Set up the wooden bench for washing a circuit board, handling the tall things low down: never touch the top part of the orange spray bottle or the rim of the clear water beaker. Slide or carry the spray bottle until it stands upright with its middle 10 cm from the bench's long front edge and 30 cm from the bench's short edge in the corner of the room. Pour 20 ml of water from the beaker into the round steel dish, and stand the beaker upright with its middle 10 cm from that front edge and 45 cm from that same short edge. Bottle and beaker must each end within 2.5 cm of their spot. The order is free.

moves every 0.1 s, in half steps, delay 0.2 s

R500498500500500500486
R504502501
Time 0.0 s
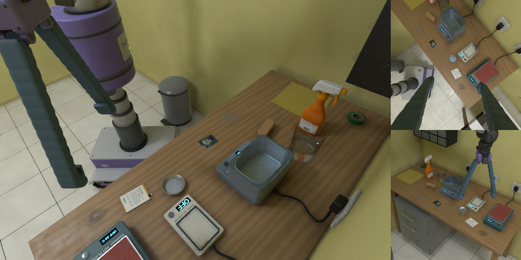C546 R438603333500600500498500400190e413427413

R510510501500502500460
R522526503502508500460
R534542502502514500460
R546556504502520500460
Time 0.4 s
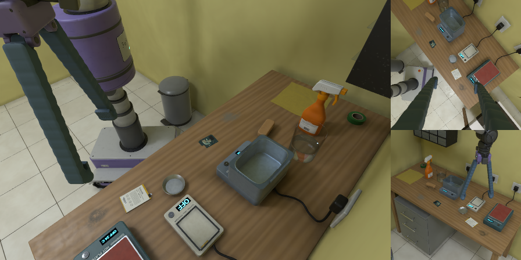C546 R441606334500600501495501400137e415429411

R554564507500526500460
R554564505500532500460
R552562505498534500460
R550558504498532500460
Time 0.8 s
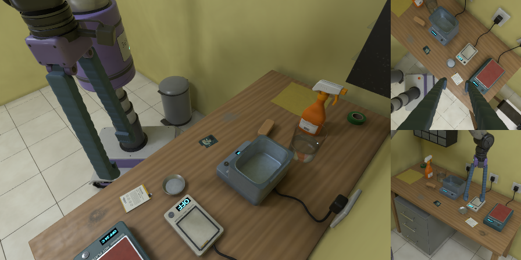C546 R451619335499600502477502403065e423438405

R548556506498532498460
R546556504496534498474
R546558504498534498500
R550558504498532498500
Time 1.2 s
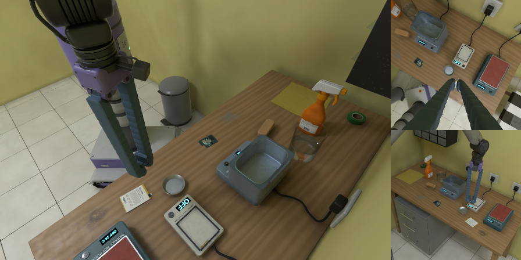C546 R462632336499600502453501412000e432446401

R554564505496532498500
R552564507496528498500
R550556506498522498500
R538544501498516498500
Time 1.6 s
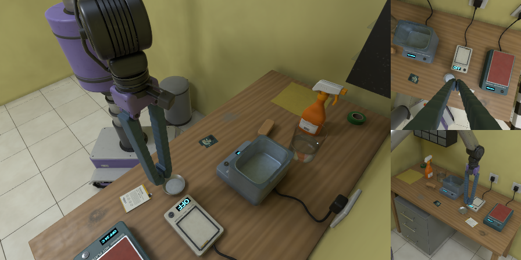C546 R473646337499600501434500425000e441456398

R524528501498510498500
R512512504
hold
hold
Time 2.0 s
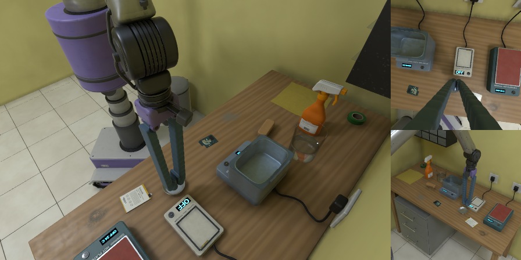C546 R479653338499600500428499431000e446462396

hold
hold
R500498500
hold
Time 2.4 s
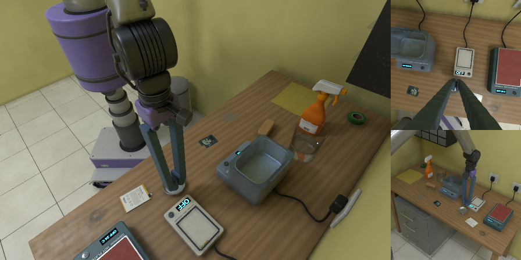C546 R479654337500600500428500431000e445462396

R500496500
R498496500
hold
hold
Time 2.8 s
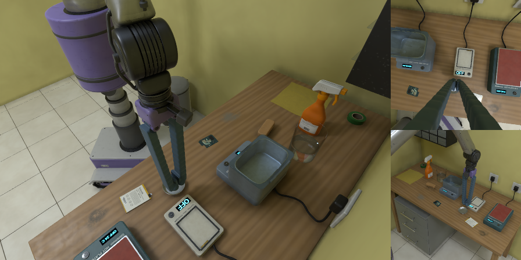C546 R479653337500600500428500431000e445462396

R498498502
R495504509
R490512517
R483530526
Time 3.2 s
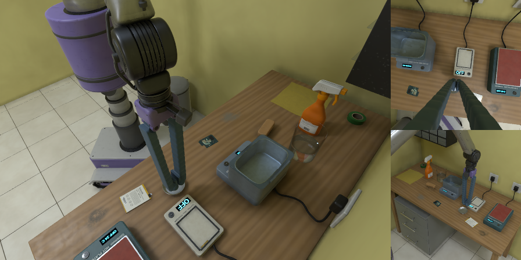C546 R479654338500600500428500431000e445462396

R480544530
R483548526
R490542515
R493532509
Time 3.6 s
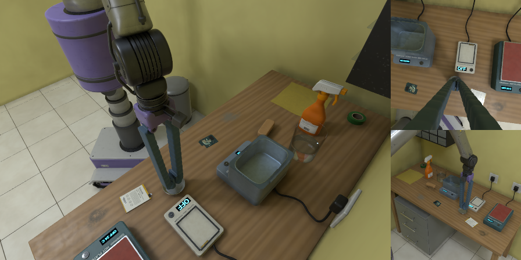C546 R475662344500600500428500431000e446465395

R491522509
R477510523
R463502540
R451498550
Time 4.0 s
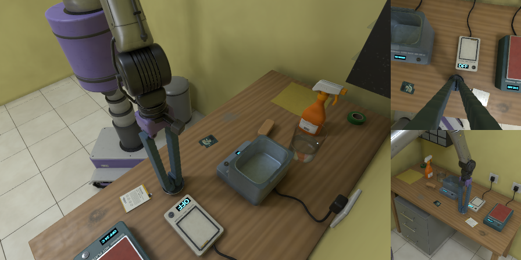C546 R473668347500600500428500431000e446467393

R446500558
R446500558
R449500552
R458500541
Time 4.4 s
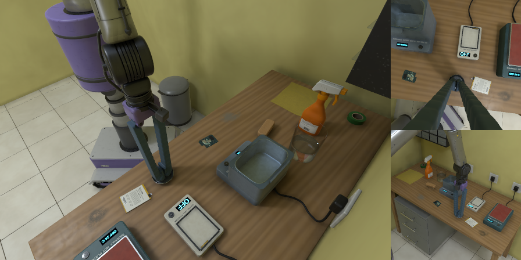C546 R462668358501600499428500431000e442461395

R470500530
R481500520
R491500511
R496500503
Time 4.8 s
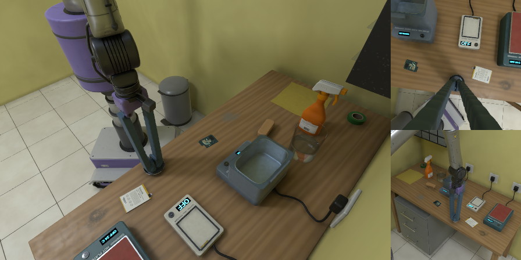C546 R455668365500600500428500431000e439458395

hold
hold
hold
R500494500
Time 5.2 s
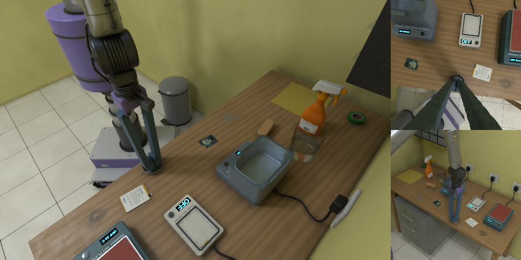C546 R455668365500600500428500431000e439458395

R500484500
R502468498
R508454499
R538448505497498496500
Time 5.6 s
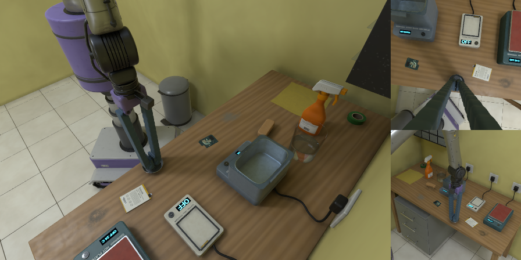C546 R455665365500600500428500431000e438456397

R573450511493494493500
R594456518491494493500
R600462519491496491500
R603464517489496489500
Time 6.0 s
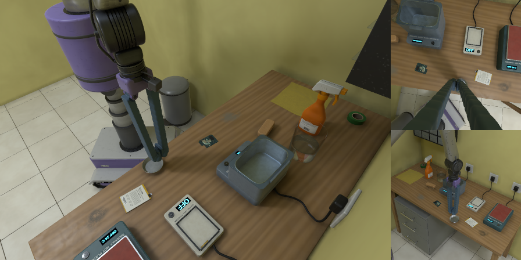C546 R468655368503600495430499429000e443448406

R602464519490498487510
R604466519490498487507
R603466517490500487525
R605466517490500487500
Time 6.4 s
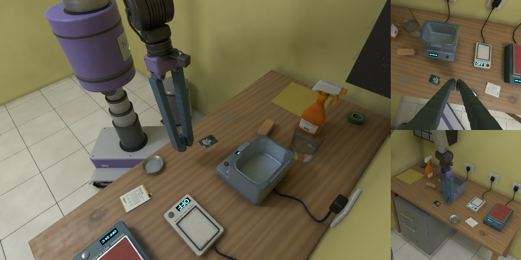C546 R490648372511598487431498427006e452443417

R607464518488500486540
R609464518488502486529
R613462519488502486534
R617462519488502486500
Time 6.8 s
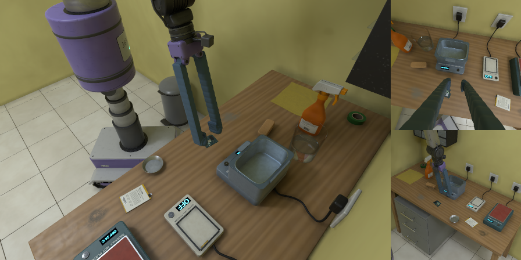C546 R511642376520595478431499428054e460440427

R614464521490500487533
R610466520490500487500
R609470518490500487523
R611476518488500486500
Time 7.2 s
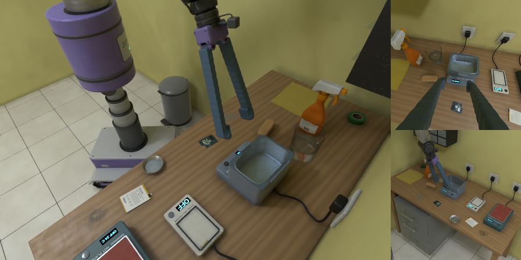C546 R534636380528591470430498428103e469440438

R611482518490500485500
R609492518492500487500
R605502517492498487500
R595514514491498489500
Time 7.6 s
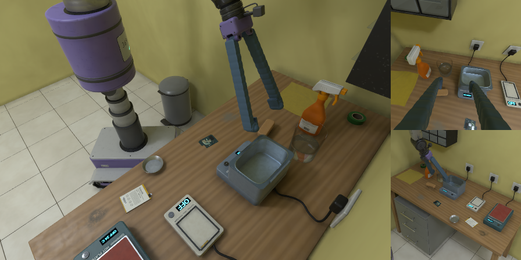C546 R558633384535586464430499429118e479444447

R579518512495498491500
R554516507497498494500
R530510502
R514502500499498496500
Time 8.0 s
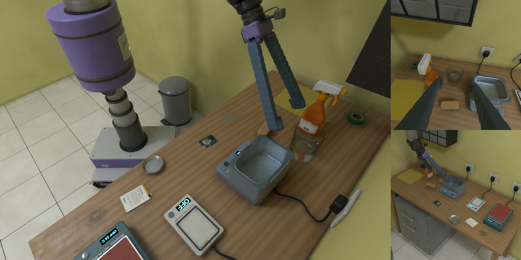C546 R575638387540583461430499428118e489452451

hold
hold
hold
hold
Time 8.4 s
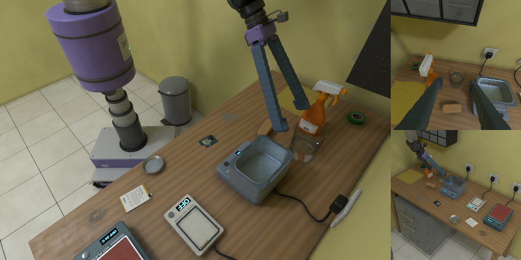C546 R577639387541582460431500428118e490454450

hold
hold
R496496501
hold
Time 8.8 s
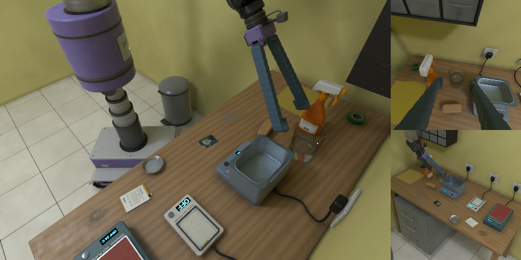C546 R577639387541582460431500428118e490454450

hold
R500496500
R500498498
R501506496
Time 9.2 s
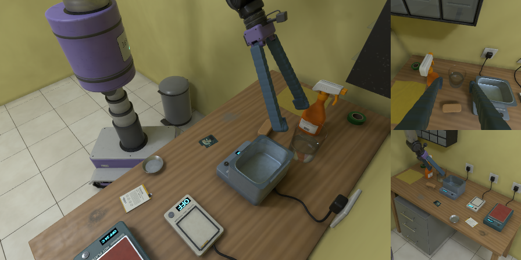C546 R576638387541582460431500428118e490454450

R503518490
R515534480
R524548471
R531564466
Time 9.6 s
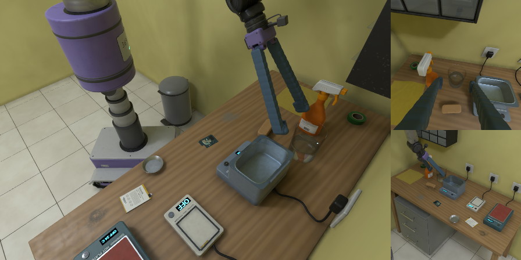C546 R578643385541582460431500428118e492458448

R535568462
R533562466
R528552471
R521536480
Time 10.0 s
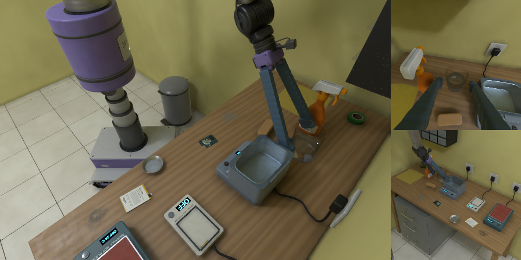C546 R585658377541583461431500428118e498473442

R514524486
R507512493
R505504495
hold
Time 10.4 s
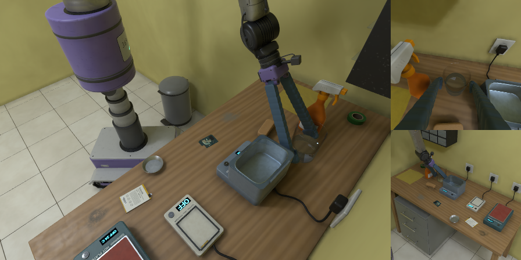C546 R588664374541582461431500428118e500481440

R500500500
hold
R498496500500500500469
hold
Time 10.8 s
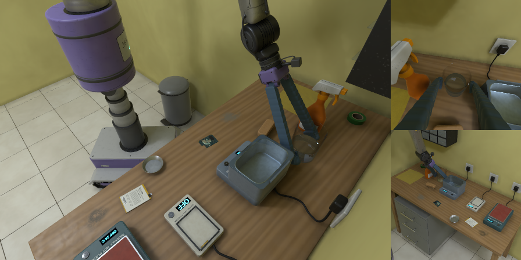C546 R589665374541582460431500428118e501481440

hold
hold
hold
hold
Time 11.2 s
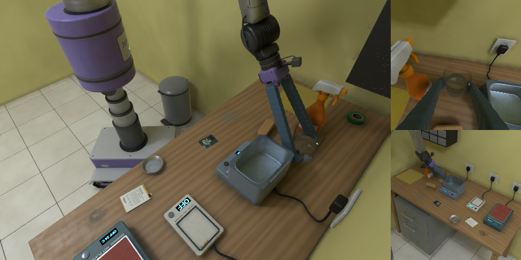C546 R589665374541582460431500428095e501481440

hold
hold
hold
hold
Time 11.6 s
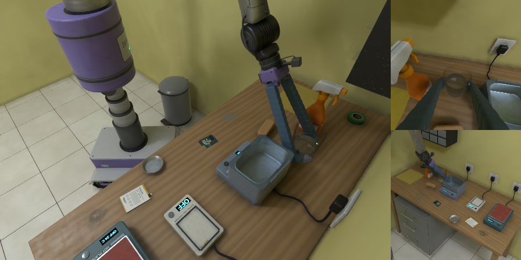C546 R589665374541582460431500428095e501481440

hold
hold
hold
R498492502
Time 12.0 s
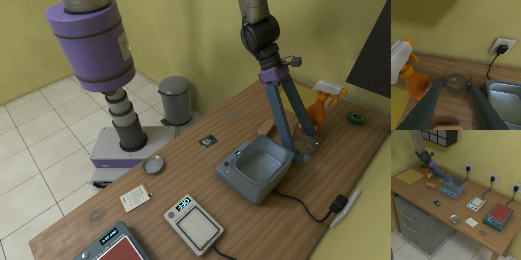C546 R589665374541582460431500428095e501481440

R496484503
R491468509
R486456512
R487454510
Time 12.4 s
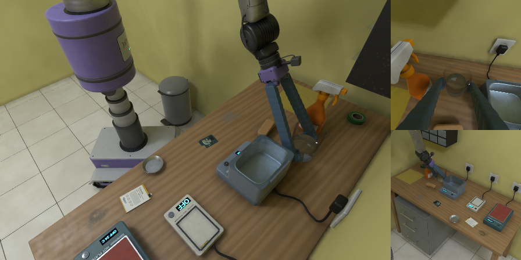C546 R588663375541582460431500428095e500479440

R489464509
hold
hold
R498494500
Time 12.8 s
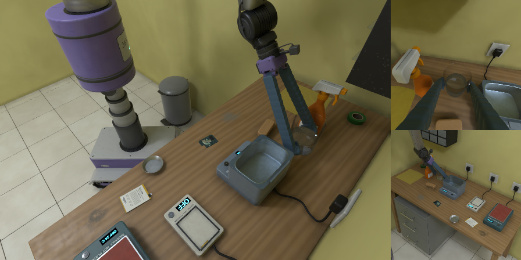C546 R586656377541582461431500428095e498473442

hold
hold
hold
R495492505
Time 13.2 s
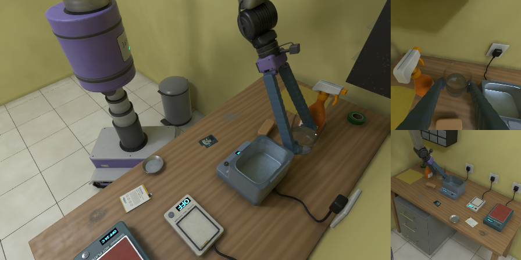C546 R586656376541582460431500428095e498473442

R488488513
R479480525
R467474540
R448466556500502500500
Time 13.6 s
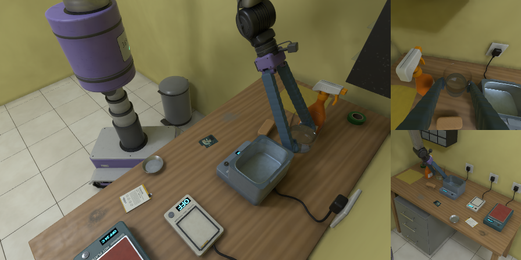C546 R584655379541582460431500428095e497470444

R431464564500504502500
R419468564502506502500
R413472561502508502500
R405476552502508502500
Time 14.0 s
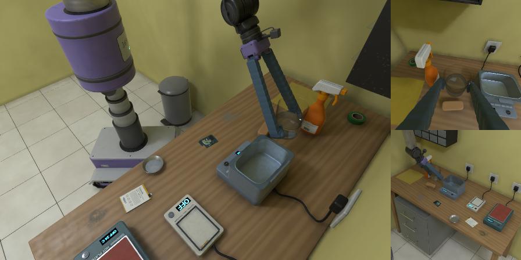C546 R571649392541581459429500429095e494460451

R399478546502508502500
R397482535502508502500
R394486527501510504500
R391488518499510504500
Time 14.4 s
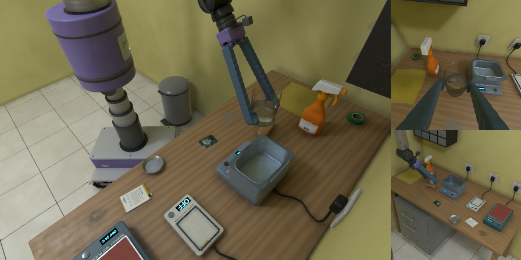C546 R551645402540581457426501433095e490451455

R388490512501510504500
R388494506507510507500
R387496500513512512500
R387498498516512516500
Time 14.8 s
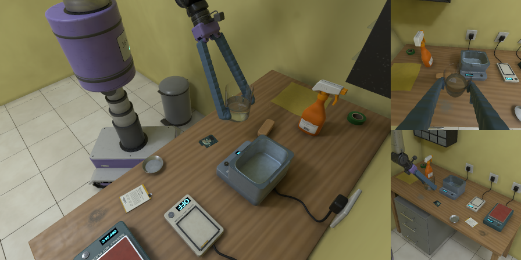C546 R528643405535583456422501438095e486447453

R388500494520510517500
R388504490524510517500
R389506486526510517500
R391508484526510517500
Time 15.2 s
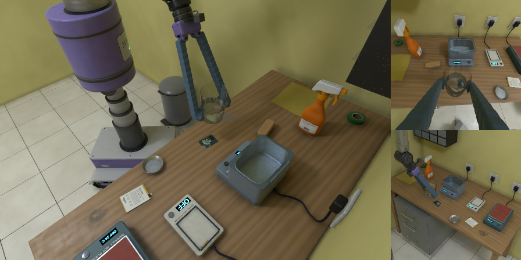C546 R504644404523592467417501444095e472439444

R395512483526510517500
R396516481528508516500
R396520479528508514500
R396526479526506513500
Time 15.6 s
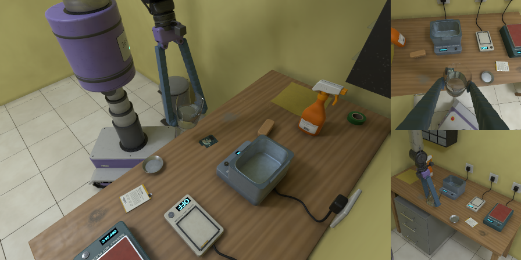C546 R482647401509599487414501450095e457436429

R396534479525506513500
R394542478522504515500
R400540477520502517500
R414540477516502516500
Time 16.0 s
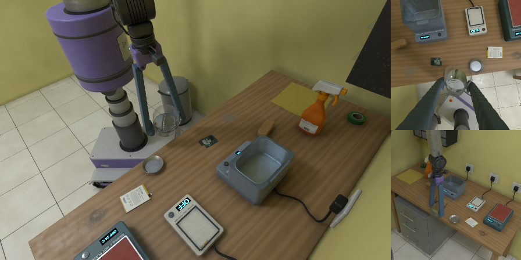C546 R460655396500600508411504454095e445444411

R430540479512500514500
R445534485509500511500
R461526489507500509500
R475516493
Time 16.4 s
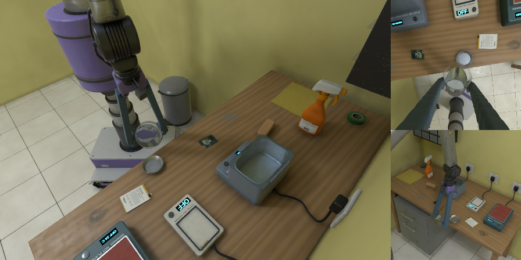C546 R445664392491597521411502455095e440456398

R485510494502500502500
R490502499
R494500499
hold
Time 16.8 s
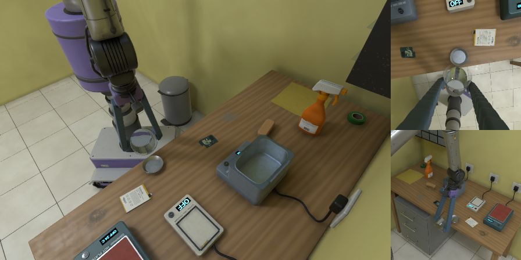C546 R441667391489597523411500455095e439460394

hold
hold
hold
hold
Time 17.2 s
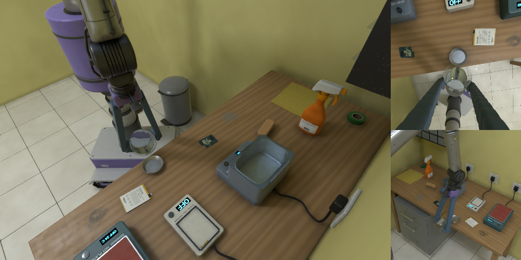C546 R441667391489597523411500455095e439460394

R500496500
hold
R500496500
hold
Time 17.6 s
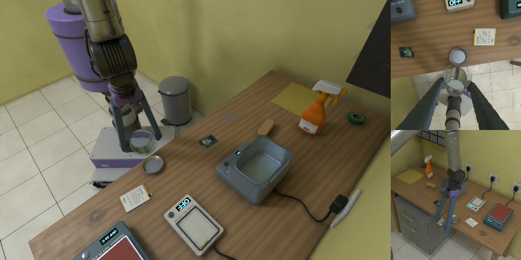C546 R441667391489597523411500455095e439460394

hold
hold
hold
hold
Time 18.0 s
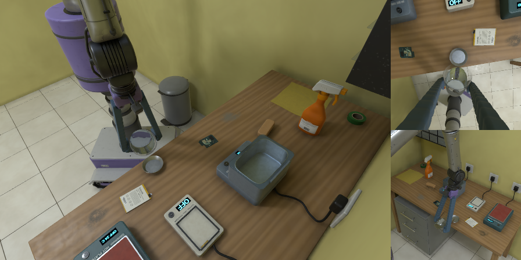C546 R441667391489597523411500455095e439460394

hold
R500498500502500502500
R502498500506500503500
R502500500509500505500
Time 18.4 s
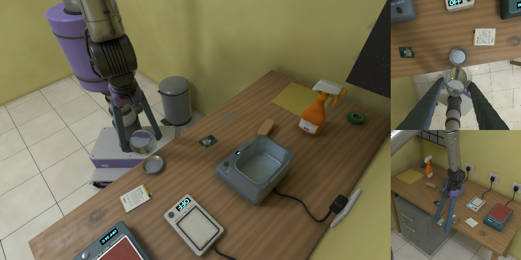C546 R441668391488597523411500455095e439461394

R500500502513500506500
R500498502513500506500
R500494502513500506500
R500490502511500505500
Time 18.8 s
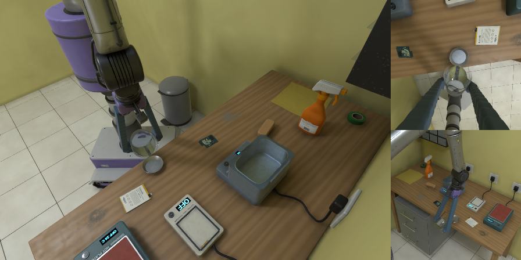C546 R441668391484593533411500455095e441467391

R500488502509500505500
R498490500506500503500
R498492500504500502500
hold
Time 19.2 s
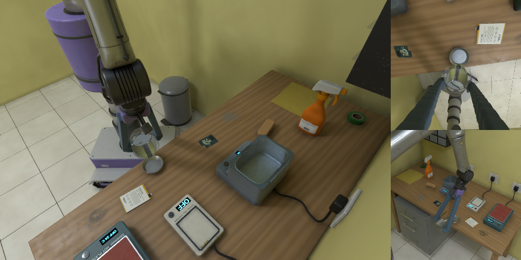C546 R441667392480589540411500455095e442472388

R500494500
hold
R500494500500500500500
hold
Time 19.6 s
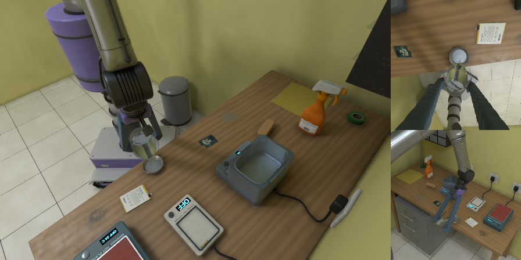C546 R441667392479589540411500455095e443473388

R500496500502500500500
hold
hold
hold
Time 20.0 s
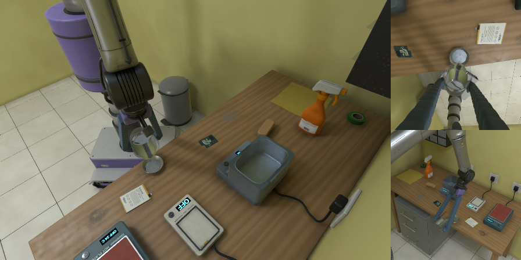C546 R441667392479589542411500455095e443474388

hold
R498494500
hold
R498494500502500500500
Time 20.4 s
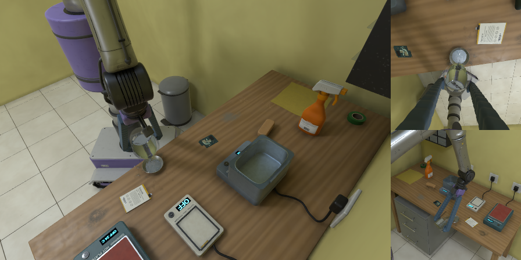C546 R441667392479589541411500455095e443473388

hold
R500496498
R502494496498500500500
R503496494492500497500
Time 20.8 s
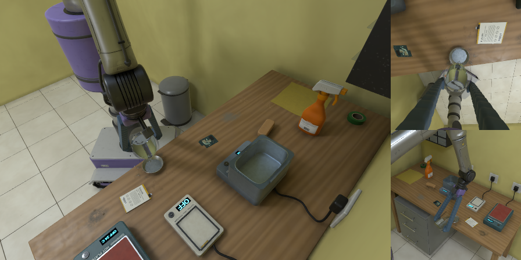C546 R441666392479588543411500455095e442474387

R503500494487500494500
R502502496483500492500
R503500494481500490500
R503496494481500490500
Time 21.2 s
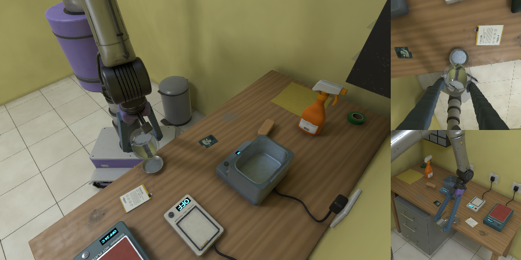C546 R442667390482592535411500455095e442469390

R501492494485500492500
R500492498491500495500
R500494498496500498500
hold
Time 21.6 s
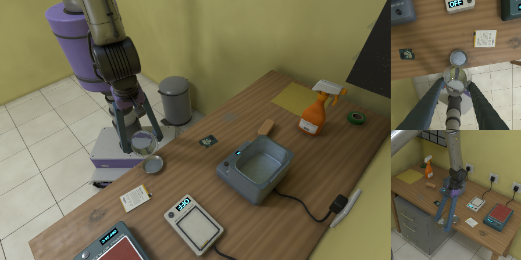C546 R443667389489597523411500455095e439461394

hold
hold
hold
hold
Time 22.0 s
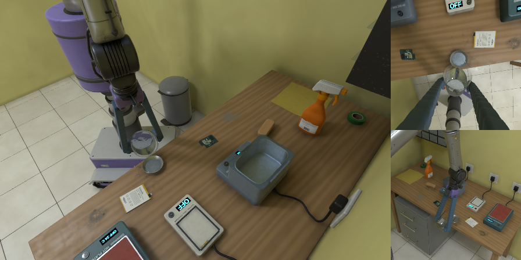C546 R443667389489597523411500455095e439461394

hold
hold
hold
hold
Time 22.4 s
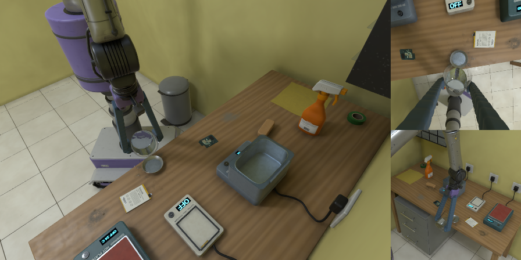C546 R442667389489597523411500455095e439461394

hold
hold
hold
hold
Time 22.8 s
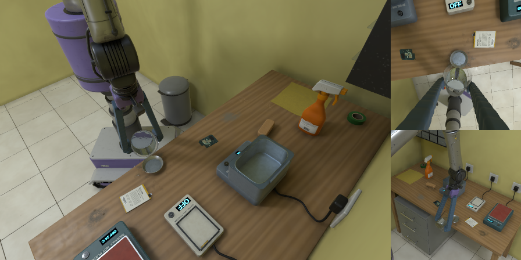C546 R442667389489597523411500455095e439461394

hold
hold
hold
hold
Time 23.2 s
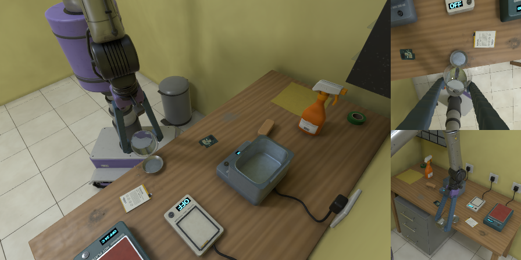C546 R442667389489597523411500455095e439461394

hold
R502492502498500500500
R505490507
R513484512494500497500
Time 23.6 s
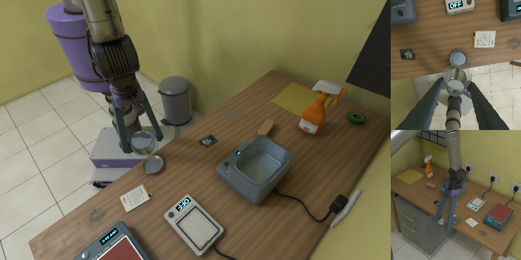C546 R443667389489597523411500455095e439460394

R522480517493500495500
R535468527487500492500
R549460530481500490500
R559456530475502487500
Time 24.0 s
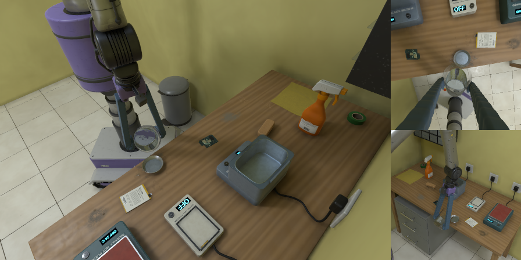C546 R447663393492598516411500455095e442454400

R561458524474502485500
R562464518476502485500
R559470514475502487500
R561474510473504488500
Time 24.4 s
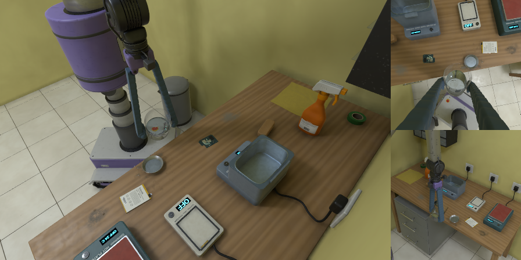C546 R461656399503600495410501456095e449442415

R569476511474502487500
R569480513474502487500
R569486511474504487500
R573488513474504487500
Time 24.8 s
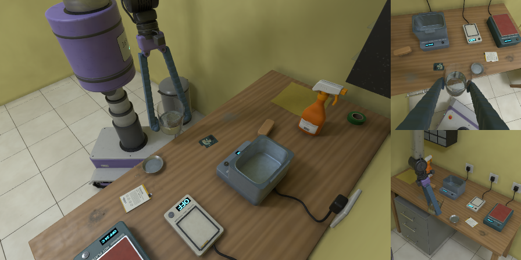C546 R474651401512596474409500458095e462441428

R575492516474502487500
R578496518475504489500
R582502521477504489500
R590508524483504492500
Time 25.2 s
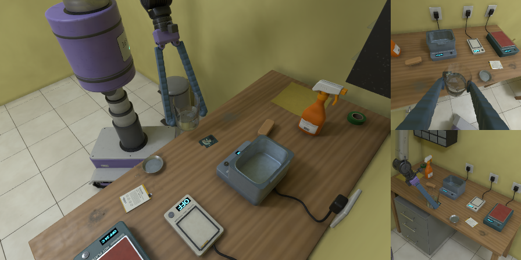C546 R490650404519587455408500461095e483450444

R595514528493504495500
R595518530500504498500
R592524534502504498500
R585528531502502498500
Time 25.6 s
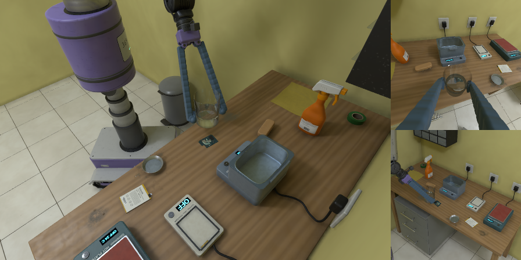C546 R510654410519583447406499465095e498458463

R571528529
R552524523
R536520515
R523516509
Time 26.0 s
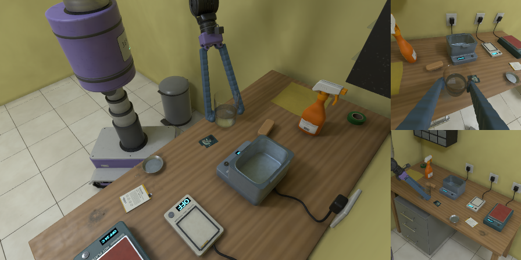C546 R526661416518583447406499466095e505464472

R511512505502500498500
R505506505
R502502502
hold
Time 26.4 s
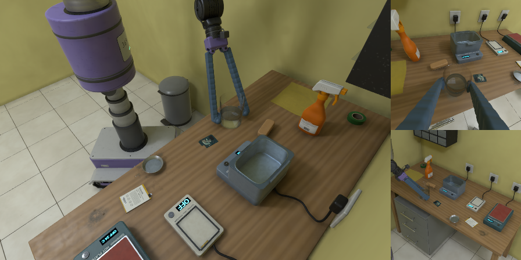C546 R530665417519583448406500466095e507468473

R500500502500500500537
R500502502
hold
hold
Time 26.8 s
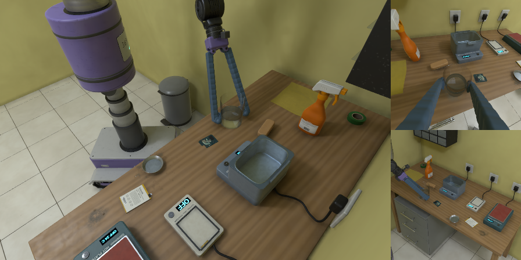C546 R530665418519583448406500466111e507468473

hold
hold
hold
R498492502
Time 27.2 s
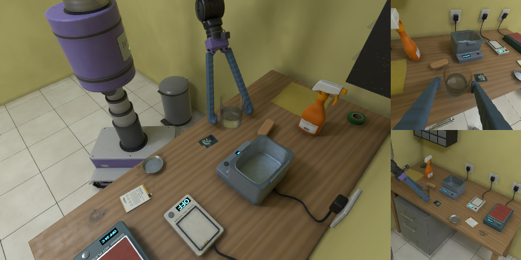C546 R530665418519583448406500466133e507468473

R495484507
R490472517500498500500
R486460528500496500500
R478444544500494500500
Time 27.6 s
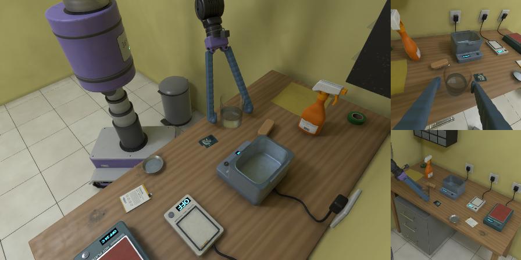C546 R529663419519583448406500465133e506466475

R471430557500494502500
R470420565500496502500
R476416563498498500500
R500412550499498496500
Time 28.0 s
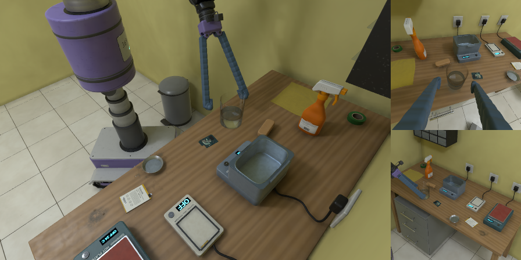C546 R524649431521583448408500461133e500452485

R528410534499498492491
R557420511497498490500
R579434494496496487486
R593452482496492487500
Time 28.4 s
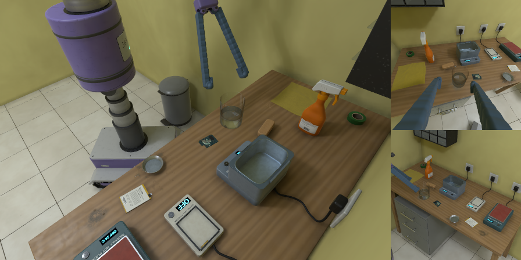C546 R529631438527581448409504459124e489437494

R598466472493488489491
R601484467491482491500
R603498467489476493490
R601512465486472496500
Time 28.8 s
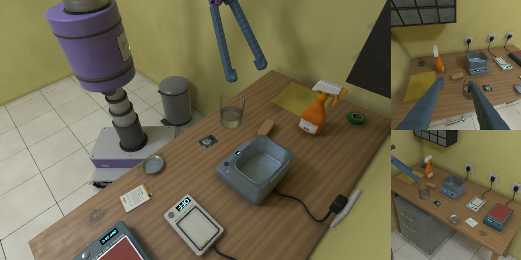C546 R550624433537576447413508452105e488437492

R597522464486472496500
R593534464486472496500
R589542463486472498500
R579544468488478496500
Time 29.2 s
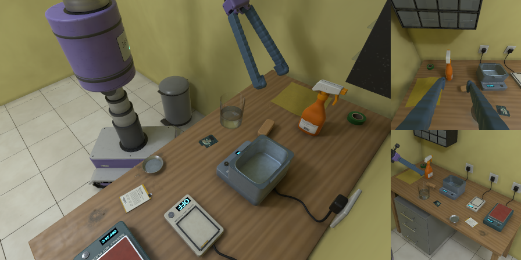C546 R572629426547571448424504436095e496447484

R564542476492484497500
R542532483494490497500
R524520489497494496500
R510506497
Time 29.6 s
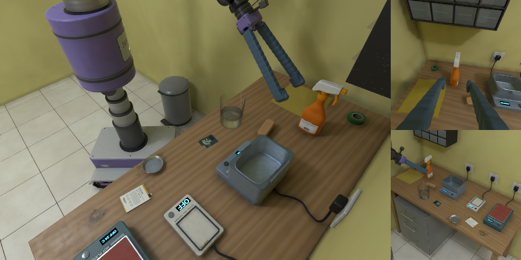C546 R586638420553568449431499427095e504460479

hold
hold
R496498499
R498500498
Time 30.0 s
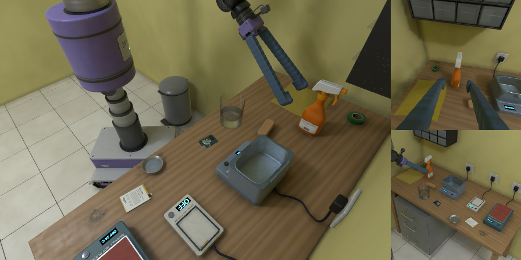C546 R588639420555567450432500426095e505462478

R503504494
R512510487
R523526475
R535540464
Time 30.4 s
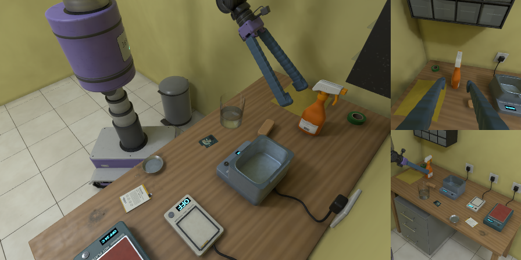C546 R589641418555567450432500426095e506464476

R542552457
R546556454
R544552459
R537542464
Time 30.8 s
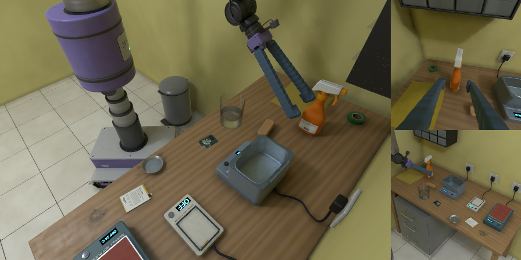C546 R598652410554567450432500427095e511476470

R525528475
R516518484
R511510489
R507506493
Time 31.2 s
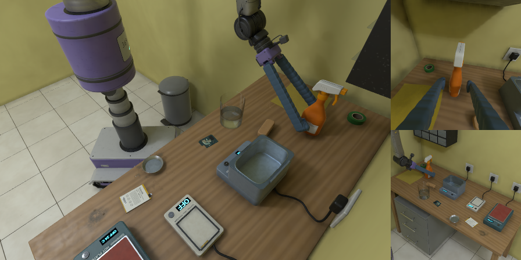C546 R604660404555567450432500426095e513485466

hold
hold
hold
R498496500500500500460
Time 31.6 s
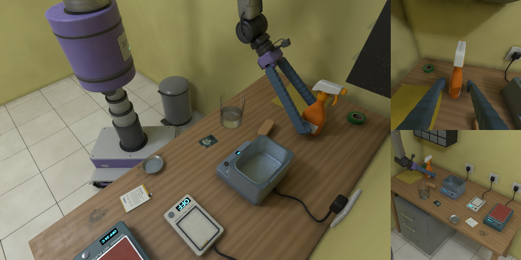C546 R605661403555567450432500426095e514487465

R498496500500500500460
R498496500500500500460
R498496500500500500478
hold
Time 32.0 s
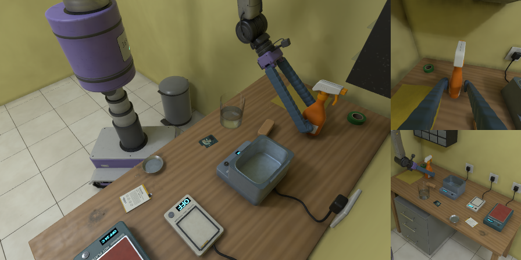C546 R605661403555567450433500426053e514487465

R498496500500500500497
hold
hold
R498496500500500500492
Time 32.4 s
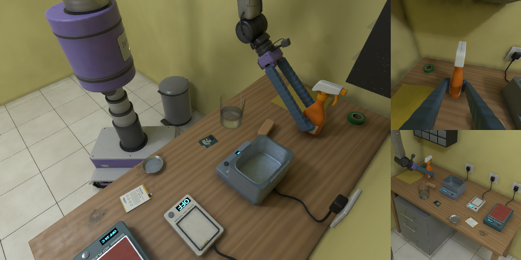C546 R605661403555567450432500426051e513487465

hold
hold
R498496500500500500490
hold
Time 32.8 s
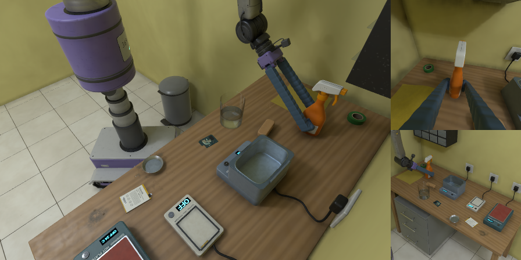C546 R605661403555567450433500426050e513487465

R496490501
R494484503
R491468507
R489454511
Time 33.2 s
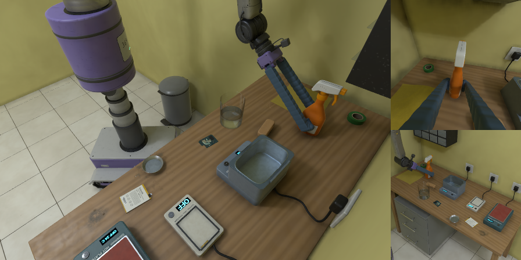C546 R604661403555567450433500426050e513486465

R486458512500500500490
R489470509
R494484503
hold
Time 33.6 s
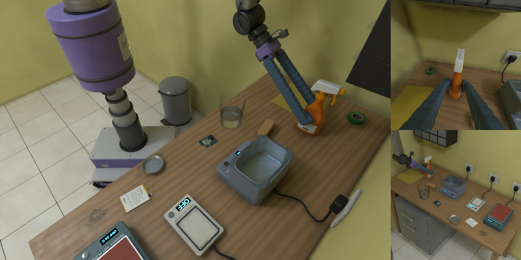C546 R602653405555567450433500426051e511479467

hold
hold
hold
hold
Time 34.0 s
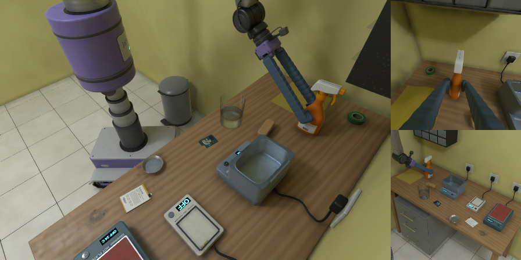C546 R602652405555567450433500426051e511478467

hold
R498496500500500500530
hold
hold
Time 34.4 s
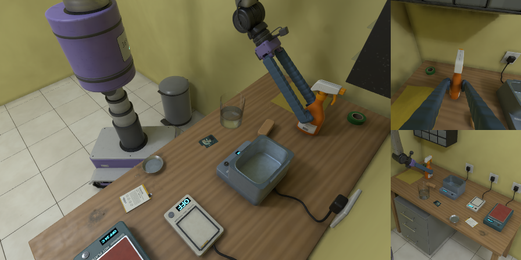C546 R602652405555567450433500426054e511478467

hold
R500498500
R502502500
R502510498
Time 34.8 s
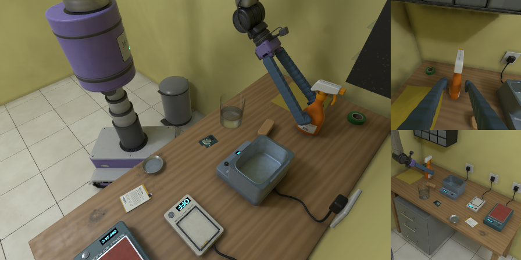C546 R602652405555567450433500426080e511478467

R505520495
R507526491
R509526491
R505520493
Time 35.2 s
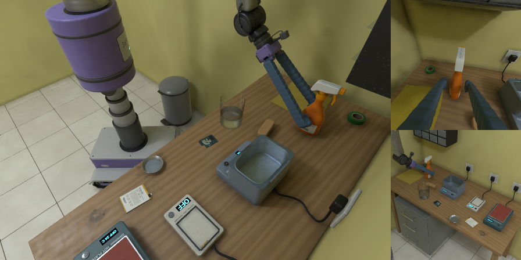C546 R604657404555567450432500426080e512482466

R503512494
R501506496
hold
hold
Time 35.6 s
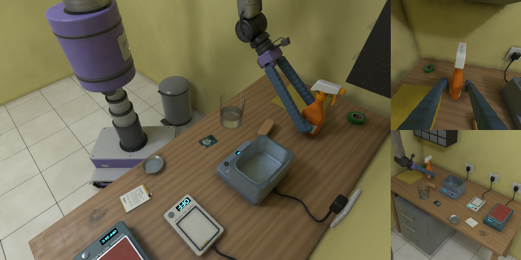C546 R605661403555567450433500426080e513486465

R498496500500500500469
hold
hold
hold
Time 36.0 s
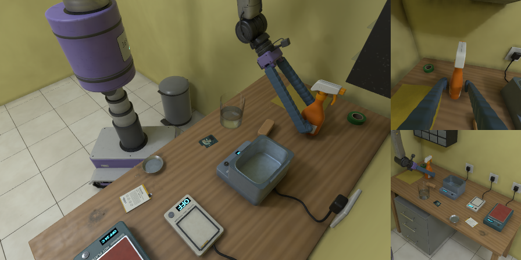C546 R605661403555567450433500426059e513487465

R498496502500500500493
hold
R498496502500500500490
hold
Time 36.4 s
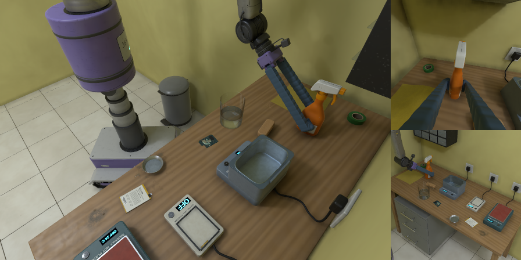C546 R605661403555567450433500426050e513487465

hold
R498490502
R496482503
R491468507
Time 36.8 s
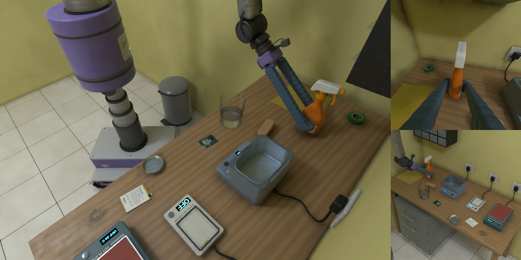C546 R605661403555567450433500426050e513486466

R487456510
R487454510
R489462509
R493478505
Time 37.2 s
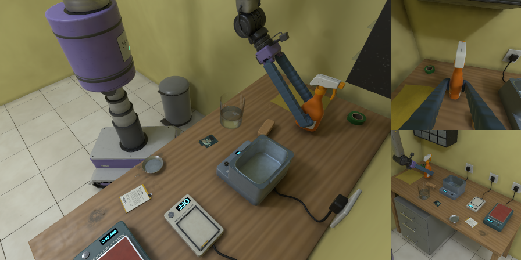C546 R603654405555567450433500426050e511480467

hold
hold
R493494505
R486494512
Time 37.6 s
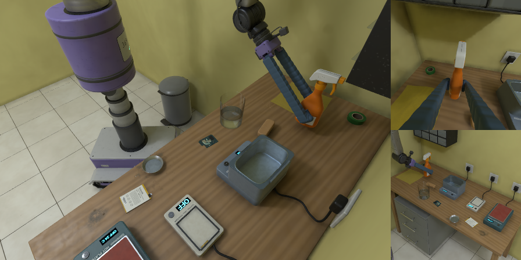C546 R602653405555567450432500426050e511478468

R475492523
R461490535500498500500
R441484549
R428482559500498500500
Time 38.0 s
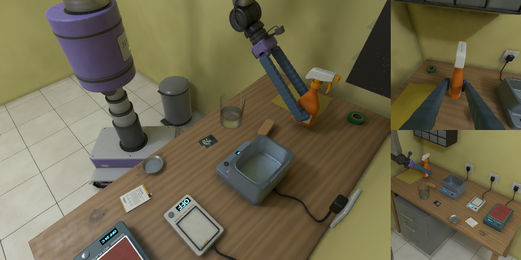C546 R597652410555567450433500426050e510476470

R423480565500498502500
R421484568502496502500
R421490566
R421496566500498502500
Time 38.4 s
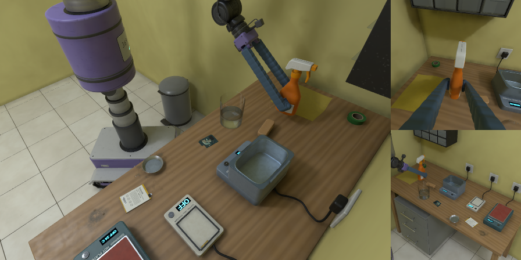C546 R582649424557566452435500424050e509470477

R423510565500498502500
R425522563500498502500
R439534551500498502500
R453538538
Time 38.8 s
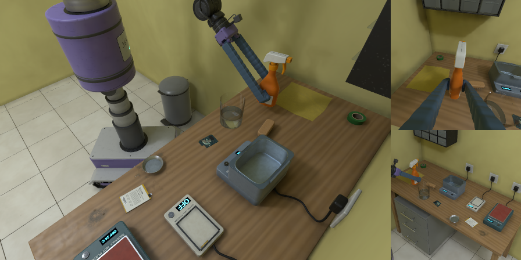C546 R565652437558566453437500423050e512473486

R469536524
R478528515
R487516508
R493508505
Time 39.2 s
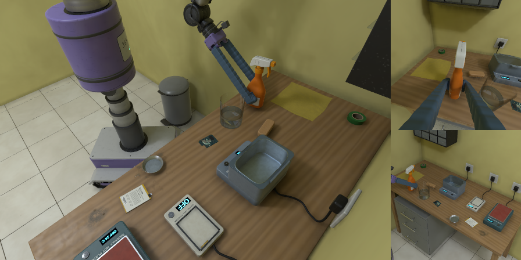C546 R558660443558566453437500422050e517482491

R496500503
hold
R498498502
R498500500502498500538
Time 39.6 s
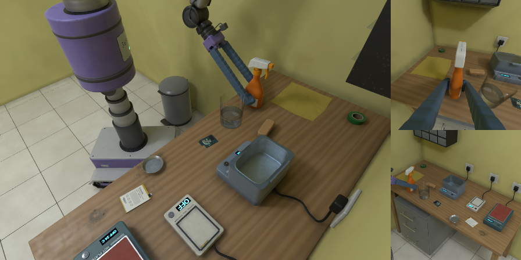C546 R558661444558566453437500422050e517484492

hold
hold
hold
hold
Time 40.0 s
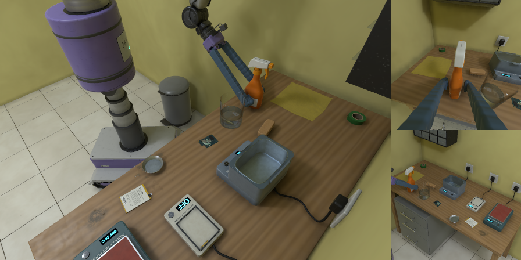C546 R558661444558567454438500422088e517484490

R498496500
hold
hold
hold
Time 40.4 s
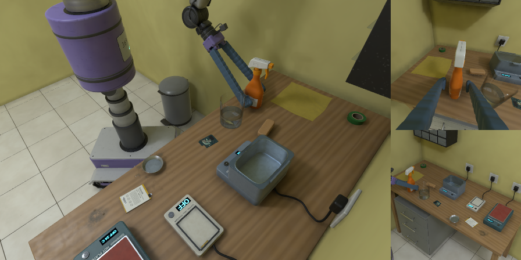C546 R557661444558567454438500422088e517483490

R496494503500500502500
R489492509
R477488519501496506500
R464488528503494510500
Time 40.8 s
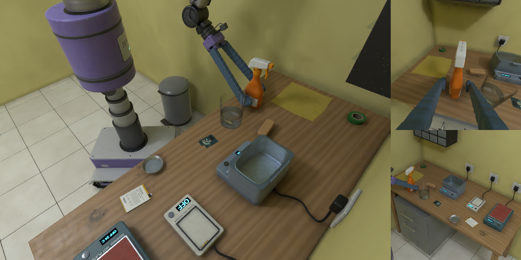C546 R557661445558568454438500422088e517482491

R441488539506490517500
R423492547509488523500
R408494541511486528500
R399496531512486530500
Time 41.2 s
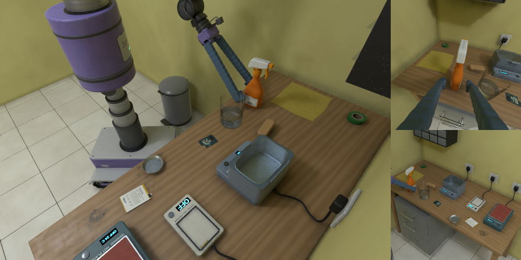C546 R545659453552575460443496418088e513473492

R393496515514490530500
R392496496514492530500
R394496478514494530500
R398496463517496528495
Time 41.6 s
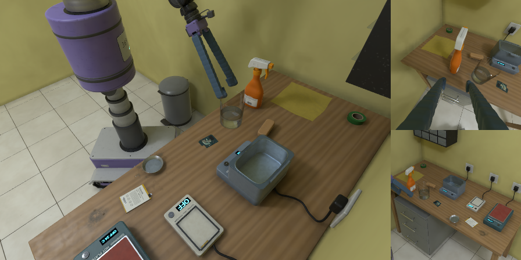C546 R524659456539587471452492413088e505460483

R402496449517500524500
R407496440515502522485
R414496434514502520500
R418496431512504520490
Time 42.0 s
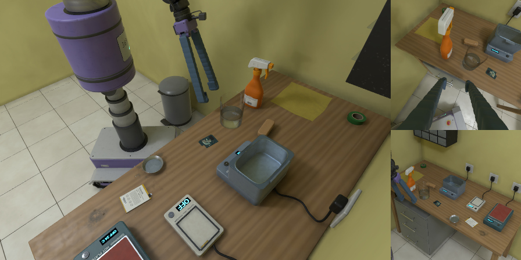C546 R503658446524595482454494411073e491449460

R423494426510506517500
R427494424510508515489
R430494420508508513500
R432494419507508511490
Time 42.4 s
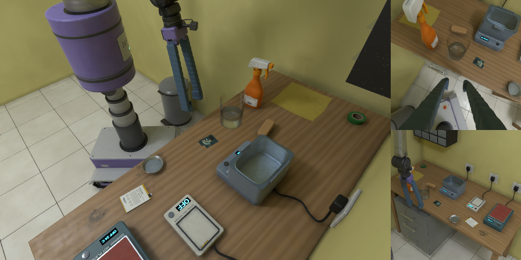C546 R487658431512599490452497413053e475444440

R436494419507510511500
R436496417505512509489
R438496417505512507500
R436496419503514506500
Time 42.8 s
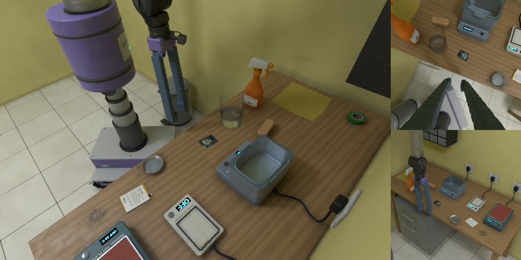C546 R472657413505600496446499416032e460443424

R438496417503514504500
R438494415504514502500
R435494413502514502500
R432496417500514502497
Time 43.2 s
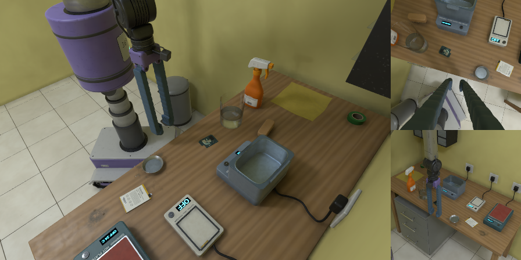C546 R459657395501600500438500422032e447444412

R439496428500512502500
R445496439498510502500
R459496456498506502500
R475498477498504502500
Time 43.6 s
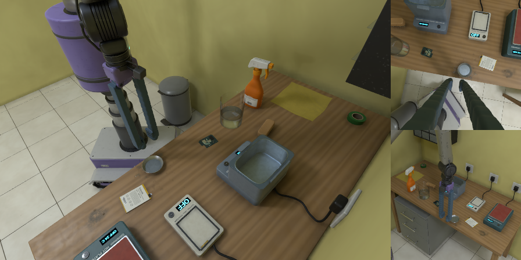C546 R447656379501600501431502428029e433445403

R487498488
hold
R500498500498500502500
hold
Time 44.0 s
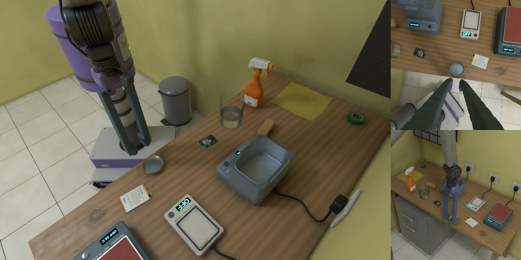C546 R443656376501600501429501429029e430445401

R500498500
R498498500
R498504500
R498516500
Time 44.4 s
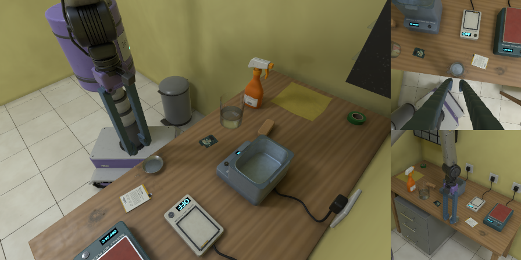C546 R443656376500600500429500429029e431445402

R498532500
R498542498500498500500
R501540496
R502532496
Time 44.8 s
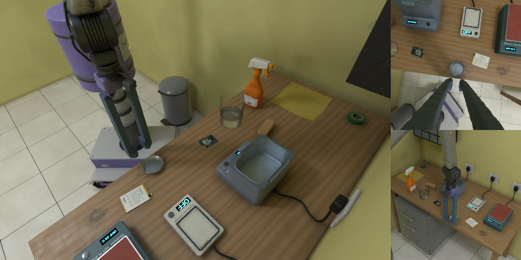C546 R443663376500600500430500429029e432451398

R505516495
R509504491
R509498491
R505498495
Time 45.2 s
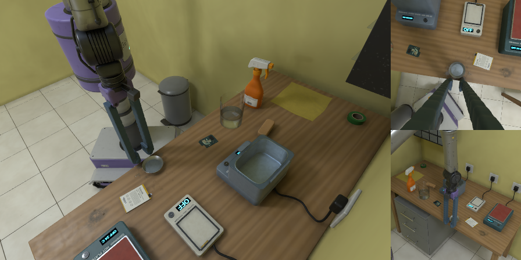C546 R444667374500600500430500429029e434455395

hold
R500496498
hold
R502498498
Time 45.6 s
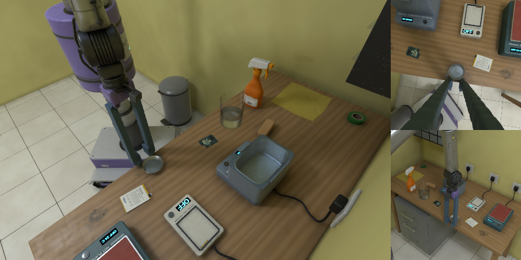C546 R445667373500600500430500429029e434455395

R502498496
R504498497
R505498495
R507498493
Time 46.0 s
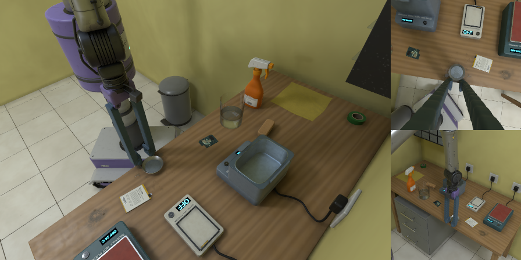C546 R446667373500600500430500429029e435455395

R509498491
R509498489
R509498489
R511498489
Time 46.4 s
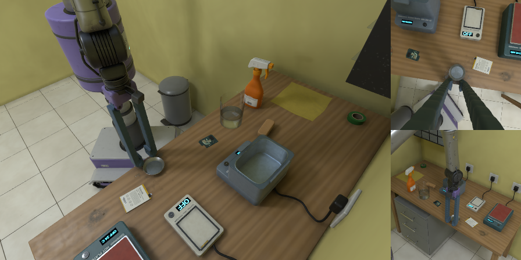C546 R448667371500600500430500429029e436456395

R512498487
R514498486
R514498486
R514498488
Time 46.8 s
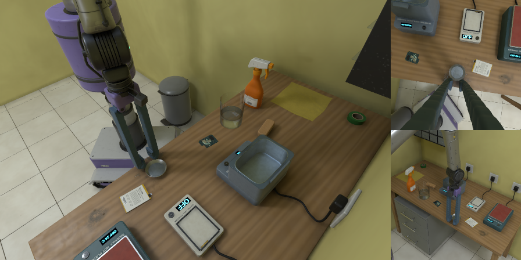C546 R450667368500600500430500429029e437457395

R514498486
R516498484
R516498484
R516498484
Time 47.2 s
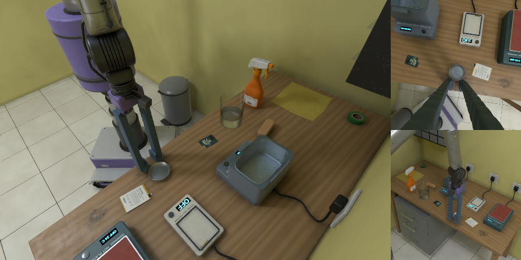C546 R453667365500600500430500429029e438458395

R514498484
R514498484
R514498484
R514498486
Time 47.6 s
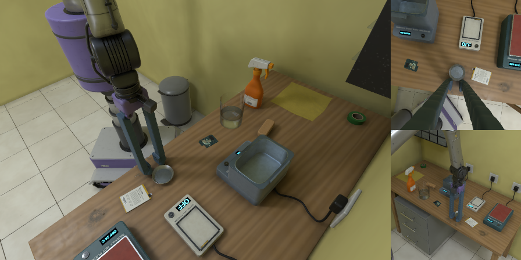C546 R457667362500600500430500429029e440459395

R516498486
R514498486
R512500487
R512498487
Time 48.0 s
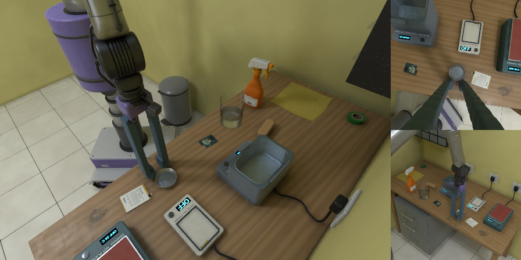C546 R460667359500600500430500429029e441460395

R511498489
R509498491
R507498493
R507498493
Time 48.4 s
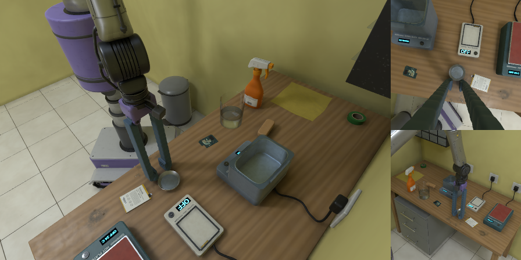C546 R463667356500600500430500429029e442461395

R505498495
R505498495
R502498496
R502500496
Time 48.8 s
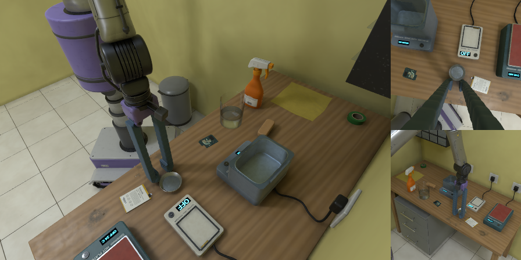C546 R464667355500600500430500429029e442462395

hold
hold
R496498501
R493496507
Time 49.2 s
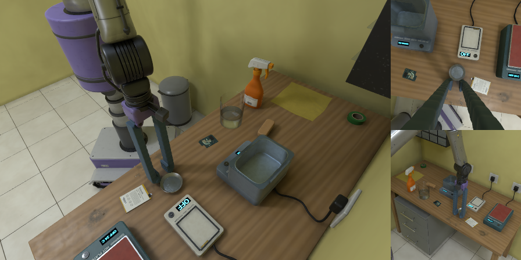C546 R464667355500600500430500429029e443462395

R491490509
R489488511
R491490509
hold
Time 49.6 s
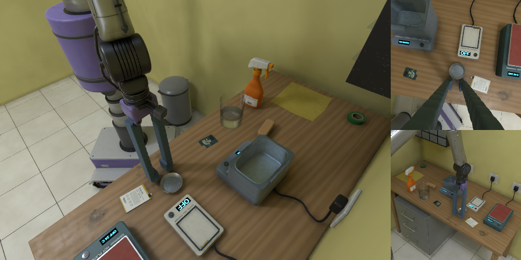C546 R463666356500600500430500429029e442460395

hold
hold
hold
hold
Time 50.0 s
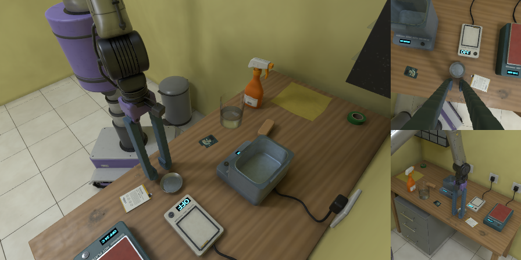C546 R462666357500600500430500429029e441460395

hold
hold
hold
hold
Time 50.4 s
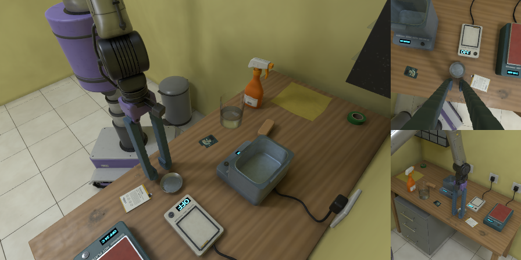C546 R462666357500600500430500429029e441460395

hold
hold
hold
hold
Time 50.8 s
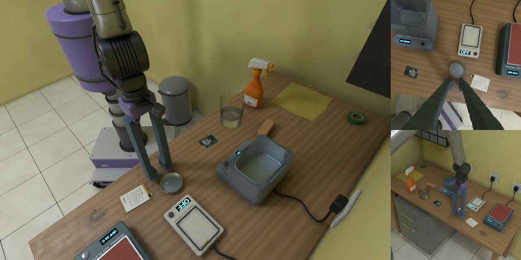C546 R462666357500600500430500429029e441460395

hold
R500488500
R500476500500500500503
R498458500
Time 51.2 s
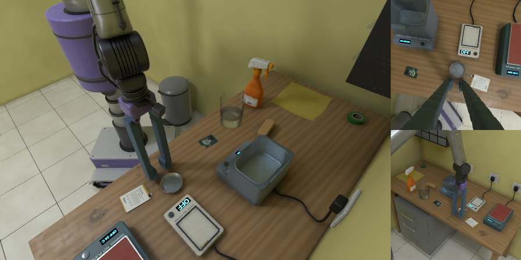C546 R462665357500600500430500429029e441460396

R498442500500500500524
R498426500
R500418502502500500526
R500422500
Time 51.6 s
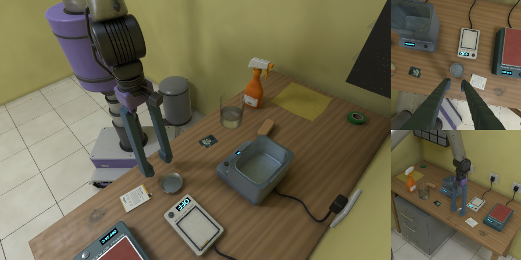C546 R462654357500600499430500429056e438451401

R498434500500500500509
R498452500
R500470500
R500486500
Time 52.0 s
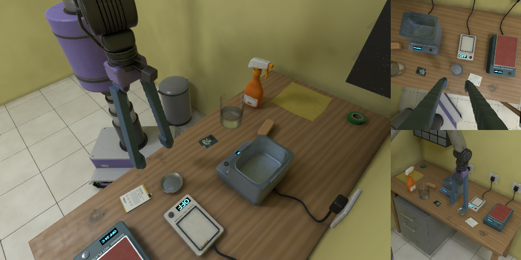C546 R462640357501600499430500429080e435441407

hold
hold
hold
hold
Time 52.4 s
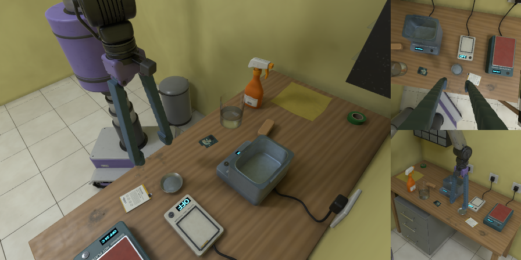C546 R462638357500600500430500429080e434440408

hold
hold
hold
hold
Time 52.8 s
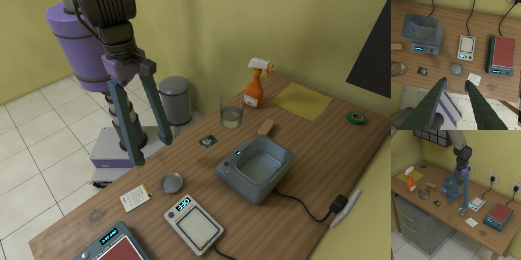C546 R462638357500600500430500429080e435440408

hold
hold
hold
hold
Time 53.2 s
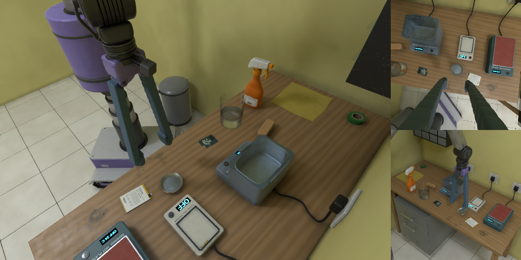C546 R462638357500600500430500429080e435440408

hold
hold
hold
hold
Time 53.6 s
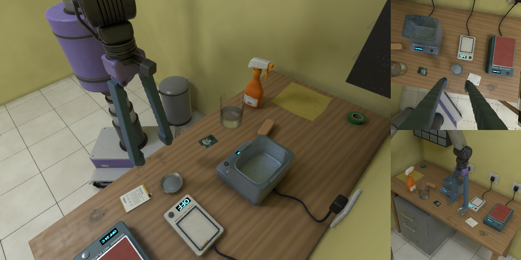C546 R462638357500600500430500429080e435440408

hold
hold
hold
hold
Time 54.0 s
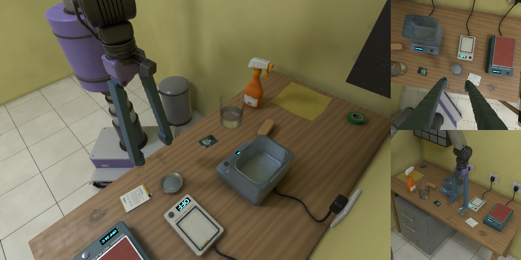C546 R462638357500600500430500429080e435440408

done
